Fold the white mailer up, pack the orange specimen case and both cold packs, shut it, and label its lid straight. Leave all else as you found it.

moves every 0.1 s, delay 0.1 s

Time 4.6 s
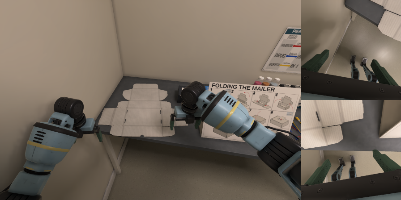C541 R541635353500600501600500506110e592590296 L428640340500600500600500507110e412612269 E496542

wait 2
R499500499 B501499500
R498500497 B502498500
R497500496 B504498499
R497501495 B505497499
R495500495 B506496499
R495500494 B507495499
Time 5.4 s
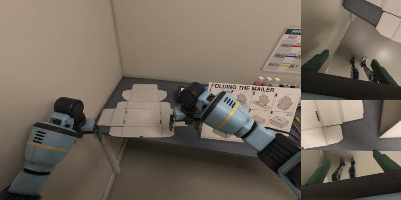C541 R540635352500600501600500506110e592590296 L428640340500600500600500507110e412612269 E496542

R494500492 B508494499
R493500491500499500500 B508494499
R492500491 B509493499
R491500490 B510493498
R491501489 B511492498
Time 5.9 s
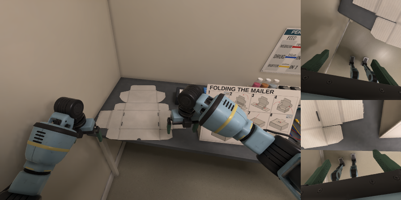C541 R537635348501600501600499507110e592592295 L428640340500600500600500507110e412612269 E496542

R491501488 B512491498
R490500487 B513491498
R490500487500499500500 B513491498
R490500487 B513491498
R489500486 B513490498
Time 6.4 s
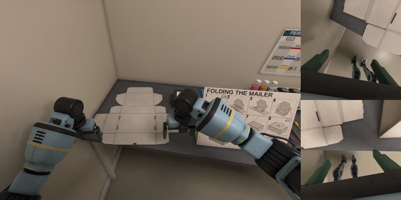C541 R531635341501600501600499507110e591594294 L428640340500600500600500507110e412612269 E496542

R490500486 B514490498
R490500486 B514490498
R489500487 B514490498
R489500486499499500500 B514490498
R489500485 B514490498
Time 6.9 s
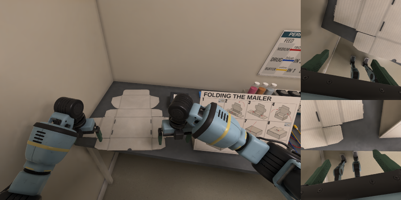C541 R526635334501600501600499508110e589596293 L428640340500600500600500507110e412612268 E496542

R490500486500499500500 B513491498
R490500487 B513491498
R490500487 B512491498
R491500488 B512491498
R492500489 B511492498
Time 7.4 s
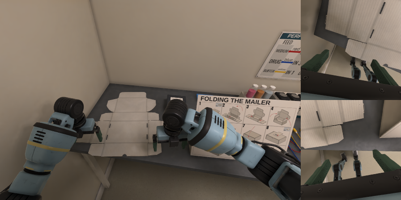C541 R520635326501600501600499509110e586599292 L428640340500600500600500507110e412612269 E496542

R492500489 B511493498
R492500490500499500500 B510493499
R492500491 B509493499
R494500492 B508494499
R495500492 B507495499
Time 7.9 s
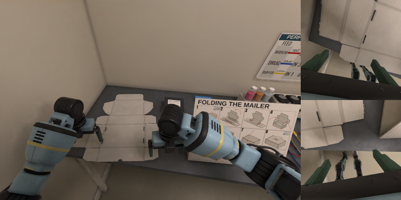C541 R516635321501600501600499510110e584601291 L428640340500600500600500507110e412612269 E496542

R495500493 B506496499
R496500495 B505496499
R497500496 B504497499
R498500497 B503498500
hold
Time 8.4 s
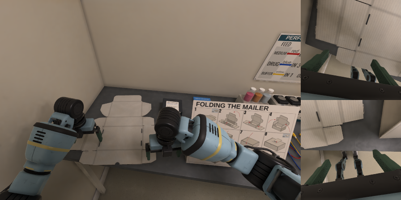C541 R514635318501600501600499510110e582602291 L428640340500600500600500507110e412612269 E496542

hold
hold
hold
R500500500
hold
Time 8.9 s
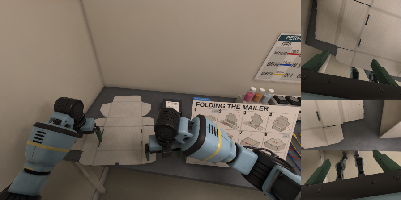C541 R513635317501600501600499510110e582602291 L428640340500600500600500507110e412612269 E496542

hold
E501504
E507518
E513537
E516545
E513535
hold
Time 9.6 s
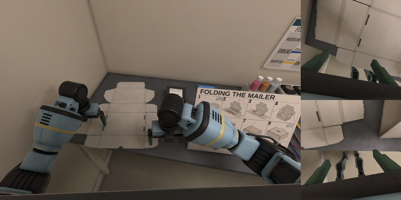C548 R517633318501600501600499506110e584600288 L432638344500600500600500503110e413610273 E499548

hold
hold
hold
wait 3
L502501500501501499500
L505502501503502498500e508507494
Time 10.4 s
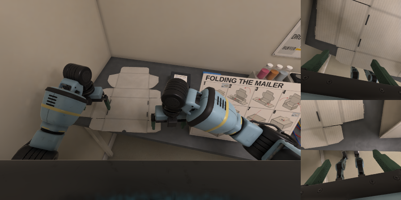C552 R519632318501600501600499503110e586599287 L435637347500600500600500500110e415609277 E500552

L508504502506504496500e517513489
L510506501509505494500e523518482
L507508499511504494500e527520476
L500511496512502496500e531521471
L492514491511501498500e533520469
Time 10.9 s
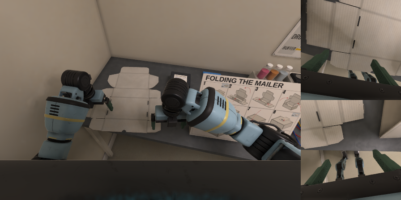C552 R519632318501600501600499503110e586599287 L439640347509599513599492493110e424616270 E500552

L485517486508499500500e531517469
L482516484506498501500e527512472
L484514484504498502500e521508478
L489510488e514504486
L495505495500499502500
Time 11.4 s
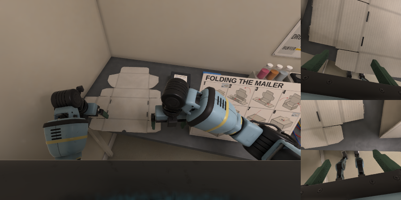C552 R519631319501600501600499503110e586599287 L432647340510596527599492493110e438624255 E500552

hold
hold
hold
R495506506503501501470e501496503 L500499499500500500470
R490514513506501502500e501494505
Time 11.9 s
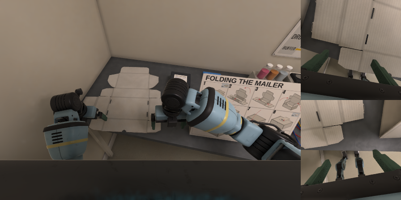C552 R519632318501600501600499503110e586599287 L430649339508596527600494494110e440624253 E500552

R486521520509502502500e497498503 L500500500500500499500
R483524524511503503500
R480526524512503504500
R481525523512502504500
R485520519510502503500e488510494
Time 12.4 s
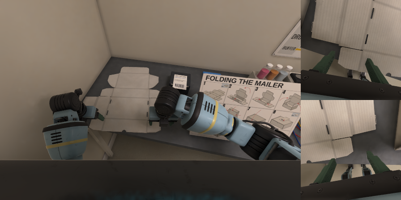C552 R511643329497599517600504499080e583599288 L430649339509596527600493494080e440624253 E500552

R489513514507502502500e490509494
R494507507504501501500
hold
hold
hold
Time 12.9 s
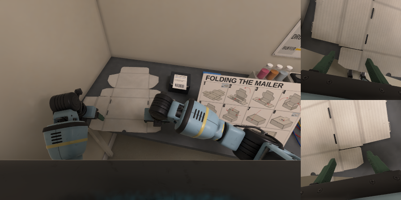C552 R506649335494596528600507497080e579602286 L430649339509596527600493494080e440624253 E500552

R499513500 L501513500
R498524501 L502524500500501501500
R498523500 L502523499
R499511501 L500512500
R500505500
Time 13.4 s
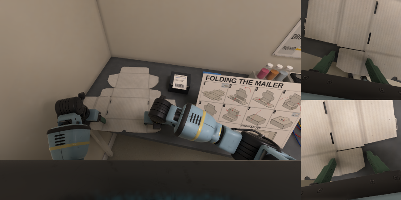C552 R506656335494596527600507497080e577604284 L431656339508596527600494493080e440625251 E500552

hold
hold
R495502500 L505502500
R491501500 L509501499
R490500500501500501500 L510499499
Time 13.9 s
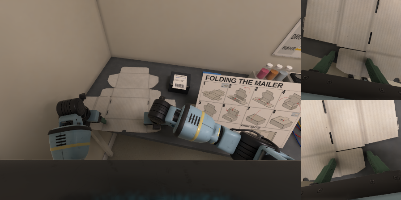C552 R506657336495596528600505497081e576605285 L431657339507596527600495493080e440625251 E500552

R493498500 L506497500501500498500
R495493500502500502500 L504493501
R495488500502499502500 L505489500502500499500
R494484500503499502500 L507485500503500499500
R492481500504500502500 L508483500504501499500
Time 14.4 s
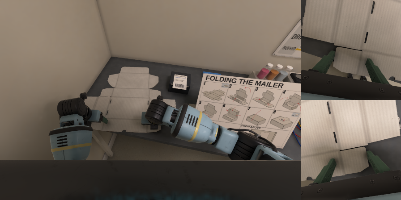C552 R504654335496595530600505497081e575604285 L433654339507595529600495494081e442625250 E500552

R489480500505500502500 L511482500505501498500
R489483500504499501500e497496506 L510485499504500498500
R499499500501499501500e503498502 L501500500500500498500
R509516500497500502500e510503495 L490517500497500499500
R511524499e510505492 L489523501
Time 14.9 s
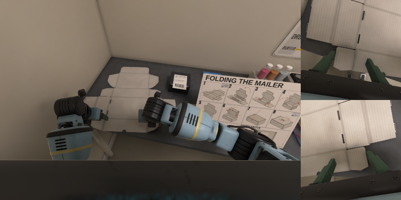C552 R502647336496593535600505498081e575603287 L435647339507594534600495493080e443625249 E500552

R507521499 L493521500499500499500
R499512500499500500500 L501512500499500499500
R494503500 L506503499498500500500
R492492501500500500500 L507492500500500500500
R493485500502500500479 L507485500502501500479
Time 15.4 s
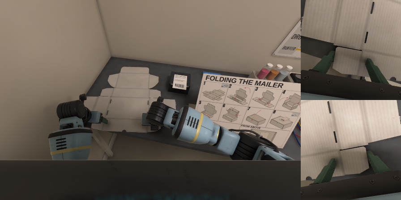C552 R504656335495595532600506498081e576605284 L433655339508595531600494493080e442625248 E500552

R493481500504499501500 L507482500503501500500
R492481500504499501479 L508482499503501499475
R483483500 L516486499
R480485501 L520486500501500499500
R475488501 L525488500
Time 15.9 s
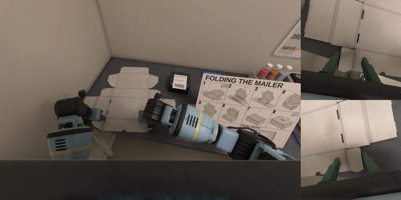C552 R500647335495593536600506498057e574603286 L437647338508593535600494493056e443625249 E500552

R473493501500500501494 L527493499500500499494
R475497501500498505500 L524498498500502495500e507499499
R480501500501496510500 L520502498499504490500e497501498
R484506500501495513500 L517507498499505487500e495501498
R486511499501495514500 L515511498499505486500
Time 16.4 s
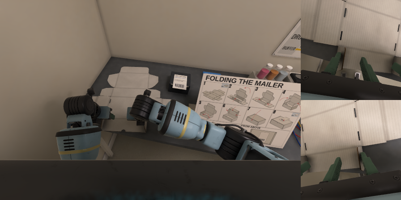C552 R487644336487592536599514501051e565603288 L450644338516592535599487490050e448625248 E500552

R489514499500495514500 L511514498500505486500
R493515499500495513500e515508490 L507514499500505487500
R496514499501496510500e513506492 L504514498499504490500
R497513499501498506500 L502512499500502494500
R499510499500499503500 L501510499500501497500
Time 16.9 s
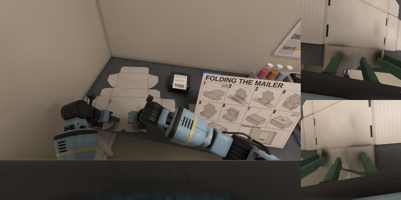C552 R482650336463586535593536510050e571607282 L455650337540586531592464482050e447625247 E500552

R500507499 L500507499
R500504500
R501501500499501499500 L499502500499500502500
R504490501499503493500 L496491501499497508500
R508479502499505486494 L492479502500494513494
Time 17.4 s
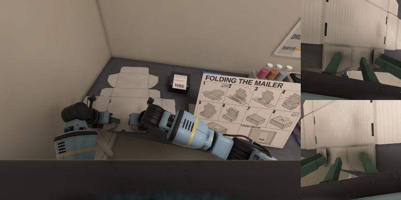C552 R481653336461585535592538510050e572608281 L455652337542585531591463481049e447625247 E500552

R510476502500506484500 L490477503501494515500
R512485501501506486484 L485486502501495515482
R512495501509505490500 L472498498504494517500
R511499501518504493500 L462506495508492518500
R510502499523504495500e509507492 L472506495506495512500
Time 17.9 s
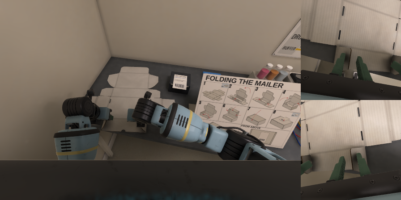C552 R487645336485590542599516502031e567604286 L447645337514592537599489491029e445625246 E500552

R510501500524504496500e508507492
R510501500524503496500e506508490 L499500501
R510501500523503496500e504509489
R509500499524504496500e501508490
R509500498524504495500
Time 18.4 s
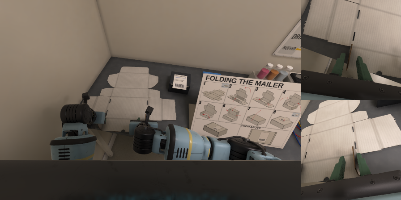C552 R492645336495565576600507500031e571608281 L440646336502591542600500495029e442627242 E500552

R509500498524503495500
R509500498522503496500
R506500498514502498500
R502499499
hold
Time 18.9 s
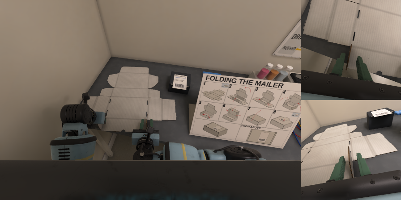C552 R497645335504531595600500496031e570612276 L440646336502591542600500495029e442627242 E500552

hold
R499500501500500500484 L499501501500499500484
R499500502500500500470 L499501502501499500470
L499500501
hold
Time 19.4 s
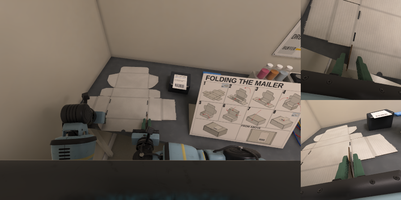C552 R497645335504531595600500496006e569612276 L439647337502590543600500496029e442627242 E500552

hold
hold
hold
hold
R501500495500501499500 L500500497
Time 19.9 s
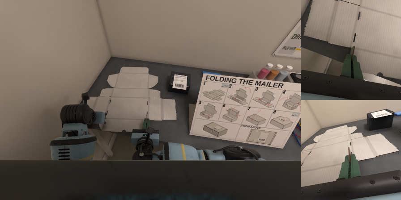C552 R496645335504531595600501496002e569612276 L440646337502590543600500496002e442627242 E500552

R502499489500503499500e498502498 L501499494500502501500
R503499480500504499500e497504494 L502499489500505501500
R504499474500505500500e496507490 L503499485500506500500
R505500471500506500500e495508487 L504499484500506500500
R505500472500506499500 L504500484500506501500
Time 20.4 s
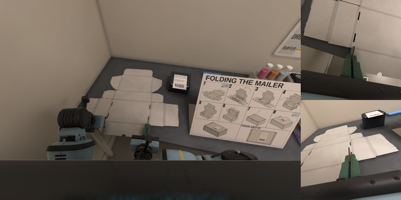C552 R498645326510531595599501489002e568614274 L441646331505590542599499489002e441627238 E500552

R503500478500505499500 L503500487500505501500
R503501483500504499500e497508487 L502501490500504501500
R502500491e499506490
hold
L499499500
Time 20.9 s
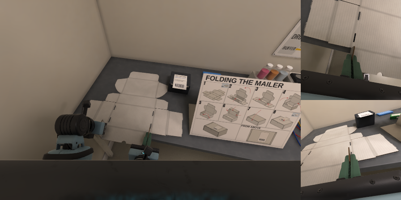C552 R499645317517531594598500482002e566618267 L443646326508590542598500482002e440628232 E500552

hold
L498500500500500501522
hold
hold
L501500500500500500500
L501497500
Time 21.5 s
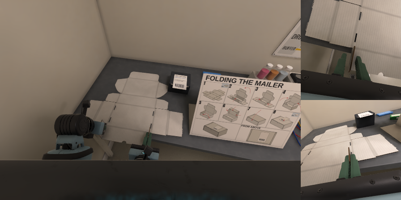C552 R499645317517531594598500482002e566618267 L442646326507590542598500482024e440628232 E500552

L500483502502500499500e504500505
R500500500499500501500 L497469505504500498536
R500499503494500502500 L489467511505500498500
R501498506487500502500 L480474518505500498500
R502497510480500503500 L474484524505501497500
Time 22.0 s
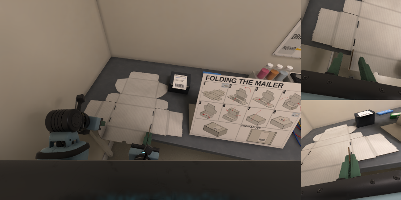C552 R499645318517534592598500482002e566618267 L441636328509588546598499482048e440627237 E500552

R502498512476500504500e505494510 L472493525505501498520
R503499513474500505500e503493512 L477501521503500499500
R503499514472500505500e500493512 L483506517
R503500514471500505500e497493511 L484511517498500500500
R502502514471500505500e493492512 L482515518495500500500
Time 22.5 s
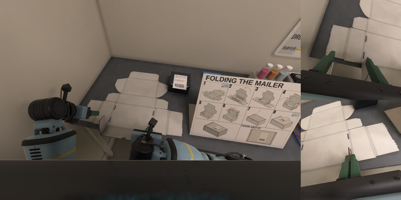C552 R500643324513571570598500482002e569615272 L428633340512585552598497481080e433626246 E500552

R502504514471500505500e491491514 L481520518491500501500
R502505513472500505500 L483524515488500501500
R502506512472500505500 L486527512486501501500
R502508512472500505500 L489528509487501501500
R502509511472500505500 L493523505490500501500
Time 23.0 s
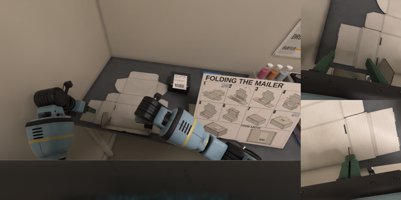C552 R502645331505597525598500482002e564610279 L420644348512593536598494481080e426622258 E500552

R502510510473500505500 L496516503493500501500
R501510509476500504500 L499508501496500501500
R501509507480500504522
R501506504488500502500 L500500500
hold
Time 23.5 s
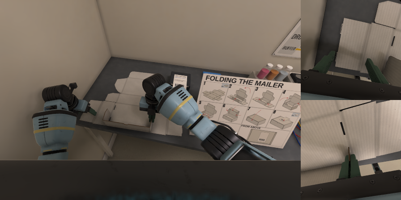C552 R502649336496597478598500482002e553601289 L418652350511596525598494482080e425619263 E500552

hold
hold
hold
R500499501
R504494508
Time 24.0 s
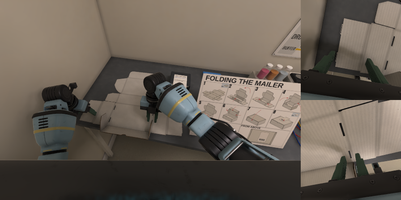C552 R503650336496597475598500482024e552600289 L418652350511596525598494482080e425619263 E500552

R511489514501501500540
R522491510508500500540
R533496500515500500540
R539500491518500499533
R540502487520500499500e554522470
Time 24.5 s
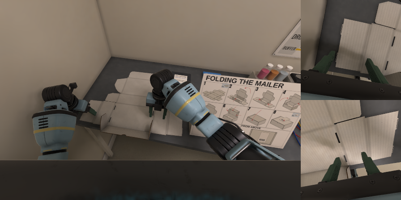C552 R511646340496599486598502482062e562603288 L418652350511596525598494482080e425619263 E500552

R537508484521499499500
R534513482520499499500
R526513483516500499500
R518509488512500500500
R508505494506500500500
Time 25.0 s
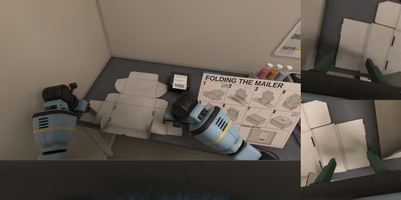C552 R530650332497598521599506484080e587613269 L418652350511596525598494482080e424619263 E500552

R503503498
hold
hold
R500508500500499500500 L499507501499500499500
R501515501 L498514501
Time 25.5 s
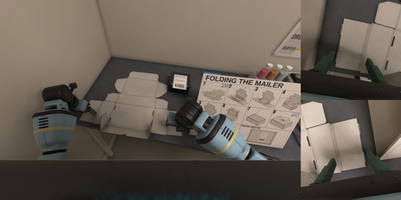C552 R532652330497596527599507485080e591613266 L418652350511596525598494482080e425619263 E500552

R501515501 L498515501
R500509501 L499510500
R499505500
L500504500
hold
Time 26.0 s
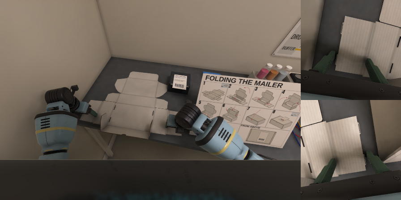C552 R532657331498596527599506485080e590614265 L417657351511596525598493482080e424619263 E500552

hold
R496502500 L503502499
R493501501 L507501499
R491499501 L508499499
R493497501501500502500 L507497499
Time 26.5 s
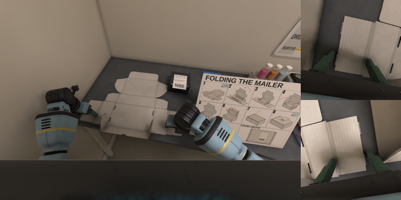C552 R532657331499596527599505485081e589614265 L418656351510596524598494482080e425620262 E500552

R495492501502500502500 L506492499501501498500
R495487500502500501500 L506488499502501498500
R493481500503499501500 L507483499503500498500
R491476500504499501500 L509478499503500498500
R487473501505500501500 L513474498504501498500
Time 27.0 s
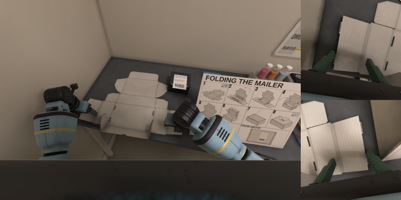C552 R530652331500596529599505485082e589614266 L419651350510596527598494482081e425620262 E500552

R484473502505500501500 L516474498504501498500e510502499
R481475503 L519477497e512502501
R484483502 L517484497
R503505500499500501500 L497507501498500499500
R523528496497500501500e523501485 L477529504497500499500
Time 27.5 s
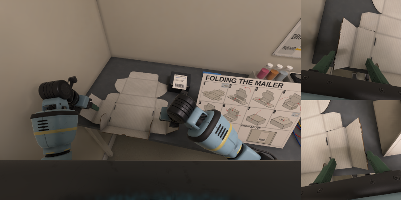C552 R524639332500594535599506486081e584613271 L425639349511594532598494481081e429620262 E500552

R525538496 L476538504
R515535498499500501500 L486534503
R505525499 L495525500
R499514499 L500515499499500500500
R495503501498500501500 L505504499498500500500
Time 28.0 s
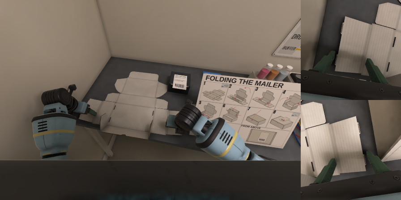C552 R532655330499595532599506485080e591614264 L417654350512595529598493481080e425621260 E500552

R493496501497500501500 L508496499497500501500
R494487501499500500500 L507487499499500501500
R493480501502499500500 L507480499502500499500
R489473501504499500500 L510474498504501498500
R486469502505500499484 L513470497504501499483
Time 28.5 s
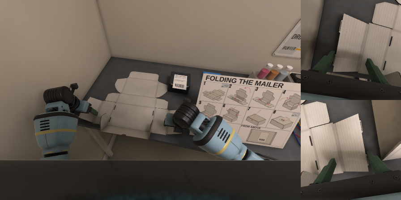C552 R529651331498595530599506485081e589614266 L420651350512595528598494482080e426620261 E500552

R484468503 L516469497503500499500
R483470503 L517471498
R478476504 L522477497
R475482504 L525483497e516499505
R475491504501499502500 L524492496499501498500
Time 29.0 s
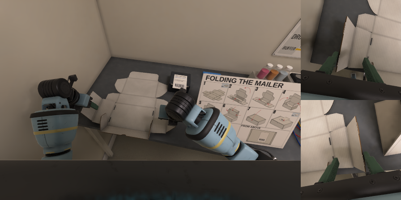C552 R521636332499594535599506486065e581612273 L428635348513594533598493481064e430620263 E500552

R477499503501498504500e488499505 L523499496499502496500
R477503503501498505500e490500503 L522504496499502496500
R477503503501498505500 L523504496499502495500
R479504503501499505500 L521505496499502495500
R485505502500499504500 L516505497500501496500
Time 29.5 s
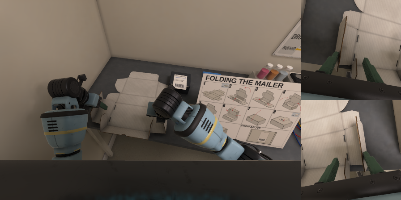C552 R508634334493593536599512488065e573612276 L440634346519593531597488479064e437621262 E500552

R506500499500500499500 L494500501500499501500
R529495496499502495500 L472495506501498505500
R543497494499503494500 L457497508501498506500
R544503494499502495515 L456502508500498505516
R532502500498501497500 L470501510499499503500
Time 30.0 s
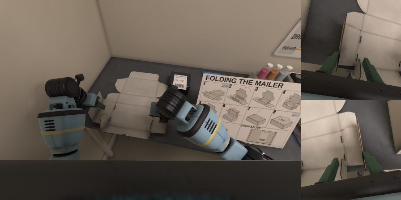C552 R515634333496593535599509487065e577612275 L434634347516594532597491480063e433620263 E500552

R516497508496500500500 L488497513497500502500
R506498520496500500500 L500498521496500501500
R502500530497500500500e494488519 L508500529497500501500
R499502541497500500500 L514502538497500501500
R499502549496500501500 L517503545497500501500
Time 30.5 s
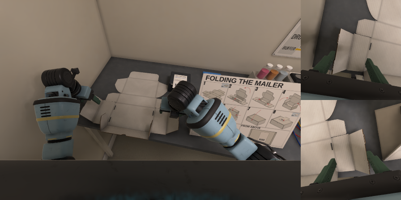C552 R524634340498595530599506486080e582609278 L428634357512595527598493481079e429615273 E500552

R498505551496500501500 L518505548497499501500
R496510549496500501500 L518510546497499500500
R491523536497500501500 L520523532496500500500
R486536522497500501500 L520536516497500501500
R486537509 L517537504498500501500
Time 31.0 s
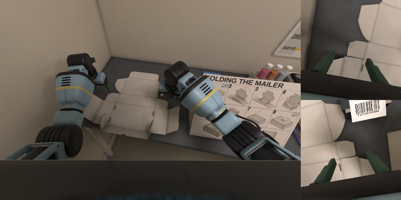C552 R522640364497597523599507485080e570599290 L437639379511597520598492482079e434599292 E500552

R488526503499500500500 L512527499499500500500
R493515500 L506514498499500500500
hold
hold
hold
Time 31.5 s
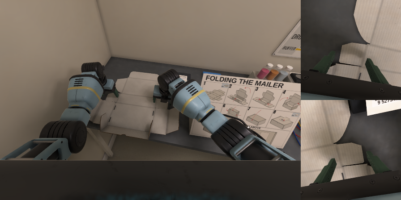C552 R518652367497598520599506485080e562599291 L443651380510598517598493482079e437597293 E500552

R500507499 L503507500501500500500
R500512499500500501500 L504513499
R500513499 L503514499
R500509500 L501509500
L500505500
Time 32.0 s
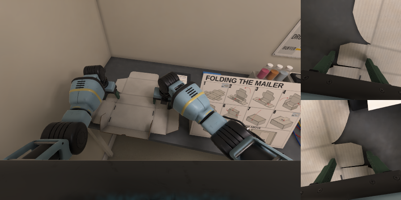C552 R518655367496598520599507485080e562600291 L444655380510598518598493482079e437598293 E500552

hold
hold
R500502500
hold
R500503500
hold
R500502500
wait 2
R495502501499501501500 L505502499
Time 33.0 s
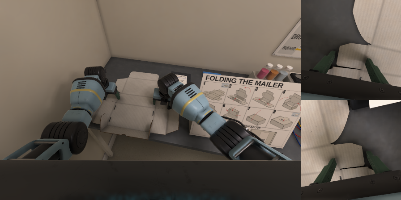C552 R518656367497598520599507485080e561600291 L444656380510598518598494482079e437598293 E500552

R491501501 L509502498
R489499501 L509500498
R492497501501500501500 L506498499500500499500
R495493502502500501500 L505494499501500499500
R495488501503500501500 L505489499502501499500
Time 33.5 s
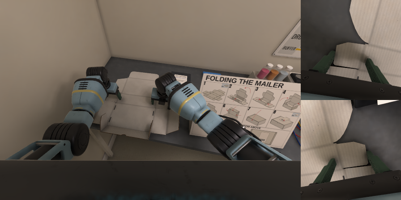C552 R516656367498598519599506484081e559599291 L446656379509598518598494482081e439599292 E500552

R493484501504500501500 L507485499503501498500
R491482501504500501500 L508483499504500498500
R489481502504500501500 L511483498504500498500
R489483502504500501500 L511486498503500498500
R498498500501499502500 L501501500500500498500
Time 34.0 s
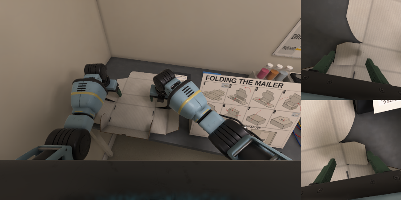C552 R514649367499597525598505484081e560599291 L448648379510596525598495481081e439602289 E500552

R509516498498499502500 L490518501497500499500
R511525498498500502500 L489525502
R506521500 L494521501499500499500
R500512500499500501500 L500512500499500499500
R494502501498500500500 L505503499498500500500
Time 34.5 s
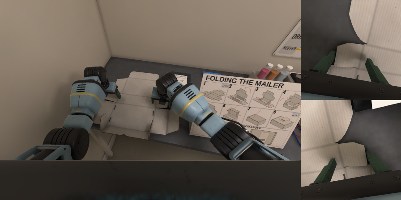C552 R516655366497597524598507484080e562601289 L445655379511597523598494481079e438601289 E500552

R492491502500500500500 L507492499500500500500
R493485501503500500480 L507485498503500500480
R493482500504500500500 L507483498503500499500
R492482500503500500484 L508483498503501499475
R484484501 L516486497
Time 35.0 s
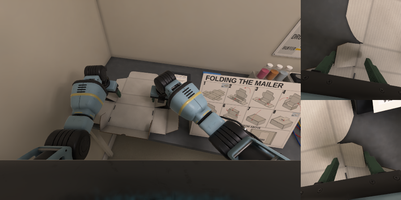C552 R514650368498596526598507483061e560600291 L447649380510596526598495482067e439603289 E500552

R480485503 L520486497500500499500
R475488504 L525488496
R474493504501499501494 L526494495500500499494
R476497504502498506500 L525499495499502494500
R480501503502497511500e500501499 L520502496498503489500
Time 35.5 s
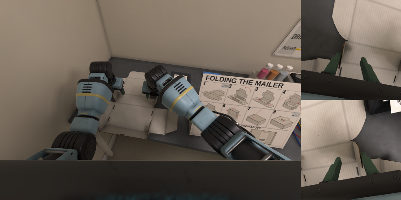C552 R503643369497596528598507484051e553596293 L458643377512596526598493481050e444604287 E500552

R483507502502496513500 L517506496497504487500
R486511502502496513500 L515511497498504487500
R490515501502496514500 L510515497498504486500
R493515500502497513500 L506515498498504487500
R495514500502498510500 L503514498498503490500
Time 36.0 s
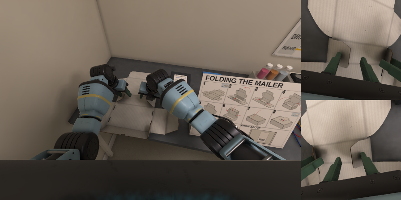C552 R495647370474592530595530492051e554599291 L467647376534591521592471475050e445604287 E500552

R496512500502498507500 L503512499499502494500
R499510499 L501510499
R500507499 L500506500500500499500
R500504500
R501502500499501498500 L499503500499499501500
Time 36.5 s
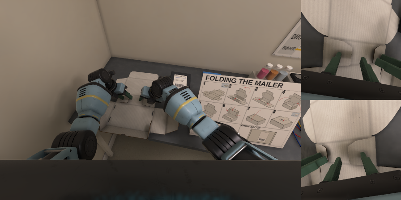C552 R493652370464587532592540495050e555602288 L468652376544588519588461473049e444603288 E500552

R504490500498502492500 L497492501500498507500
R508479500497504486494 L493480502502496514495e510503496
R510476501497505485500 L490477504503495516500
R513484499496504486482 L488485504502496515486
R518497499489502488500 L482496506498497514500
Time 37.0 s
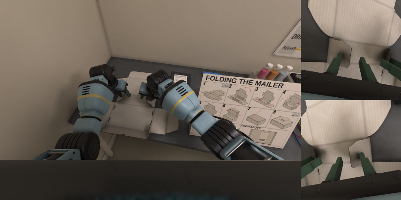C552 R496646370479593530596525490044e553598291 L465646376529593522594476477044e446604287 E500552

R521503500482501491500 L479502508495498512500
R519504501483501494500 L482504507495498510500
R513503500487501495500 L487504505496498507500
R511502499490501496500 L490503503497499506500
R510501500491501497500 L490501503497499506500
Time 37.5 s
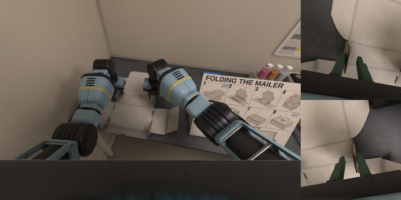C552 R505646370495600507598506483030e546585299 L456646379509598517598494482030e445598292 E500552

R509502499492501497500 L492502503497499505500
L495501502
R501500499
hold
R501500500
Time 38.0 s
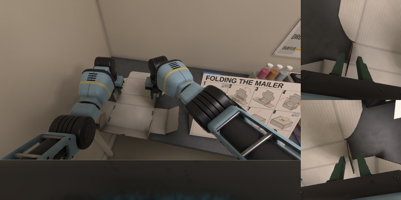C552 R509647369499600496598501482030e539574302 L453647380502599514599500483030e444594296 E500552

hold
hold
R498500499499499500484
R497500497498499500470
R496500497
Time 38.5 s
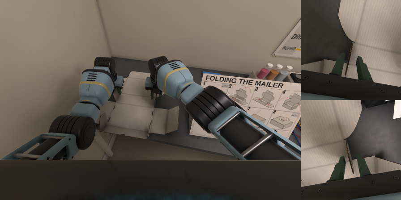C552 R509647369499600496598500482023e538573302 L453647380502599514599500483030e444594296 E500552

hold
hold
L500500500500500500497
R500500501502499499500 L500499499498500500500
R500499499505499499500 L499499497497500500500
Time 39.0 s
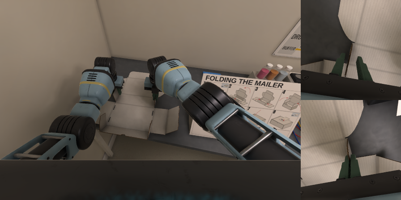C552 R508647369499600495598500483002e536571302 L453647380502599514599500483028e444594296 E500552

R501499497507500499500 L499498497496500501500
R501499496507500499500 L499498496495500501500
R499499496509500498500 L499496496495500501500
R498498495514500497500 L498498495493500501500
R499498493517500497500 L498497494492500501500
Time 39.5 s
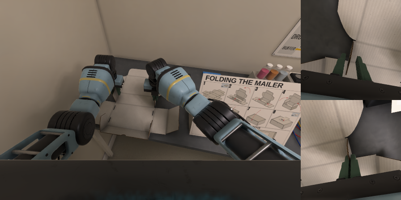C552 R507646367501600507599500483002e547587298 L452646378501600506599500483027e444591298 E500552

R500498492519500497500 L498496494491500501500
R499499491521500497500e524525482 L498496492491500502500
R498499491522500496500e522522483 L497495493491500502500
R498500491521500496500 L498496494492500501500
R499501491520500497500 L498498496495500500500
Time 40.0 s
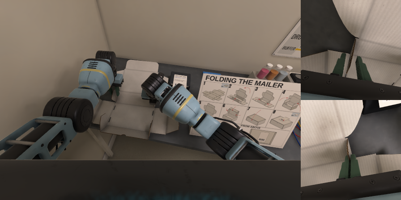C552 R507644363507591540599500483002e559601289 L451644375498600490599500483027e444580304 E500552

R499501493517500497500 L499499499498500500500
R499501496 L500500500
R500501499503500499500
R500501501
hold
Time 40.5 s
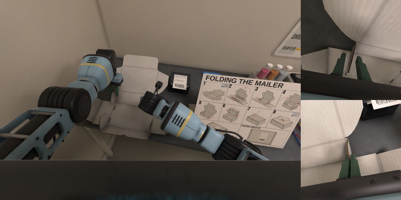C552 R506644360511580559598500483002e563607283 L451643374498599486599499483027e444574306 E500552

L500500499500500500487
L502500498500499501500
L503501496500499501481
L502500497500499500500
hold
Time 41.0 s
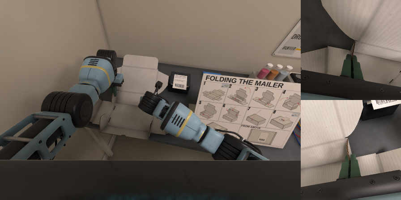C552 R506644360511580559598499483002e563607283 L452643373497599486599500484002e445578305 E500552

hold
R502500501 L502500500
R506500499 L507500500500501500500
R512500498501501500500 L513500500500502500500
R518500496501502500500 L519500499500502500500
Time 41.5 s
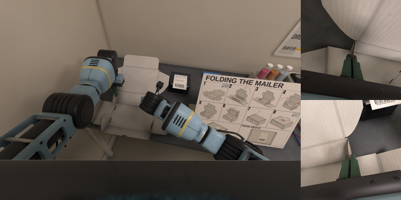C552 R508644359511580559598499482002e564607283 L454643373498599486599500484002e445579304 E500552

R521500496501502500500 L522500499500502500500
R518500496501502500500 L519501499500502500500
R512500497501502500522 L513500499500502500500
R505500499 L506500500
L502501500
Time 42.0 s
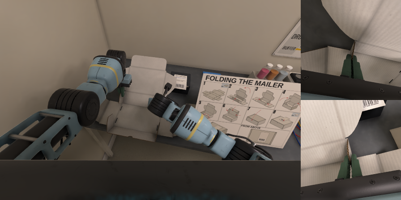C552 R516644357513580559598500479014e571609280 L462643372497599485598500480002e450575305 E500552

hold
R500497498
R499489492
R498483487e504498501
R497484487
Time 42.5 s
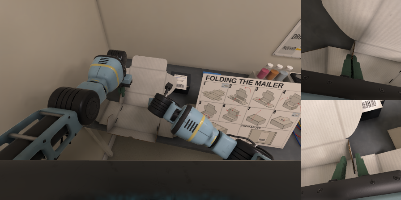C552 R516641355513579560598500479024e572609280 L462643372497599485598500480002e451574305 E500552

R497488490499497499497
R497492491497490496500 L500501501504500499500
R498493491496485494500 L500500499507500498500
R498494491496483493500 L499501496509500498500
R497493489496481492500 L499500495511500498500
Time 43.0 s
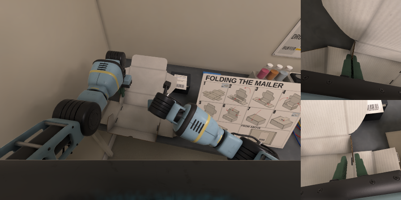C552 R515636349509581558600493495021e575608281 L462643371498600491598500480002e450583302 E500552

R497494487495478491500 L499501494513500497500
R497495485494476491500 L499502492516500497500
R497496482493473489500e515488509 L498502491519500496500
R496495479493469488500e515485511 L498503489521500496500
R496495477492466487500 L498504489522500495500
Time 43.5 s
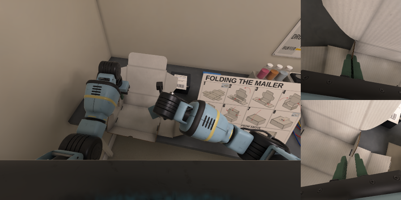C552 R513633341499586551589477540021e582603284 L461643368504598519598500480002e448605285 E500552

R496495476492466487500 L498505489523500495500
R497495476492466487500 L498505489522500496500
R498495477492467487500 L498506490520500496500
R498496477492469487500 L499505493514500497500
R498499477493473489500 L499503497507500499500
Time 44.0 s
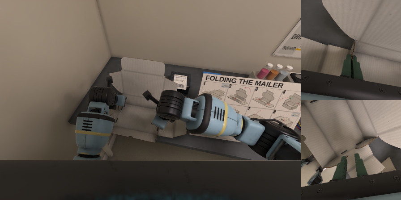C552 R511630328494593535541470586021e587595290 L460645362511583554598500480002e445621261 E500552

R498503483496482493500
R499507491498492497500
R499506497
hold
hold
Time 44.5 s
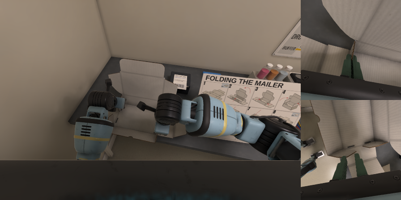C552 R510632322495596529518472594021e587593291 L460645362511581557598500480002e445622257 E500552

R500508499499502500500
R499514498498503501500
R500511502498502501500
R502503509498501501500
R504502516497501500500
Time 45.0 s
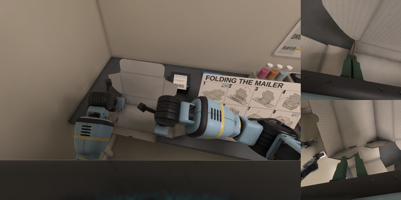C552 R510635323495596527521475594021e587595290 L460645362511581557598500480002e445622257 E500552

R505504520497500500500
R504506521498500499500 L500502499503500500500
R505508520498501498500 L500502498505500499500
R504510518497501497500 L499503498506500499500
R504511517496501497500 L499503498506500499500
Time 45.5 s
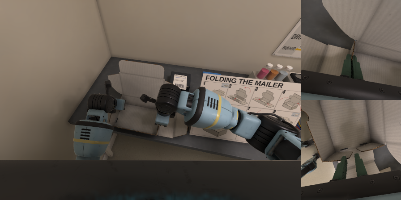C552 R513637332497597522522479595021e586593292 L460645361512578561598500481002e445623255 E500552

R503511514494500498500 L499502498505500499500
R502510510492500499500 L500502499503500499500
R502508506491500500500 L500501500502500500500
R501507503491500501500 L500501500
R501506502492500502500
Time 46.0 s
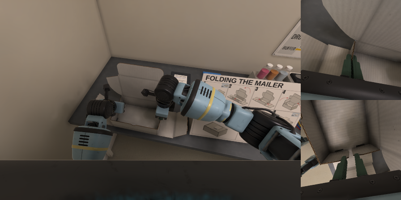C552 R514641338499600509522492597021e582591295 L460646361513574566598500481002e444625250 E500552

R501505502493500502500
hold
hold
R500502500
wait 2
R500505500
R500507500 L500501500500500500522
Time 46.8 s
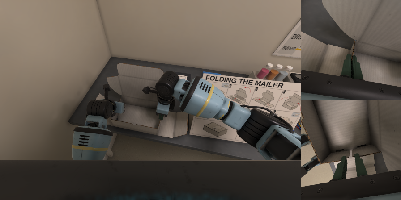C552 R514642339496600501522500598021e580590296 L460646361513574566598500481002e444625250 E500552

R501508500
hold
hold
L500497501
L499486497
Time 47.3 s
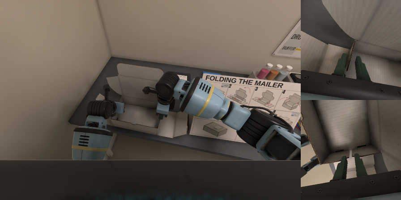C552 R514642339496600502522499598020e580591296 L460646361513574566598500481024e444625250 E500552

L495475493499500500486
L482470492495501501500
L467472495491501501500
L454480500488501502500
L447490504486501502500
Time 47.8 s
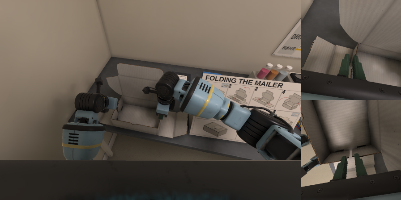C552 R514642339496600502522499598020e580591296 L453635357513578561598499480010e440624254 E500552

L443494506485501502500
L445498506486501502500
L454513504486501502500
L465530503487501501500
L479533502492500501500
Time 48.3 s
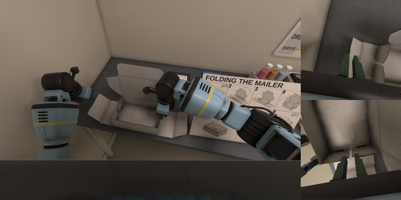C552 R514642339496600502522499598020e580591296 L425634359511591539598498478010e424617268 E500552

L490527501e500502497
L497515501
hold
hold
hold
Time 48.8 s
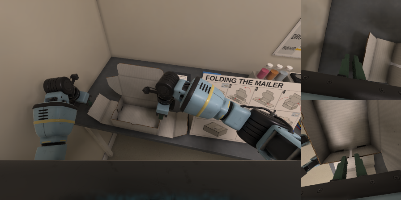C552 R514642339496600502522499598020e580591296 L419645360510594533598497478010e422616269 E500552

L511501499499502496500
L522501497499503493500
L527499496499502495500
L528497495
L527496495
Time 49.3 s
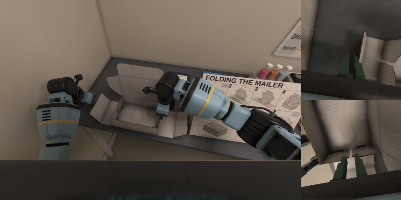C552 R514642339496600502522499598020e580591296 L428644358517593531596490475010e425617268 E500552

L525494496500500499506
L520490497499501498500
L518487498499502497516
L517486498499501496500
L518487498499501495518
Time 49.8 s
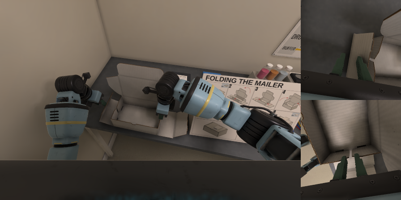C552 R514642339496600502522499598020e580591296 L439639356520593530596487474031e431618268 E500552

L520490498499502495500
L523495497499502495519
L525501497499502494500
L526505496499502494506
L525507496499501496500
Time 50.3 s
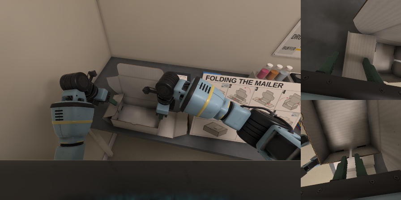C552 R514642339496600502522499598020e580591296 L451636354530591528593478471067e436618269 E500552

L525507496499501497495
L523506496
L521507496
L515508497501500502500e512503492
L510508498503499503496
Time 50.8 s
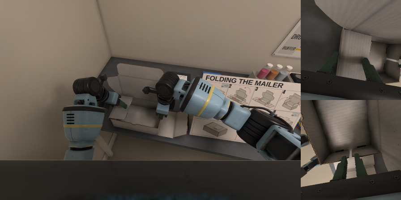C552 R514642339496600502522499598020e580591296 L463639351534590527592474470062e442619266 E500552

L505508500503498504500
L503509499503498503500
L502511499503499503500
R501507499499501499505 L502511499503499503490
R502505499 L501511500503498503500
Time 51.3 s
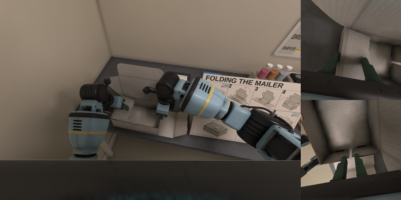C552 R514642339496600502522499598021e580591296 L464642351526590534595484472053e445621261 E500552

R502506499 L501511499503498503500
L500511500503498504500
L499510500504498504488
L497509500504498504500
R501506499 L498510499503498503500
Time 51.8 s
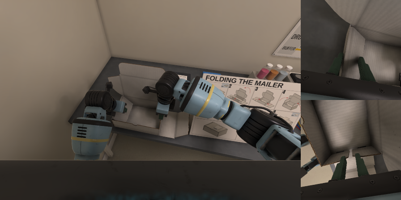C552 R514641339497600501523499597024e580590296 L463646351518589542597493475038e445623256 E500552

L498511500503498503500
L497510501504498503486
L496506502504499502500
L499505503504499501500
L499504505504499500500
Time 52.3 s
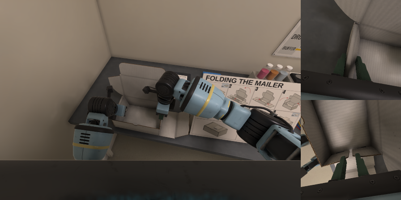C552 R514641339497600501523499597025e580590296 L462649351512586549598499478025e444624252 E500552

L497504506505500500490
L495503505505500500490
L493503504504499500490
L492502504503499501490
L492502504502499502490
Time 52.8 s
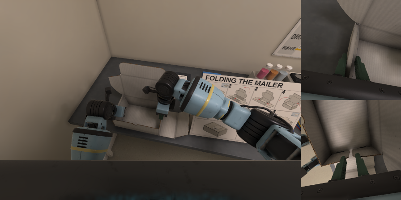C552 R514641339497600501523499597025e580590296 L461649353514582555597498478020e443625249 E500552

L492501504502498502490
L493501502501498502491
L494501502501499503492
L495501502500499503493
L496501502500499503494
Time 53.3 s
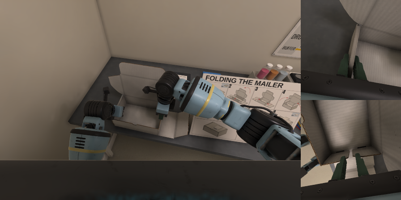C552 R514641339497600501523499597025e580590296 L460648353515581556597498477012e442625249 E500552

L497502501500499502494
L497502501500499502495
L497502501500498502495
L497502501500498502495
hold
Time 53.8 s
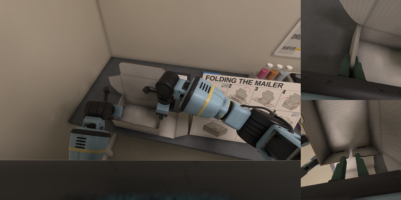C552 R514641339497600501523499597025e580590296 L460648353514582556597499478008e442625249 E500552

L498502501500499501506
L498503501
L498505501
L498510501
L497516501
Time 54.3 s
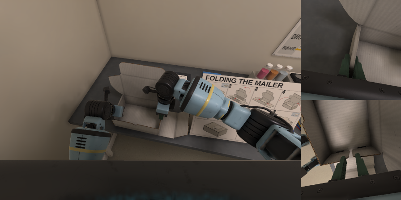C552 R514641339497600501523499597025e580590296 L460648353513582556597500478009e442625249 E500552

L497520501
L497522500498498501506
L497521500498498501500
L498517501
L498514501
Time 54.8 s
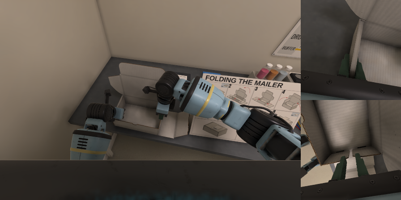C552 R514642339497600501523499597024e580591296 L459653354513582556597500478010e442625248 E500552

hold
hold
R500495499e503495503 L498509501500499500490
R500485498 L497505500
R500480496 L492504501
R502481493501503501485 L486503502
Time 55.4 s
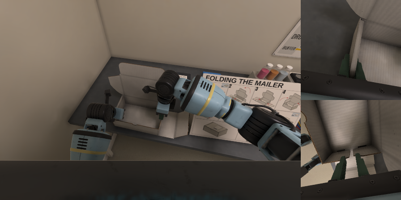C552 R514639338497600501522500597025e581589296 L459653353513582556597500478009e442625247 E500552

R509485489503517503500 L480503503
R518488489505534504500 L477504505
R526493493506542505500 L475504505
R529498497507543506500 L476504504
R531501498507544506500 L481504503
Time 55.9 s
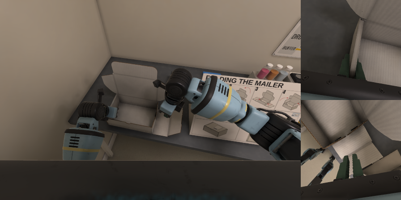C552 R521631334493599511560496580010e591591291 L450653355513582556598499479009e436625249 E500552

R531503498507544506500 L487504502
R528510498507543506500 L493507501
R524518499507543506500 L496510501
R517525500507541505500
R510529501506536504500
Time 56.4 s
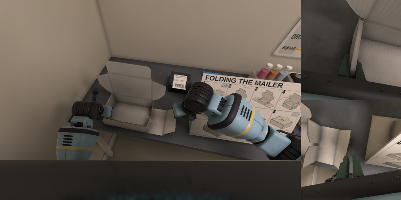C552 R536634333498596529599499511010e601600278 L445653356513582556598499479009e433625250 E500552

R504525500504522503500
R502517500
R502509501
hold
hold
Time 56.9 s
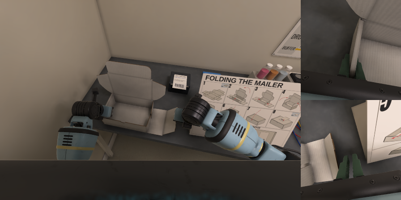C552 R540645333504594534597504477010e599607270 L445653356513582556598499479009e433625250 E500552

hold
hold
hold
R498501502
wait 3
R490500506500498503500e498498504
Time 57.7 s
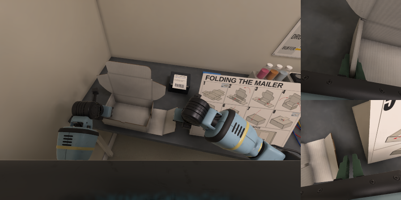C552 R539645333504594534597504478010e599607270 L445653356513582556598499479009e433625250 E500552

R481500510501496506500e494499506
R475499510e487501509
R473497508500498502500
R472495507
R475494506500500500506
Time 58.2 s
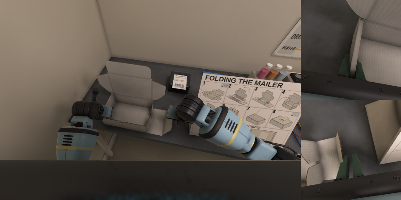C552 R530644336498594535598510482010e594607274 L445653356513582556598500479009e433625250 E500552

R479490505500500501500
R482486505500499503517
R483485505501498505500
R482487505501498505518
R479491506501498504500
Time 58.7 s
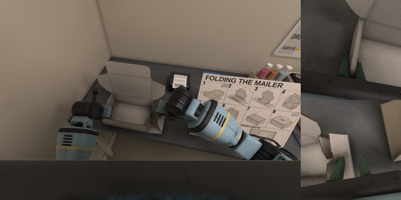C552 R520638339493593536598514483032e586607279 L445653356513582556598499479009e433625250 E500552

R476495507501498504518
R475500508501498505500
R475505508501498506506
R475507507501498505500
R476507506501499503495
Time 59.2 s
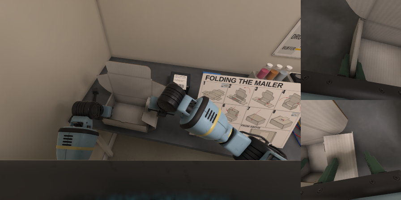C552 R508636342484591537597522487068e578607281 L445653356513582556598500479009e433625250 E500552

R476506506
R478507505e484497506
R484508504500500498500e487497505
R490508503501501496496
R495508502501502496500
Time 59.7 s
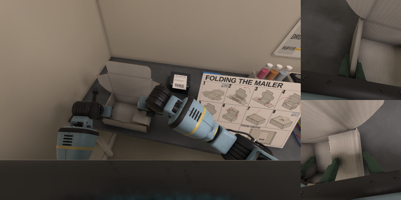C552 R496639345482591538596524488063e570607284 L445653356513582556598500479009e433625250 E500552

R498508501501502496500
R501509500501502495500
R501509500501502495491
R501509500502502494500
R501510500502502494500
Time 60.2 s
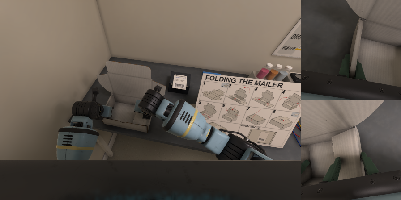C552 R496643345491591541597517485050e566607284 L445653356513582556598500479009e433625250 E500552

R502509500502502494500
R502509499502502494488
R502509499502502494500
R501509499502502495500
R502510500501502495500
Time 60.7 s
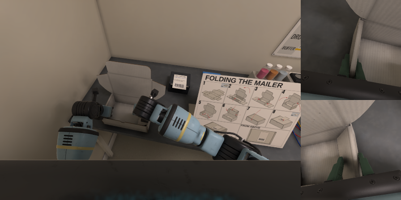C552 R497647344502589546598507481038e563607283 L445653356513582556598500479009e433625250 E500552

R503509500501502495486
R504506502503502496500
R501503503504500498500 L498511500
R502503504504500498500
R504503505504501498490
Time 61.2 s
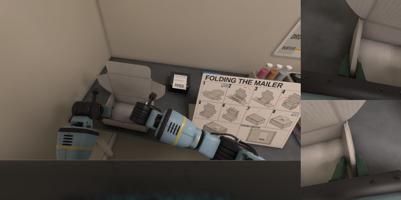C552 R498650344510586550598501479025e561608283 L445653356512582556598500479009e433625250 E500552

R506502505504501498490
R507502503504500498490
R508502503503501497490
R508501502501501497490
R508501502500501497491
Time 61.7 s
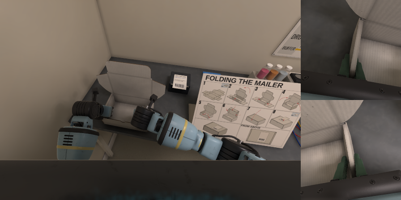C552 R499649344510582556598502479018e563609282 L445653356512582556598500479009e434625250 E500552

R508501502500501497492
R507500502500501497493
R506500502500501497494
R505500503500501498495
R505500503500501498495
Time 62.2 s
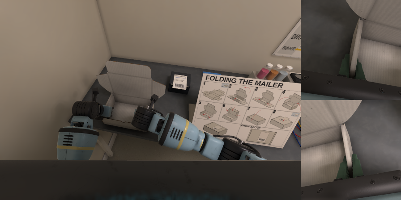C552 R500649344511582556598501479010e564609281 L445653356512582556598500479009e434625250 E500552

R505501503500501498495
hold
R505501502500501499506
R504502502
R504504502
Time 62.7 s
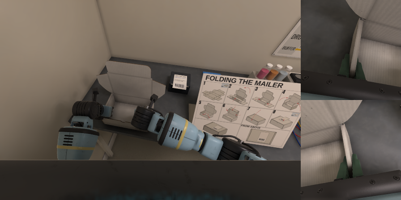C552 R501649344512582556598500479009e564609282 L445653356512582556598500479009e434625250 E500552

R504509502
R504515502e503501499
R504519502
R504521502499501499506
R504519501
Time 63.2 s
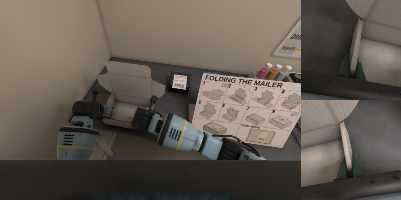C552 R500651345512582556598500479010e564609282 L445653356512582556598500479009e433625251 E500552

R504516501
R504513501
hold
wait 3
E492498
E469494
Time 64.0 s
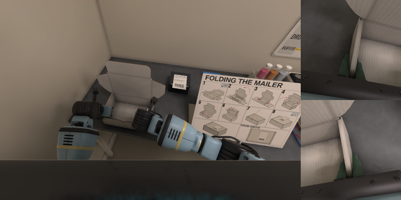C552 R500654344512583555598500479010e563609282 L445653356512582556598500479009e433625251 E500552

E436487
E402481
E378476
E368474
E375475
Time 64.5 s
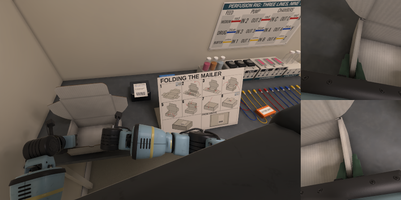C547 R455655334488583555598500521010e538611302 L399654322488582556598500521009e432626221 E476547

E397479
E432486
hold
hold
R501511504501501500500
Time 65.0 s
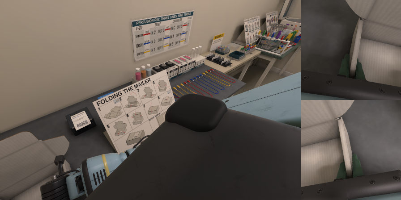C542 R416656304466583545580500560010e505612311 L371656269465582545579500561009e444628192 E451542

hold
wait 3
E511502
E536506
E570511
E603516
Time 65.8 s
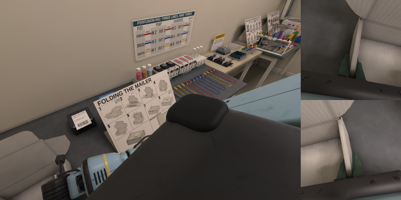C542 R418656307467583546582500558010e508612311 L372656274467582547581500558009e442628194 E453542

E625520
R502511504 E632521
E623520
E597516
E561510
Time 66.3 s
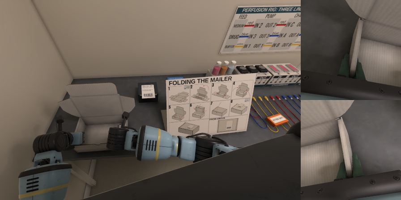C548 R477655341500583556600501500010e552610293 L420654341500582557600500501009e431626235 E488548

hold
hold
hold
hold
hold
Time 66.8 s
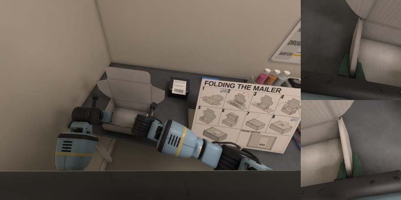C550 R500654344512583555598501479010e563610281 L445654356512582556598500480009e433626250 E500550

hold
R503507502501501499490 L499507500
R504504501 L500504500
R508504499 L505504499
R514503497 L511504496
R522503494 L519504493
R527503492 L523504491
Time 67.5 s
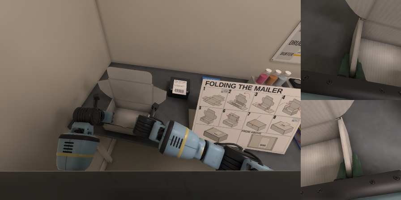C550 R503654342512583555598500478009e566610280 L447653354512582556598500479009e435626248 E500550

R526503491 L523504491
R523503492e522501494 L520504492
R517504495 L514504494
R512504497500501499515 L508504496500501500515
L504504497
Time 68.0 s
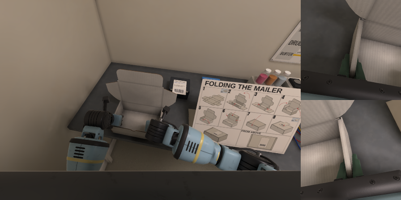C550 R513654338512582555598500478009e577611276 L458653351512582556598500479009e441626245 E500550

hold
hold
R502504500
hold
L499504500
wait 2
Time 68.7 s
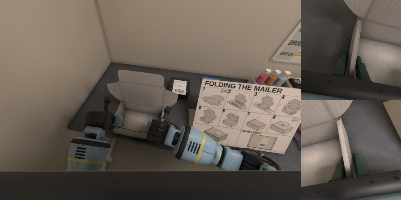C550 R515654338513583555597500477024e578611276 L459653350513582556598500478024e441626245 E500550

hold
R502489498 L499494499
R502472497 L499482498
R501453497e505490511 L499468498
R503445496e503487514 L499462496
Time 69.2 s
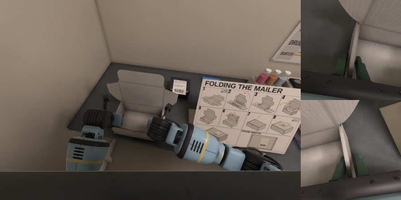C550 R515646337513582555597500477024e578611277 L459648349513582556598500478024e441626245 E500550

R507442495498503502500e501487515 L495461495
R510444495495506504540e497488514 L490464493500499500536
R510451495495506504540e501482519 L484474491501498500500
R510459496495505503540e515461532 L481482490501497500500
R511463497495506503540e525444539 L480488489501496500500
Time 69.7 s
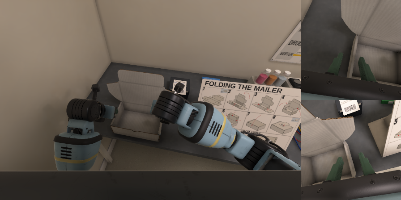C550 R519617334512586550596503471048e579603285 L454630346511581557598500480048e440626249 E500550

R514455497495507504535e526433537 L475487488502495499500
R517449496494508504500e525432529 L469488485502494499500e493503488
R522447502493508505500e528432519 L471489486502495500500
R527453511492508505500e532435509 L480494490501497500500
R534465525493508505500e535440499 L489497495501498500500
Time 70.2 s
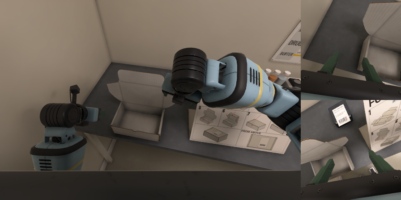C550 R529592334512591541591507458091e593571302 L440623339507579561599500489060e437627244 E500550

R538480536493508505500e533448492
R539490542493508506500e526464489
R538494544494508506500e516483492
R538497545494508505500e508494496
R538498545494508505500
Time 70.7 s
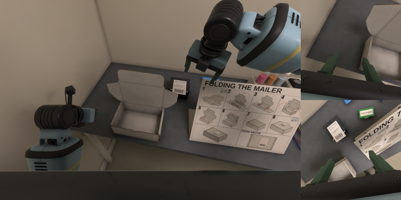C550 R548583354508596528583509444091e607548299 L438623338506579562599500490060e435627243 E500550

R539496545495508505500
R537497544495507504500
R530499535496506503500
R520499525497504502500
R511500513499502501500
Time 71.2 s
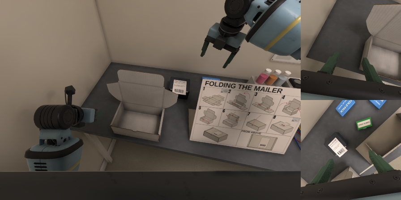C550 R567582375502599517574510433091e604546300 L438623338506579562599500490060e435627243 E500550

R503500504
hold
hold
hold
hold
hold
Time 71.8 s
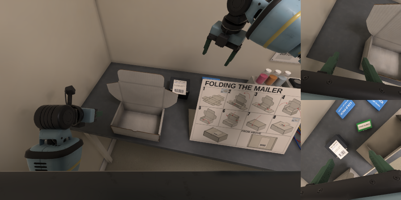C550 R569582377502599517573510432091e602545301 L438623338506579562599500490060e435627243 E500550

R501501500
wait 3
B500499501
B500497504
B499493509
B499489515
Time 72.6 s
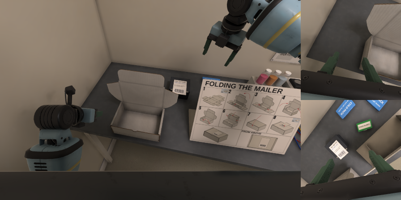C550 R569582377502599517573510432091e603545301 L438623338507579562599500490060e436627243 E500550

R501500499 B499485520
B499481525
B498477529
B498474533
B498472537
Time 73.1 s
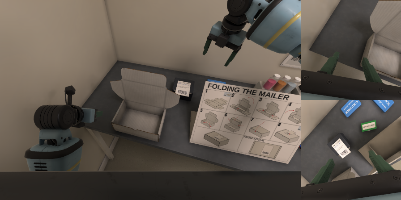C550 R569582377502599517573510432091e603545301 L438623338507579562599500490060e436627243 E500550

B499469541
B499466544
B498464547
B498463549
B498462550
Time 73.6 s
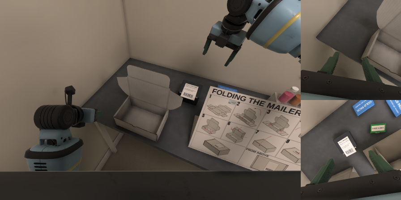C550 R569582377502599517573510432091e602545301 L438623338507579562599500490060e435627242 E500550

B498462550
B499461551
B499461551
B498461551
B498463549
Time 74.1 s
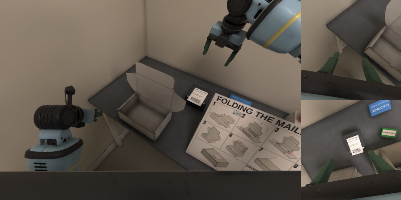C550 R569582377502599517573510432091e602545301 L438623338507578562599500490060e435627243 E500550

B498464547
B498466545
B499468543
B499470539
B498473535
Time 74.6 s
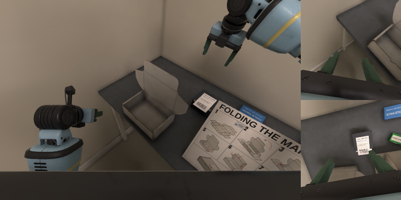C550 R569582377502599517573510432091e602545302 L438623338507578562599500490060e435627243 E500550

B498476531
B499480527
B499484522
B499487517
B499491512
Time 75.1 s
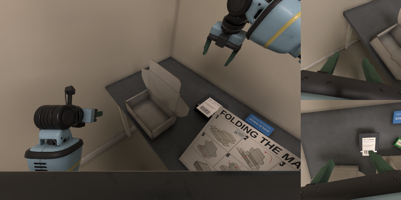C550 R569582377502599517573510432091e602545301 L438623338506578562599500490060e435627243 E500550

B500495506
hold
hold
hold
hold
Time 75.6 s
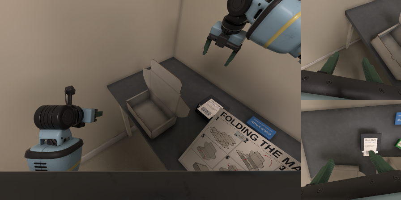C550 R569582377502599517573510432091e602545301 L438623338506579562599500490060e435627242 E500550

hold
hold
hold
R513507493499510499500
R528514485498521497500
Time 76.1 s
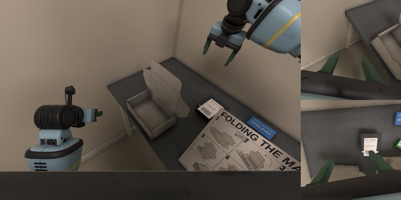C550 R569582377502599517572510431091e603545301 L438623338506579562599500490060e435627243 E500550

R542521477498530496500
R548523473498536495500
R552526471497539495500
R551526471497539495500e524508480
R551526470497539495500
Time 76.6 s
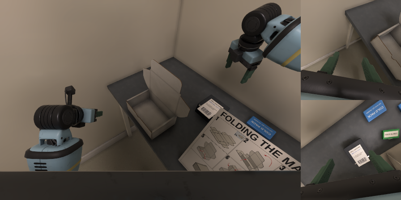C550 R593594364518598506519502402091e615551293 L438623338507579562599500490060e435627243 E500550

R551526470497539495500
R550529470496540494500
R547531472497539494500
R543536474497539495500
R539540476497538495500e506512491
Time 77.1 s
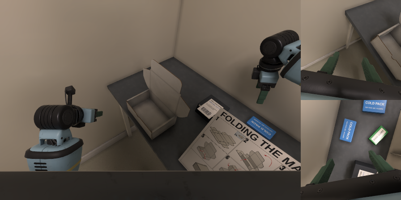C550 R619610348524596484449499414091e625557283 L438623338507579562599500490060e435627243 E500550

R529535482497530496500
R518524489499521497500
R508512495500511498500
hold
hold
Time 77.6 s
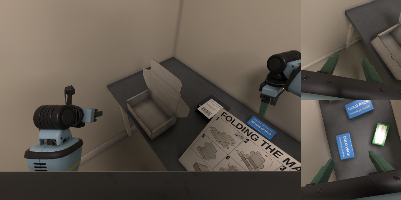C550 R631623340520594472418500443091e626562280 L438622338506579562599500490060e435627243 E500550

hold
hold
R507508497
R514517493
R521527490
R524532489
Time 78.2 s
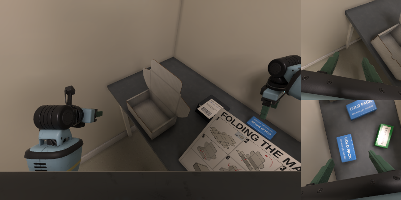C550 R634628339520594472419500442091e627563278 L438623338507579562599500490060e435627243 E500550

R521538490
R516539493
R508533496500500500500
R504523498
R501511500
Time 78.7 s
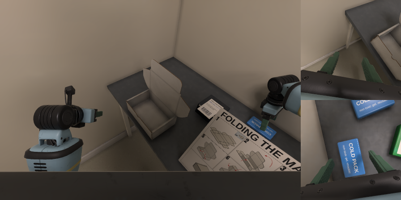C550 R643646335520594472418500442091e625570277 L438623337506579562599500490060e435627242 E500550

hold
hold
hold
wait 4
R500511500
R500521500
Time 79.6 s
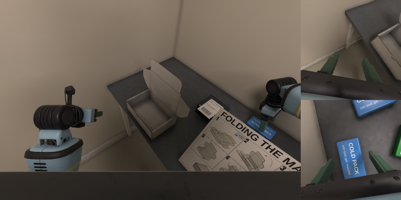C550 R643648335520594472418500442091e624571278 L438623338506579562599500490060e435627243 E500550

R500522500
R501514500
R500508500
R500504500
hold
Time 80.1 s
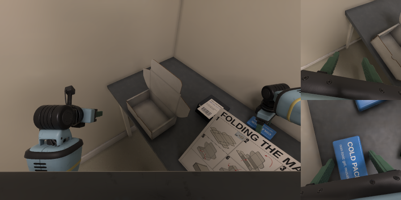C550 R643656335520594472418500442091e621576280 L438623338506579562599500490060e435627243 E500550

hold
R500500500500500500470
hold
hold
hold
hold
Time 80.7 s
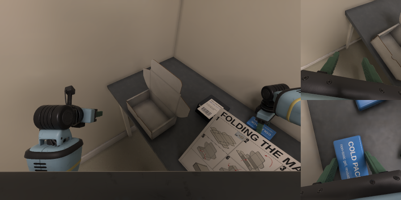C550 R643656335520594472418500442070e620576280 L438623338506579562599500490060e435627243 E500550

hold
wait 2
R500485500e507489498
R500468500500499500500
R501451501501495500500
R500444501502489499500
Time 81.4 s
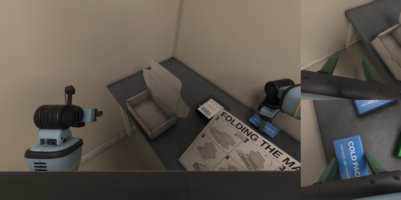C550 R643648335520594473419500441070e624572278 L438623338506578562599500490060e435627243 E500550

R498438502503486499500
R493439502502484499500
R482445501502484499500e513477487
R469451502502484499500e508481492
R457460501502484499500e503487498
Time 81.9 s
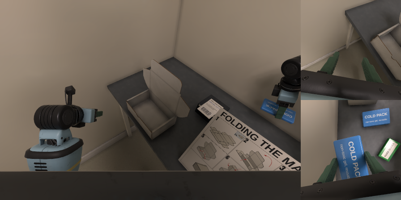C550 R638617336529595485439506421070e634559269 L438623338506579562599500490060e435627243 E500550

R450466502502484498500e499492504
R447471502503484498500e496494509
R445472502503484499500
R445472502502484499500
R445473502502484499500
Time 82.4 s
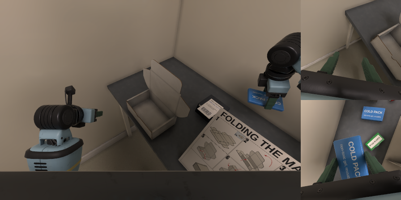C550 R611599337534594499465512407070e634554271 L438623338506579562599500490060e435627243 E500550

R445473502503484499500e485487523
R445472502503484499500e484473524
R445472501503484499500e481463524
R444474500502485499500e477462524
R442479497501485499500e473465524
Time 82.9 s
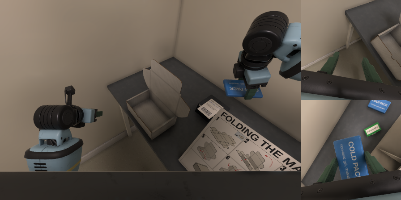C550 R581585337535593515495518402070e625544283 L438622338506578562599500490060e435627243 E500550

R442486494501485499500e469467523
R441493489500485499500e466475523
R441499485499485498500e463477522
R442505482498486498500e459483522
R442507481498486498500e457491522
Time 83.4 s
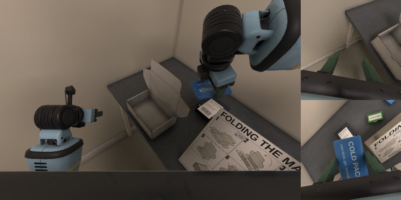C550 R550580332533591524522517404070e608528296 L438623338506579562599500490060e435627243 E500550

R443509480498485498500e455499521
R443511482498485499500e452502519
R444515489498487499500
R447523499497489499500
R456531514497491499500
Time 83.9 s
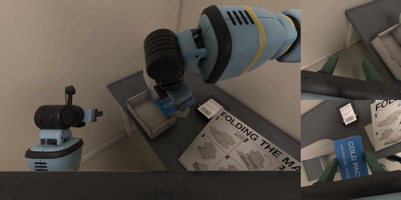C550 R519587325529591528546512412070e583527307 L438623338506579562599500490060e435627243 E500550

R467538527496494499500
R477541536495496500500
R483542540496496500500e476525503
R486542542496496500500e477530502
R487544540496496500500e475534500
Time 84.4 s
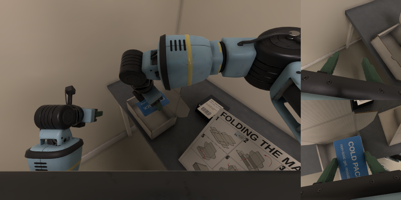C550 R504608341528593523555504417070e563540311 L438623338506579562599500490060e435627243 E500550

R491549535497497500500e475535497
R494549529498497500500e476531495
R498543519e482526495
R502532510
R503515505
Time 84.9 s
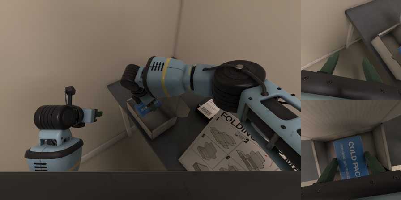C550 R500632355528594519559499419070e550557309 L438623338506579561599500490060e435627242 E500550

hold
hold
hold
R504504505
R508510508500501500500
R507523506
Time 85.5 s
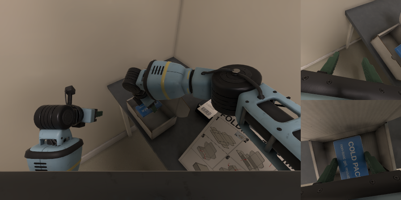C550 R501635356527594520559500419070e550559309 L438623338506579562599500490060e435627243 E500550

R503534502
R500540500
R499538500
R499527499
R500515500
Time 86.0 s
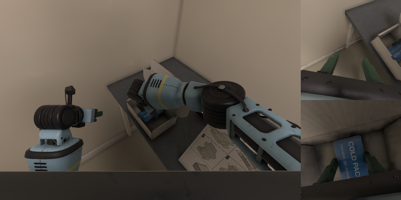C550 R503652358528594519558499419070e545570305 L438623338506579562599500490060e435627243 E500550

R500506501
R500503499500500500515
R500501499
R500501500
hold
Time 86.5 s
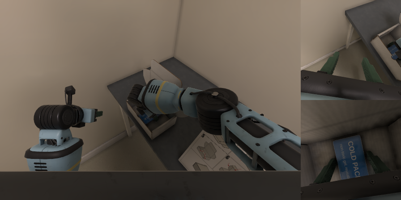C550 R503656358528594520558500419085e543573304 L438623338506579562599500490060e435627243 E500550

hold
hold
R499483499e506486506
R498465498e512475511
R498448495e518466513
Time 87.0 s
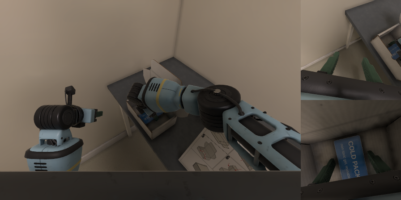C550 R503651358528594520558500419085e544571305 L438623338507579562599500490060e435627243 E500550

R498441489e521463513
R500436483501499501500e527460512
R503440474502499502500e531462508
R507443466502499502500e533464505
R509447459502498502506e532467502
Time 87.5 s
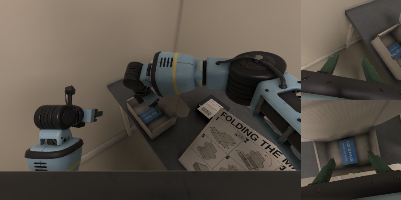C550 R503621348525594523559504420085e557552311 L438623338507578562599500490060e435627243 E500550

R510451456503498503500e530471500
R511450456503498503500e528470497
R517452459503498503500
R525453465503498503500
R540462481501499502500
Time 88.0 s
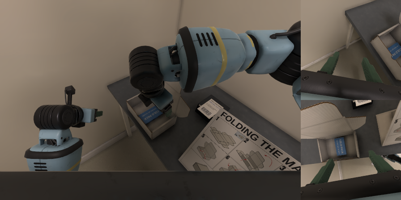C550 R510594326518594530563512423091e574535310 L438623338507578562599500490060e435627243 E500550

R553471497500499502500
R561480511500498503500e565492474
R562487519501498503500
R562490522501499502500
R562492521500499502500
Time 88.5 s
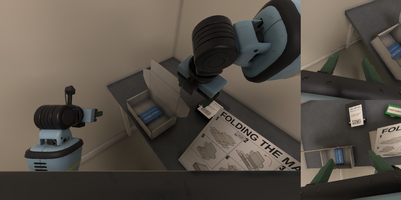C550 R538582328513594532564517425091e604530299 L438623338507578562599500490060e435627243 E500550

R564495518500498503500e550507458
R565500511
R564508500500499500500
R563516490498500499500
R560523482497500497500
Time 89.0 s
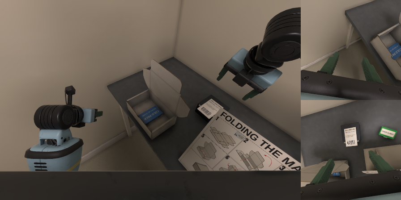C550 R573583333509594532566519427091e630535276 L438623338507579562599500490060e435627243 E500550

R557526477497500497500
R556528475497500497500
R556529474497500497500
R556529474497500497500
R556528475497500497500
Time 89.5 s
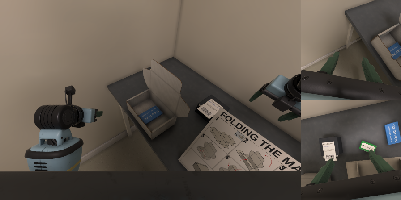C550 R603597320513595527567511426091e644543249 L438623338507579562599500490060e435627243 E500550

R556527475497500497500
R556528474496500497500
R554531473496500497500e501505463
R550534473497500497500e499504468
R541540471498501497500e498504472
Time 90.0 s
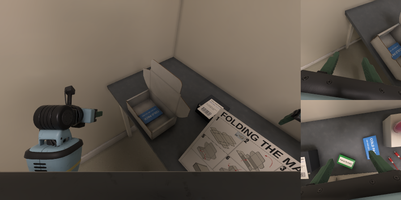C550 R633613306518596520567503426091e646545224 L438623337507579561599500490060e435627242 E500550

R530546469
R516556467499500499500
R504555470
R499545476
R497531484
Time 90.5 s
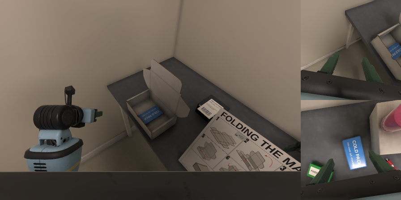C550 R643640290521596519567500426091e645546215 L438622337507579562599500490060e435627243 E500550

R498515492
R499505497
hold
hold
R501510501499499500496
R501520502499498500500
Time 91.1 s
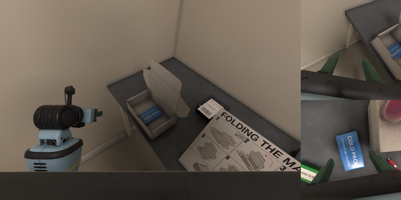C550 R643645287521596519567500426091e646546216 L438622337506579562599500490060e435627243 E500550

R500524502500498501500
R500521501
R500515499
R500508499
R500503500
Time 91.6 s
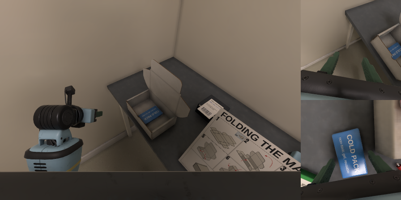C550 R643656287519596519569500427087e646548224 L438622337506579562599500490060e435627242 E500550

hold
hold
R500500500500500500474
hold
hold
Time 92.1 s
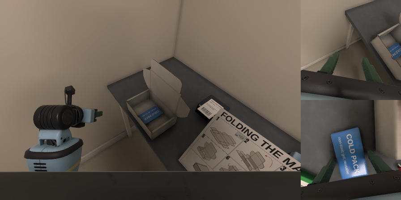C550 R643657287520596519569500427078e646548225 L438622337506579562599500490060e435627243 E500550

hold
hold
hold
R500485502
R501468505
R502454510
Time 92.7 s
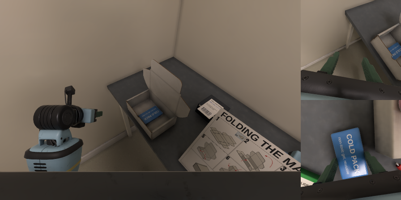C550 R643652288519596519569500427070e646548223 L438622337506579562599500490060e435627242 E500550

R501446516501500501500
R500443522502500502500
R497445525502500502500
R488449528502500502500e501502503
R477453528502500502500e501504514
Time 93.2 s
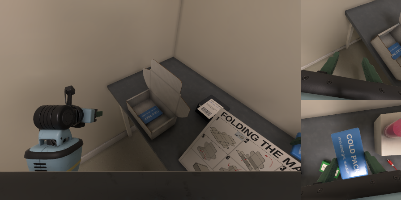C550 R642624298517596521569504427070e645545215 L438623338506579562599500490060e435627243 E500550

R465460528503501501500
R455469525502500501500
R451470526503500502500
R449474524502500502500
R449476523502500502500
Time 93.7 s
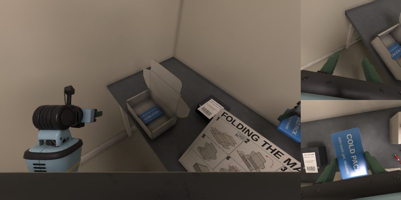C550 R621604312514596526568509427070e646545226 L438622337506579562599500490060e435627242 E500550

R448475524502501502500e495494547
R449475524502501502500
R449474524503500502500
R449477523502500502500
R448474523502500502500
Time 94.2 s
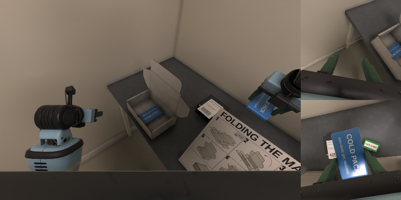C550 R594592325511595529567515427070e643543252 L438623338506579561599500490060e435627243 E500550

R447475522502500502500e476486549
R446478519503500502500e472483546
R444483512
R442489503501501500500
R441496494500501499500
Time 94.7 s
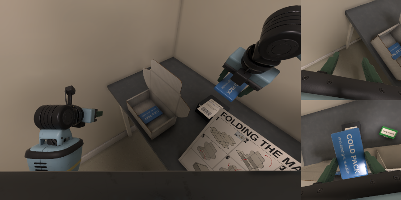C550 R565580334509594532566519427070e629536278 L438623338506579562599500490060e435627243 E500550

R441502487500501498500e457492539
R443507483499502498500e454492536
R444508480499502498500
R444509479499502498500
R444510481500501497500
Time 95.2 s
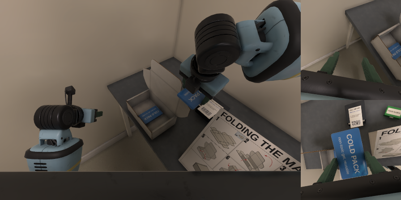C550 R534583326514594531564515425070e605532299 L438623338506579561599500490060e435627242 E500550

R445516489499501498500
R448523499498502498500e443508517
R457531514497502498500
R467537527496502499500
R477541536495502500500
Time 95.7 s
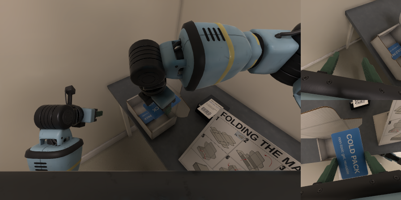C550 R507595327520594527562509422070e575536310 L438623338506579562599500490060e435627243 E500550

R484541540496502500500
R487543541496501499500
R488545540496501499500e470524499
R490548536497501499500e470526497
R494550530498501500500e472529494
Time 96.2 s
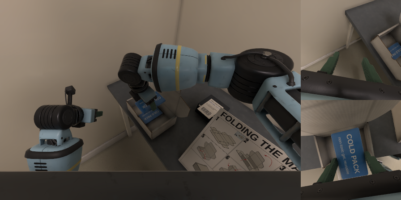C550 R498618347522596517559501419070e559550311 L438623338506579561599500490060e435627243 E500550

R499543519e481525494
R502530511e491517495
R503517504e497510499
hold
hold
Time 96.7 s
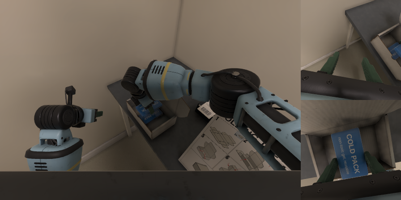C550 R497635354522596516559500419070e550561309 L438623338506579561599500490060e435627243 E500550

hold
R505504504
R508510507
R507519505
R503527501
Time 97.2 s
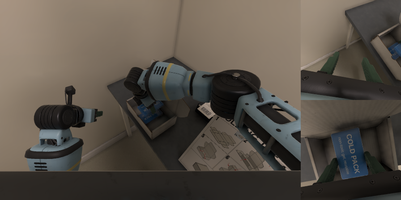C550 R500637356522596516559500419070e550562309 L438623338506579562599500490060e435627243 E500550

R500532499
R499531500
R500522500
R500513500
R500506501
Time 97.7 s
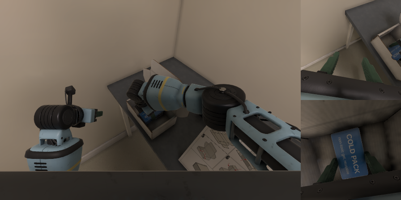C550 R500652356522596516559500419070e547571305 L438623338506579562599500490060e435627243 E500550

R500504500500500500515
hold
hold
hold
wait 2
R499486499e503489505
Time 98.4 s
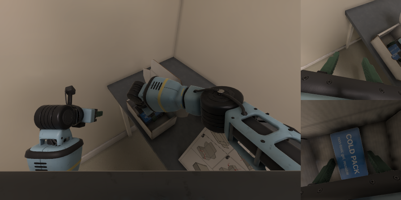C550 R500653356522596516559500419085e546572305 L438623338506579562599500490060e435627243 E500550

R498470498e509480509
R497456493e515473511
R497452484500499500500e518472510
R497454473501495499500e521473508
R497462462501491498491e521476506
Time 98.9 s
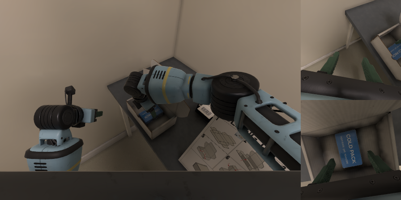C550 R499637352522596517559500419085e552562309 L438623338507579562599500490060e435627243 E500550

R498473453501488498500e518482505
R498479449501486498500e514485503
R498482446501486497500e508487502
R499484448502486497500e503489501
R499488458501489498500e500492501
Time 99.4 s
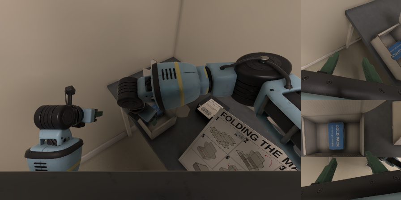C550 R497621328521595525575501434076e560552311 L438623338507579562599500490060e435627243 E500550

R499491471500493499500
R499496485500496499500
hold
hold
hold
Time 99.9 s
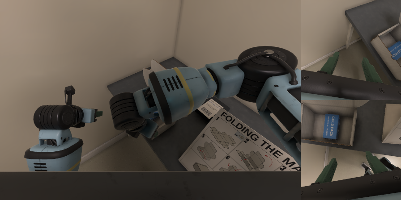C550 R497617315519594529583500444076e560549311 L438623338506579562599500490060e435627243 E500550

hold
B500502497
B500506492
B500510486
B499514480
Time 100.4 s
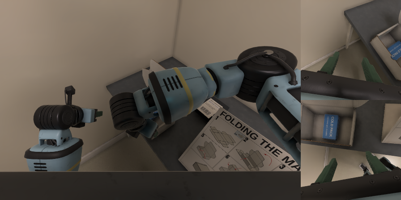C550 R497617315519594529583500444076e560549311 L438622338506579562599500490060e435627242 E500550

B499518475
B500522469
B500526464
R499500500 B500529460
B500531457
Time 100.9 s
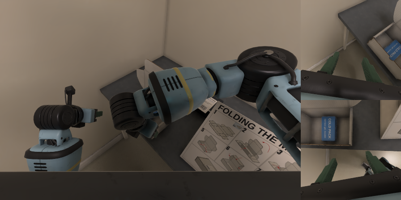C550 R497617315519594529583500444076e560549312 L438623338506579562599500490060e436627242 E500550

B500533453
B500535450
B500537448
B500538447
B500539446
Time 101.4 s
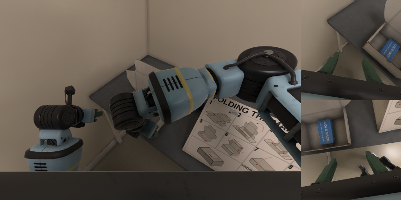C550 R497617314519594529583500444076e560549313 L438623338506579562599500490060e437627241 E500550

B500539446
B500539447
B501538447
B501536449
B500534451
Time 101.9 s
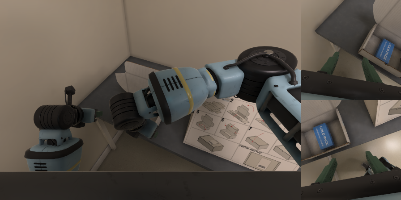C550 R497617315519594529583500444076e560549313 L438623338506579562599500490060e437627242 E500550

B500532455
B500530458
B500527462
B499524466
B499521471
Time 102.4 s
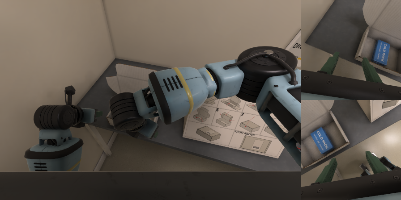C550 R497617314520594529583500444076e561549312 L438623338506579561599500490060e437627242 E500550

B500517477
B500513482
B500508488
B500504494
hold
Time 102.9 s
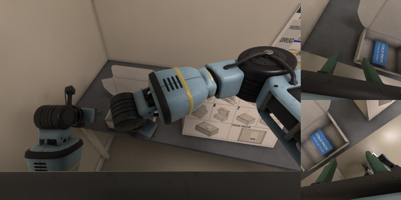C550 R497617314520594529583500444076e560549311 L438623338507579561599500490060e436627242 E500550

hold
hold
hold
R517501501500503500500
R537501502500506501500
R555502504499508501500
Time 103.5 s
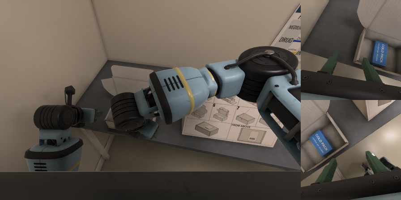C550 R499617315520594528582500443076e563549311 L438623338507579562599500490060e436627243 E500550

R565503505499509501500e562496491
R569503504499510501500e566494485
R569502504499511501500e566494479
R570502504499511501500e565496472
R570502504499511501500e563497466
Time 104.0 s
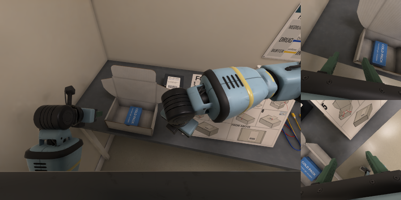C550 R533619317522595524571501430076e595547305 L438623338507579562599500490060e435627242 E500550

R569502502499511501500e559497460
R570503500499511500500e555497455
R569502498499511500500e551497450
R569503495499511501500e545498446
R569503493499510501500e540499443
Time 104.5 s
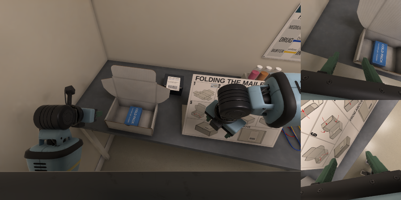C550 R570620317524596517555501417076e626546282 L438623338507579562599500490060e435627243 E500550

R569502491500510501500e533500442
R569502489500511501500
R568502488499511501500
R568502487499511500500
R568502487499511500500
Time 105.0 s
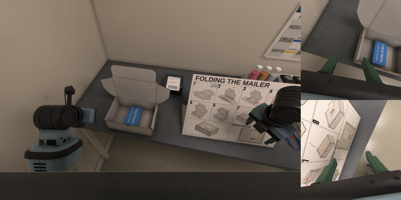C550 R607621312524596511538501407076e643546251 L438622337507578562599500490060e435627243 E500550

R569504488499511501500
R569506490499511501500
R568509494499510501500
R567512499500510501500
R566517504500508501500
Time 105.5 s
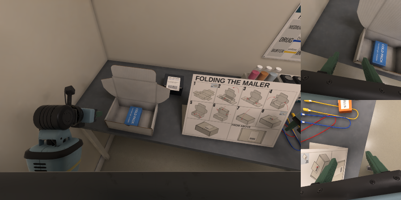C550 R644624306524597504519500402076e646547232 L438622337507579562599500490060e435627243 E500550

R565520508500507501500
R559522512500506501500
R553523513500505501500e495503536
R543521513500504500500
R534515513501504500500
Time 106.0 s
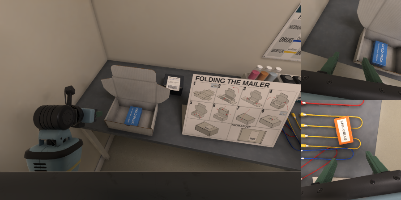C550 R677635309521598501506499400076e645548242 L438622337506579562599500490060e435627243 E500550

R520511508
R508504505
hold
hold
hold
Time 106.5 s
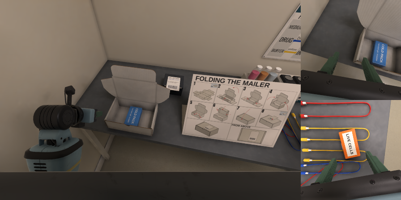C550 R687639313520598501502500400076e642551252 L438622337506579562599500490060e435627243 E500550

R500501500
R503504500
R513515499
R524526499500500499500
R523530500
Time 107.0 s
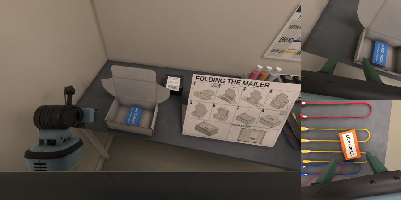C550 R689642313520598501502500400076e642552255 L438622337507579562599500490060e435627243 E500550

R511528500
R502523500
R500515500500500500500
R500509500
hold
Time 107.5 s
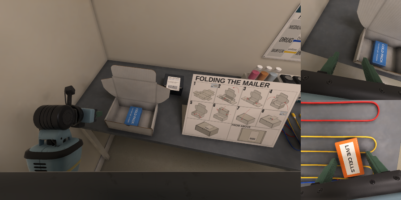C550 R695655312521598500502500400076e635565264 L438622337506579562599500490060e435627243 E500550

hold
hold
hold
R500500500500500500470
hold
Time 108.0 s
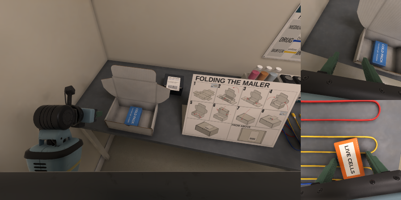C550 R695656312521598500502500400074e635566265 L438622337506579562599500490060e435627243 E500550

hold
hold
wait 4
R497484499
R492469497
R484465493500498500500
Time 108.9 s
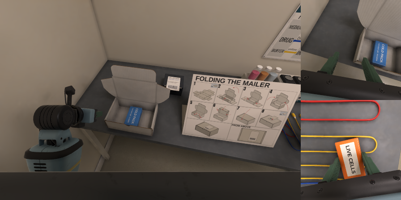C550 R694654312521598500502500400054e636563263 L438623337506579561599500490060e435627242 E500550

R475470490500496500500
R471473489500495500500
R464477487499493501500
R455481484499491501500
R447483486500489501500
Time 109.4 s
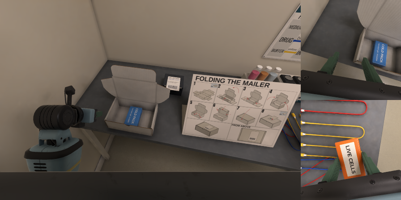C550 R681638307522598502510500401054e645549242 L438622337507579562599500490060e435627242 E500550

R441486489500488501500
R437490496499488501500
R436494502499488500500
R436496508500488500500
R436498511500488501500
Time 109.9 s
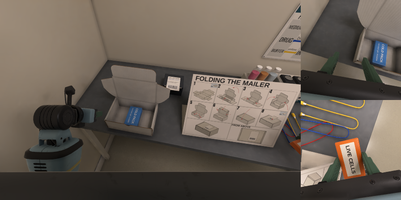C550 R650631303521598506531500405054e646547230 L438622337506579562599500490060e435627243 E500550

R436499512499488501500
R436499513499488501500
R436499513500488500500e494501538
R437499513500488500500e491500542
R437498513500488501500e487502545
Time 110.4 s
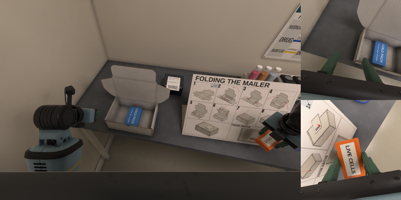C550 R616630310519598511551500414054e645548244 L438622337506579562599500490060e435627242 E500550

R436500512499488501500e483504548
R436500512500488500500e478503551
R437498513500488500500e474502551
R437498513500488501500e469503550
R437499513500488501500e464504549
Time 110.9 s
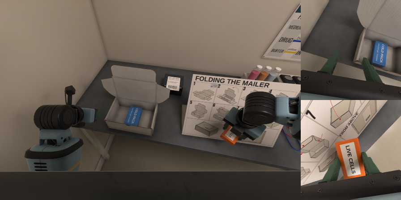C550 R582630317516598514569499427054e634550271 L438623338506579562599500490060e435627243 E500550

R436498513500488500500e459504547
R436498513500488500500e455505543
R437499514500488501500e453506538
R438501515500488501500e451505535
R439501518500488501500e448504531
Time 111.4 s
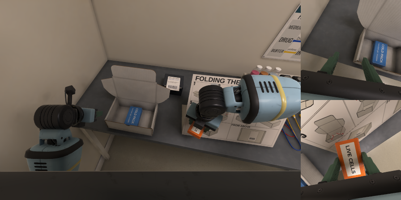C550 R548629325512598517583499444054e612552295 L438623338506579562599500490060e435627243 E500550

R439500521501488500500e446504526
R439501523501488500500e445505521
R440503525500488501500e445506516
R441503527500488501500e445506512
R442503527501488501500e443507508
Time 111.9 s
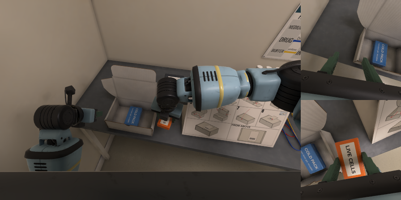C550 R515630336508598519593499464054e583555308 L438623338506579562599500490060e435627243 E500550

R441506525501490500500e441509504
R440507523501492500500e437510498
R449508517500494501500e444510494
R462505512501497501500
R479504507
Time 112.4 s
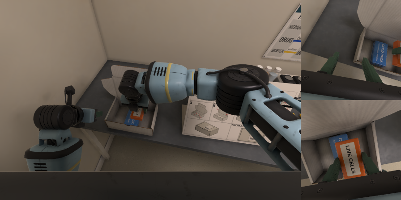C550 R485633348505598520598499480054e551559309 L438622338506578562599500490060e435627243 E500550

R492503503
hold
hold
hold
hold
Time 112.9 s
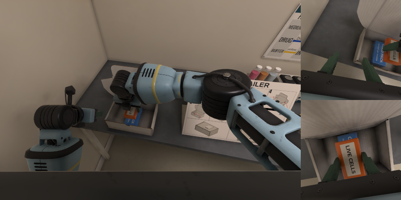C550 R479634350504598521598500481054e544561308 L438623338506579562599500490060e435627243 E500550

R500504506500501500500
R500510512
R499524509
R499534503
R500529500
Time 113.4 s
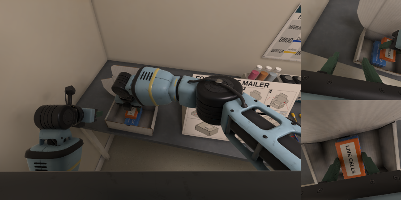C550 R479642353504598520598500480054e541564306 L438623338506579562599500490060e435627243 E500550

R500516500
R500506500
R500503500500500500515
hold
R500501500
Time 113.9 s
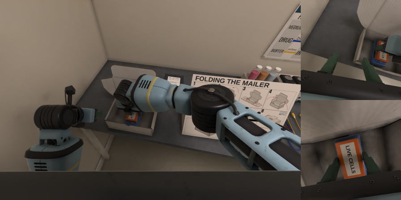C550 R479648354504598521598500480065e538570304 L438623338506579562599500490060e435627243 E500550

hold
hold
hold
R500494500
R500488500
R501483500e505487506
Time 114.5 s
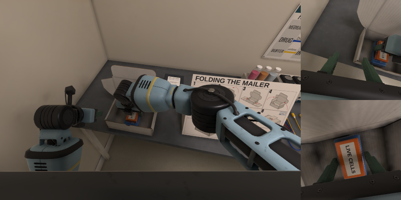C550 R479648353504598521598500480069e539570304 L438623338506579562599500490060e435627243 E500550

R501481500
R502478499
R503478498
R507480497
R510482495500499498535
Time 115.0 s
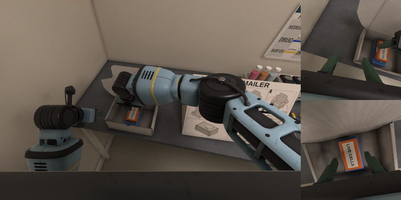C550 R480637353504598521598500480069e543563307 L438623338507579562599500490060e435627243 E500550

R516485494503490490500
R519487495508480482500
R521490495511473477500e498479503
R521491495512471474500e496478502 L501498501500500500530
R521491495512470473500e495479501 L509488507501501500500
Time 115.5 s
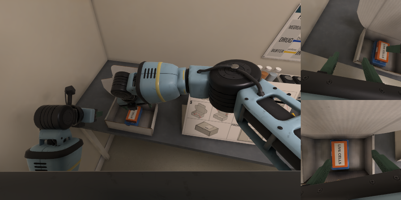C550 R488629350519592533598479504104e547554309 L438623338507579562599500490060e435627243 E500550

R521491495512470472500e495480500 L519477514
R521490496512470473500 L528465522502502500500
R520491496512470473500e501490500 L534458526502502499500
R518490495512470473500e505496501 L536455527502502500500
R517490494512471474500e507497502 L537454527503503500500
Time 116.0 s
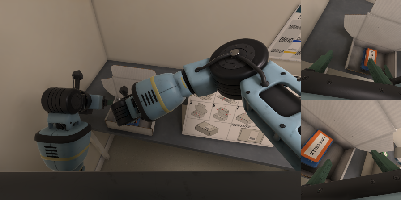C550 R499624348531567568560431540104e546545310 L449609346509577563599500487090e441623258 E500550

R517491494511473475500e505493501 L537454528503503499500
R516492495510477479500e510496502 L536454529503502499500
R514495499506486488500e513499502 L536458532503502500500
R513502502 L537467536502503500500
R506502507 L535483544503503499500e511472526
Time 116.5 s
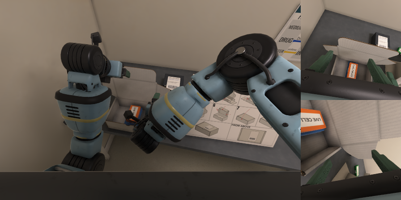C550 R508620345518542589509409541104e551543310 L469585361512574566599500483090e452607281 E500550

R499503507 L529503547e499479520
R496502504 L517518537e495491510
L508521522e496500501
L503515508
R500500500 L501506502501500500500
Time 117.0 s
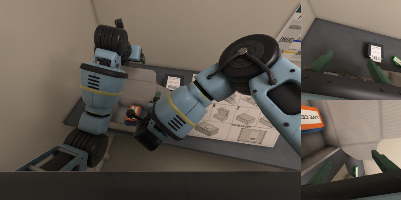C550 R509621347518542589509409541104e552543310 L482586381514572568598500480090e454598290 E500550

hold
L499501500
hold
Re512514501
Re525529502
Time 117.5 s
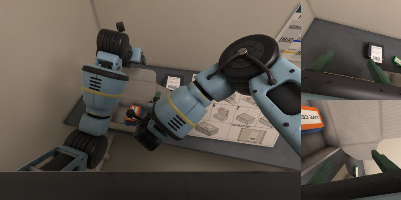C550 R508621348518542589509409541104e552544310 L482587381514572568598500480090e453599289 E500550

Re529536500
Re527537497
Re524536494
Re521537492
Re519538489
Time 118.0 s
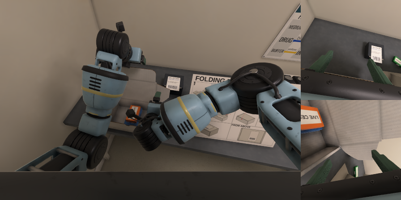C550 R508621347518543589509410542104e565561310 L482587381514572568598500480090e453599289 E500550

R500500500e516537487
Re513536485
Re511537483
Re509536481
Re506535479
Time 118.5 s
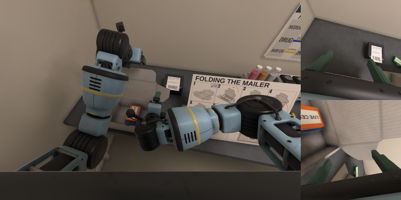C550 R508621347518543589509410542104e573581302 L482587381514572568598500480090e453599289 E500550

Re504535477
R500500500e501534476
Re499533475
Re497526478
L500500500
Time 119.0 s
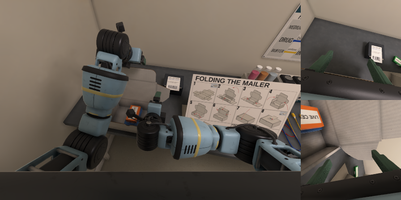C550 R509621347518543589509410542104e575599290 L482587381514572568598500480090e453599289 E500550

hold
hold
hold
R500501502
R499507510
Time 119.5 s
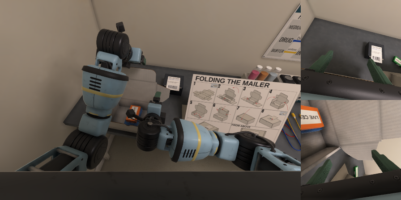C550 R509621347518542589509409541104e575602287 L482587381514572568598500480090e453599289 E500550

R497514518500499500500 L500500499
R497515514 L498502494
R499511504 L496504486500499500500
R500507499 L495504476
L494503470
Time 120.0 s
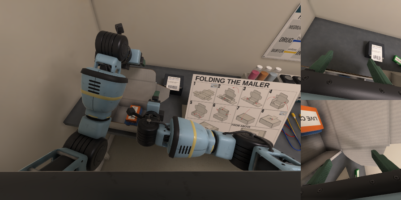C550 R508625353518542589509409541103e573602288 L481588378513572568598500481090e453601288 E500550

L494504467
L494506467
L495509470497500500500
L495512473495500501500
L496514477493500501500
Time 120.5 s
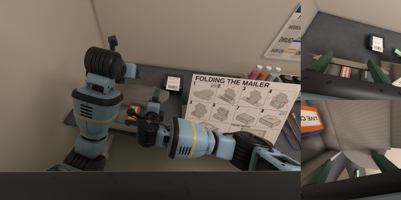C550 R508625353517541590509409540102e573602288 L478591362513572568598500481090e451610278 E500550

L497514481492500501500
L497516485494500501500
L498519488
L498522492
L499523496
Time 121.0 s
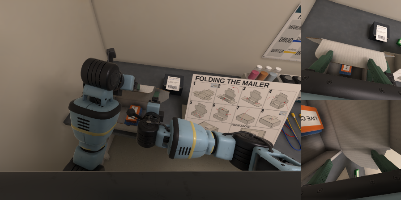C550 R507625353517540590508409539102e573602288 L476598352512578562598500482090e450614272 E500550

L500521501502501500500
L501519504505501500500
L501516507507500499500
L501513508506500499500
L500503503501500500500
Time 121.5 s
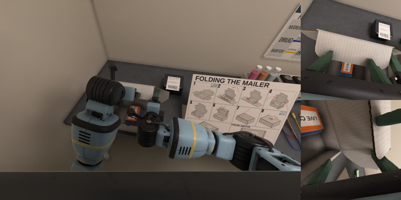C550 R508625353517541590509409540102e573602288 L476608352513574566598499481090e447620264 E500550

L499493497495500502500
L499485495493500502500
R501504499 L499482497493500501500
R504495497 L500481501496500501500
R509484496498499499494 L501480507
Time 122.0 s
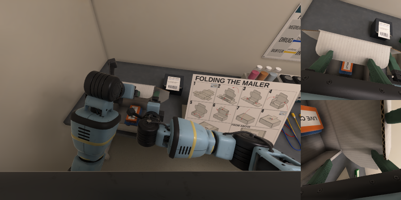C550 R508625353517541589509409540103e573602288 L476604351512578562598499481090e449617268 E500550

R517474505495492496500 L504473525501500500500
R524470515491485492500 L505468539502500500505
R528472522489482491500 L493479533503501500500
R527475525489482491500 L475493517504503499500
R520480531489482491500 L457499509505504498500
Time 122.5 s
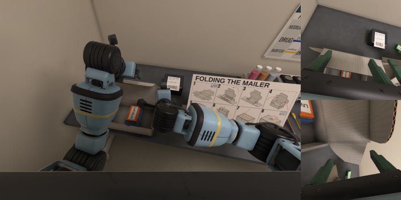C550 R517613357506551586492414551097e588593291 L476590363512577563598500481095e451607281 E500550

R513485536489483491500 L447498510506505498500
R507493532493489495500 L445500512506506498500
R504498525497495498500 L446501513506505498500
R501501512 L448506516505505498500
L452513521506505498500
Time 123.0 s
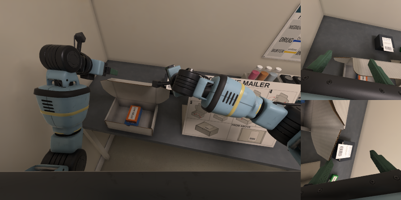C550 R524606373493563578469425558097e596580296 L450590369521570569596499472095e435610280 E500550

L458524526506505498500
R500501500 L465532530506505498500
L472537530506505498500e489500497
L478540527506505499500e493501497
L489536517505504499500e497503496
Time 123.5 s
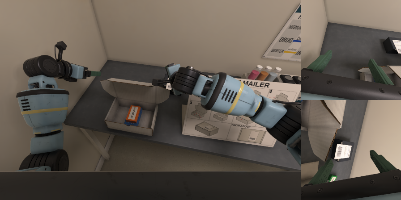C550 R524606374493563578469425558097e596580296 L429603383531561573593499462095e423610278 E500550

L497529507503503499500
L501516502
hold
hold
L501501500
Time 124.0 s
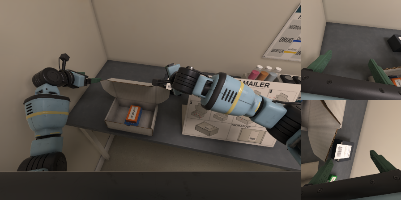C550 R524606374493563578469425558097e596580296 L426614388535557574591500458095e422611277 E500550

hold
hold
L501501500
hold
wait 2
R493500497 L506500496
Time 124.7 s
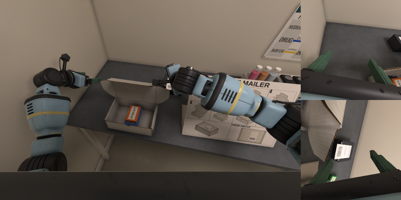C550 R524606374493563578469425558097e596580296 L426615388535557574591500458095e422611277 E500550

R487500493500501500500 L511500492500501500500
R488501487500500500500e494501502 L508501487
R491501483e500501499 L502502483500502501500
R490502480500499500500e500503498 L503503479500503500500
R486503479500498501500 L505504477500503500500
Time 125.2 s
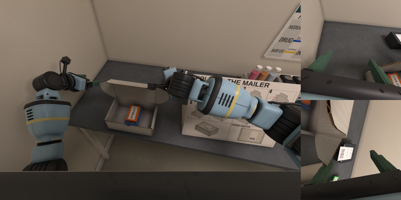C550 R520607369494563578468425558097e594580297 L428615382535557574590501456094e423614273 E500550

R480504476 L509505474500503500500
R475506475500498501500 L513507472500504500500
R472508479500498501500 L518510472499504499500
R472509483500498501496 L521510475499504500500
R475508488500498501500 L519508481500503500500e510509483
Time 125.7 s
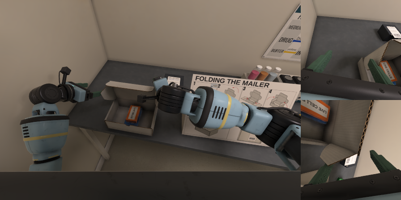C550 R509610357491563577466425557097e589584297 L434618368540557571587500451094e423620262 E500550

R480507492500498501497 L515507486500503500500e509507487
R484506495 L513505491
R487505497500500501495 L511504493
R492508494 L505507492
R497513490500500500493 L500512489
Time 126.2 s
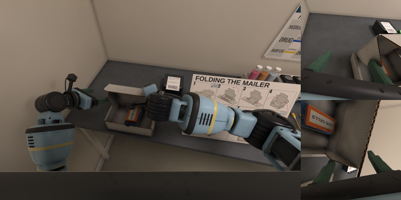C550 R500613353489563577466425556085e582587297 L441620362542557570586500448094e427623255 E500550

R501517487 L497514488
R503522488499500500490 L496515490
R504522491499500500492 L496514492
R504523493499500499494 L497514494
R503520493 L498514494
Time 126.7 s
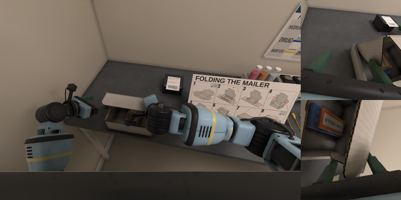C550 R500621348488562577466424556072e583592294 L439628356542557570586500448095e426625247 E500550

R503520494500500499490 L497514495
R504518496 L497511496
R504519497 L497508498
R504518498e503503496 L494504501
R503516499 L491501502
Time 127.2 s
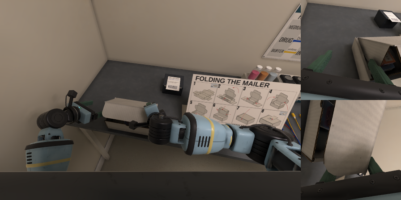C550 R501630345488562577465424555062e584596290 L438634354542557570586500448095e426626243 E500550

R502511500
L498501501
hold
hold
hold
hold
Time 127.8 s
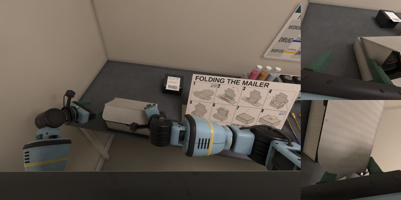C550 R502632345488561578465424555060e584596290 L436634355542557570586500448095e424626244 E500550

hold
L499499502
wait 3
R502509501 L498486496500500500505e501500500
L496469491500500501500e497499501
L494454486501502506500e487497505
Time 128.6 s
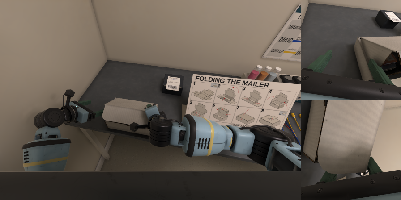C550 R502632345488561578466424555060e584596290 L435632354542557570586500448099e424626244 E500550

L495449483502505513500e479495509
L513456481503508519500e484495509
L534468481504510524500e493496509
L549480482505511526500e501498510
L555490483505511526500e507499513
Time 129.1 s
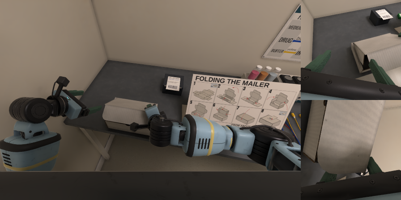C550 R502632345488561578466424555060e585596290 L440609345533564569577525441100e418624248 E500550

R502509501 L558497484504510526500e512499516
L556499487504509524500e516497518
L546503492503507517500
L532508496501504509500
L516516500500502503500
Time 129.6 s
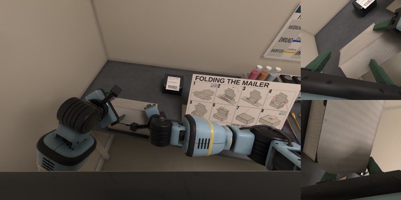C550 R502632345488562578466424555060e584596290 L468607337515569571548558434100e424623255 E500550

L506520504
L501520505
L501517506
L501515508
L501515509
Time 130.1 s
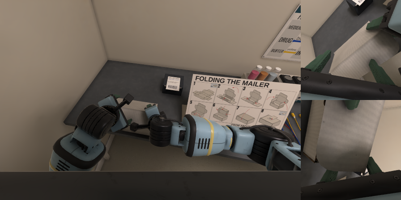C550 R502632345488562578466424555060e584596290 L473615338514569571545559433100e425624252 E500550

L501513510
L501511509500498498500
L499509509499495496500
L497508508498493493500
L496508508498491491500
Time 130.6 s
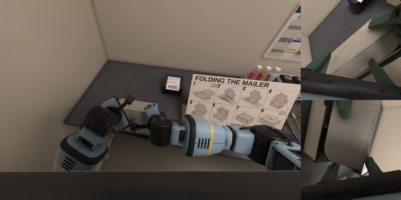C550 R502632345488562578465424555059e584596290 L473621342514570570549557434100e426624251 E500550

L495508506499488489500
L493508502498485486500
L492509499498485485500
L495510498499490491500
L497511498
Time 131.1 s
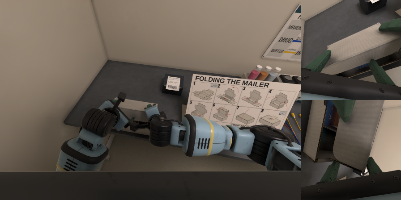C550 R502632345488562578465424555059e584596290 L470625343515570570573540444100e431626245 E500550

L497511498499496497500
L496511498499494495500
L495510497498492493500
L494509497498491493500
L495507495500497498500
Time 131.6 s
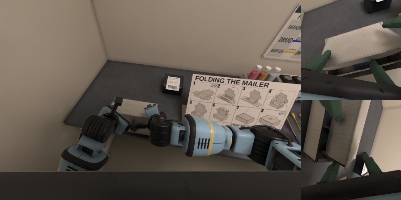C550 R502632345488562578465424555059e584596290 L469630340515569570580534450100e432627239 E500550

R502507501 L497506494501504505500
R502501501 L499506493501508509500
R505494500 L500506493501508509500
R514487496 L500511495501505506500
R522482492 L501517497
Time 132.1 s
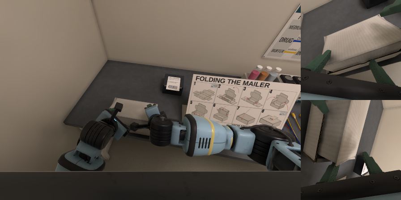C550 R503631344488562577465425556061e585596290 L468633336515569571573541445100e428627235 E500550

R524484490 L501519499
R521488491 L500518499
R513494494 L500516500
L500513500
L500509499
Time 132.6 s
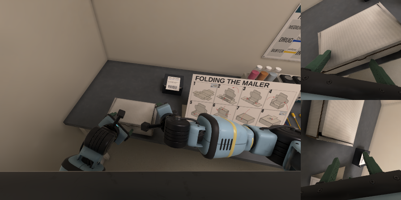C550 R513624340488562577465424556061e595593288 L468641336514569571571543444100e426627232 E500550

L500505499
hold
L500503500
L500502500
hold
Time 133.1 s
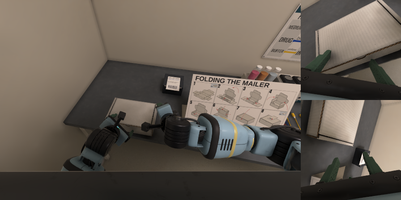C550 R513624340489562577465425556061e595593288 L468643336514569571571543444100e426627231 E500550

hold
hold
R510499498495508507483 L501486500
R522498495490516513500 L505471501500501500500
R533496492487523519500 L518461510503505503500
R539496490484528523500e523503482 L531461520507509507460
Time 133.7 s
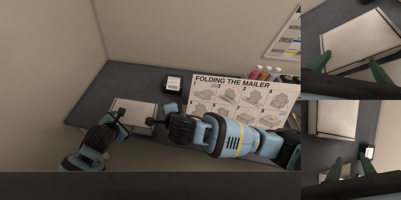C550 R519623338492568573484427566044e598594286 L470635336515569571570544444100e427627234 E500550

R542495490483530524500e525501481 L541468529510513510460
R541495490483531524500e525500479 L546478533512516513460
R540495489482531524500 L549482535514518514460
R539494489482530524500 L549483535514519514469
R539494488483530525500 L550486535514519513500
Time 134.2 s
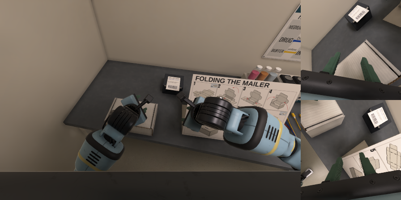C550 R541620332492585552553459574044e611594275 L493621353522557579542568440047e434624255 E500550

R537494489484529524500 L551491535514519513500
R529496492487523518500 L549504533514518514500
R520497495490516513500 L546517533514518514500
R510499497495509507500 L541529533513517512500
L534533533511514510500
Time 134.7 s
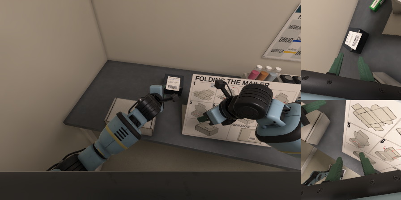C550 R556617328480591537587499549044e623592262 L519622371536543583503588453037e441614274 E500550

R500500500 L525529527506509506500
L515520520
L507511511
L501505503500500499500
L499501500
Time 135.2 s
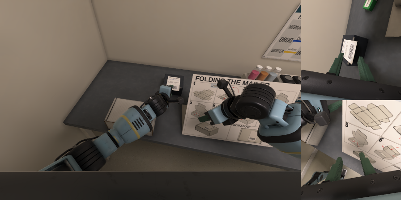C550 R556617328480591537588500548044e624591261 L529633382541540582491591460037e451607282 E500550

hold
hold
hold
L500501499
hold
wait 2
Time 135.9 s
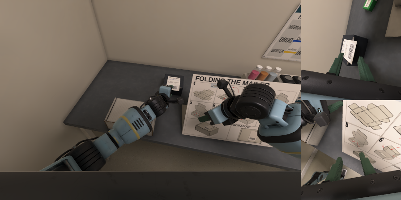C550 R556617328480591537588500548044e624591261 L529633382542539582492591460037e451607282 E500550

hold
Le495496506
Le491493510
Le490491512
Le491491512
L503503506
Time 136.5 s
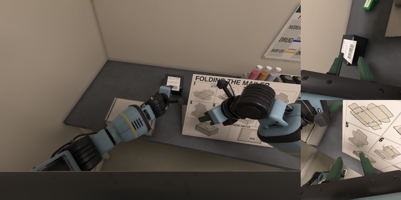C550 R556617328480591537588500548044e624591261 L529633382541539582492591460037e448605285 E500550

L508508516e518485511
L512510522e528479512
L511509522e532479509
L508508515e528484504
L505505508e520489502
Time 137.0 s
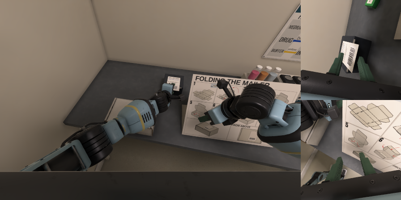C550 R556617328480591537588500548044e624591261 L533637390542539582492591460037e458596290 E500550

L502502504
hold
hold
L500500500500499500462
hold
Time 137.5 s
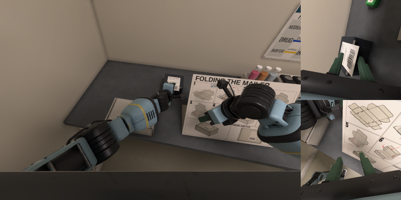C550 R556617328480591537588500548044e624591261 L534638392542539582492591460037e463593291 E500550

L500500500500500500500
hold
L500500500
hold
hold
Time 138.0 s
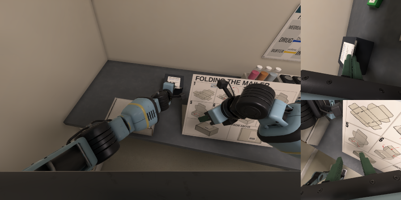C550 R556617328480591537588500548044e624591261 L534637393541538582493592461000e463593291 E500550

hold
L500491499
L499477498
L494463494
R499500500 L488461489
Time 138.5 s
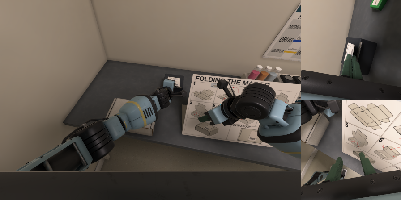C550 R556617328480591537588500548044e624591261 L533630392541539582492592460000e459593292 E500550

R491500505 L479472480
R481499511 L469487470
R468499517 L462499464
R459498522 L460502463e448517482
R455497524 L460503463
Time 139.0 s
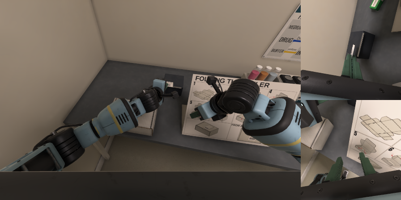C550 R546617333480591537588500548044e617595268 L519621377541540582492591460000e435601290 E500550

R455497525500499500500 L461503463
R454497525 L461503463
R455497525500500500500 L460503463
R455498524 L460504463
R454499524 L461503463
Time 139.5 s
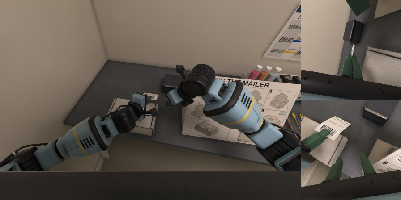C550 R522615347480591536588500548044e594597286 L498622357541540582492591460000e409606277 E500550

R453500523 L467502469500499500500
R453503521 L476502478
R453507518 L486502488
R453509516
R460509513
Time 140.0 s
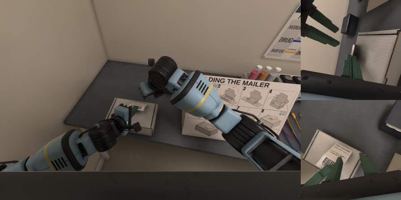C550 R497617358480591536588500548044e570593296 L485623345541540582492591460000e394606265 E500550

R470507510
R484504505
R494501502
hold
hold
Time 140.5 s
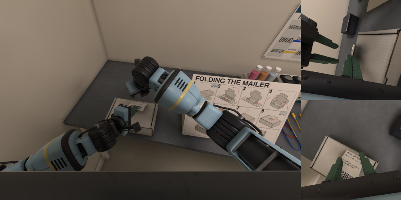C550 R486620362480591537588500548044e557590298 L485623345541539582492591460000e394606264 E500550

hold
Le503506494
Le510515484
L501500499e515521478
Le519522475
Le521522475
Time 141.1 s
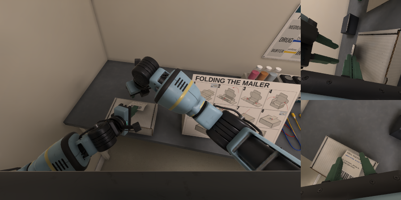C550 R486619362480591537588500548044e557590298 L485623345541540582492591460000e397611259 E500550

R500500500 Le524520475
Le526520475
Le529518476
L500500500500500500500e531516476
Le533513477
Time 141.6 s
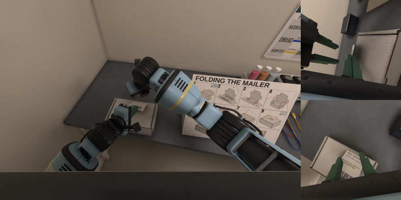C550 R486620361480591537588500548044e557590298 L485623345541540582492591460000e410622246 E500550

Le527509483
hold
hold
hold
hold
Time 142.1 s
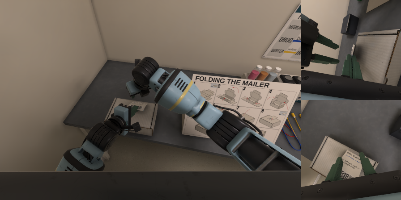C550 R486620362480591537588500548044e557590298 L485623345541540582492591460000e420626239 E500550

L492500495500498500500
L485501492500497500500
L487507492
R499501499 L495512495500499500500
R496504497 L499517497
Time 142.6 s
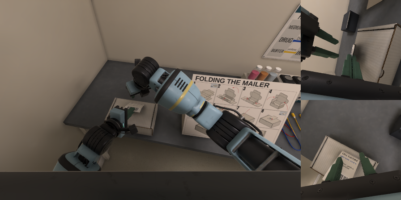C550 R486620362480591537588500548044e557590298 L480624343539540583493591460000e418626236 E500550

R492507494500499501500 L500518497
R490513493 L499518495
R491519494e497506496 L499517494
R495527497e499507495 L499515495
R499530499 L500511497
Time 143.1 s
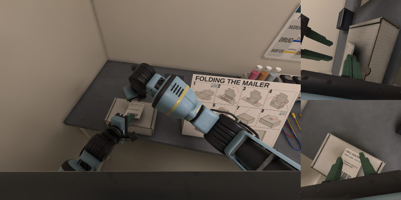C550 R482625359479591537587501549044e555592296 L480634340538540584493591460000e418626230 E500550

R501528500 L500506498
R500521500
R500514500
R500510499
R500504500
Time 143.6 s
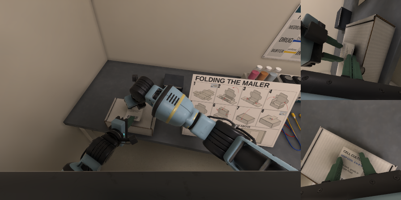C550 R482638359479591537587501549044e555596293 L480636340538539584493591460000e418626229 E500550

hold
hold
L500497500500500500514
L500495500
L500495500
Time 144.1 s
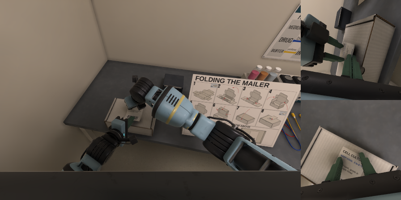C550 R481638359479590537587500549044e555596293 L480636340538539584493591460002e418626229 E500550

L499498498
L496494493e498500493
L493489486e494499487
L490485478e489496481
L486483475500500500536e486494478
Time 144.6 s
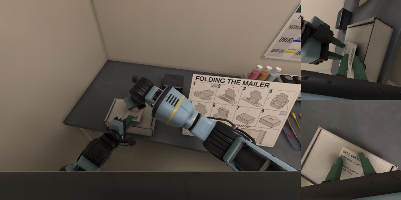C550 R481638359479590537587500549044e555597293 L478633336538540584493591460014e416626226 E500550

R500497498 L482486486500499500500
R499492494 L479490499500498500500
R497489483 L472489509500496500500
R495493472 L466487510500496500500
R494501468 L463486510500496500500
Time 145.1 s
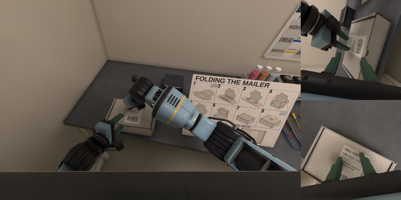C550 R481635355479590537587501549044e556597292 L467626331535540585495591460050e408623220 E500550

R494507471 L463485511500495500500
R496512482 L463485511500495500500
R499513493 L464487510500495500500
R500509498 L471490508500496500500e486492501
R500505499 L480493506e492495501
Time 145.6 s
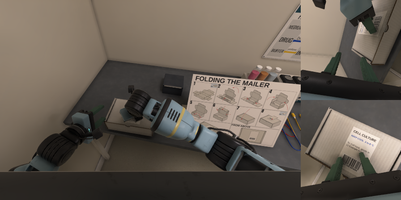C550 R478639344479590537587500549044e557603288 L448618336528540587498591459050e395617223 E500550

L490497503500499500500e496498500
Le499500500
hold
L500500501
R500503499
R500493499
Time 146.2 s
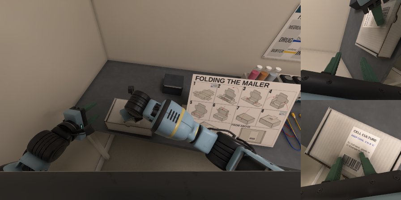C550 R478639344479590538587500549044e557603288 L443616338527540588499591459050e393616224 E500550

R502479498e502493507
R508465495e508491509
R517462488500500500516e515493506
R527472480e525501500
R536482475
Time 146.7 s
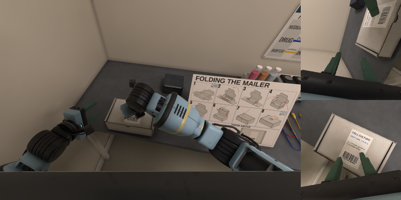C550 R482627341479590537587500549052e561600290 L443616338527539588499591459050e393616224 E500550

R540491472
R540491472
R540492471
R538492472
R531494478
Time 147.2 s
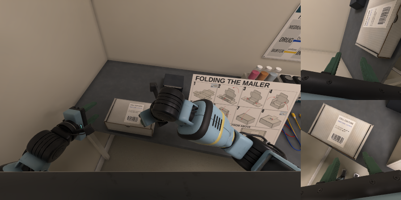C550 R502619326479590537587500549060e580604284 L443616338527539588499591459050e393616224 E500550

R522496484
R511499491
hold
hold
hold
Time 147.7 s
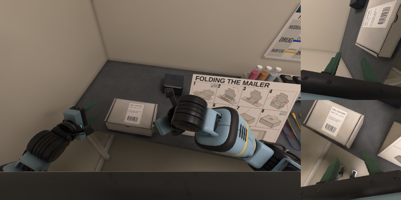C550 R512617319479590537587500549060e589605279 L443616338527539588499591459050e393616224 E500550

hold
hold
hold
hold
hold
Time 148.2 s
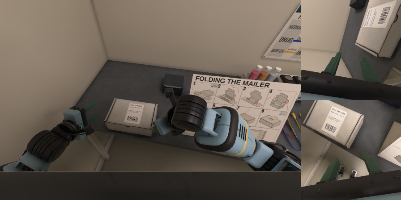C550 R512617319479590537587500549060e588605280 L443616338527539588499591459050e393616224 E500550

hold
hold
hold
hold
hold
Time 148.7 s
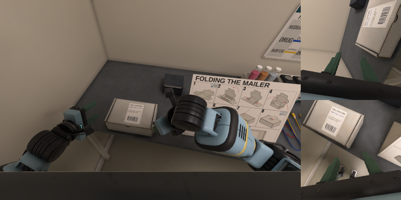C550 R512617319479590537587500549060e588605280 L443616338527539588499591459050e393616224 E500550

done
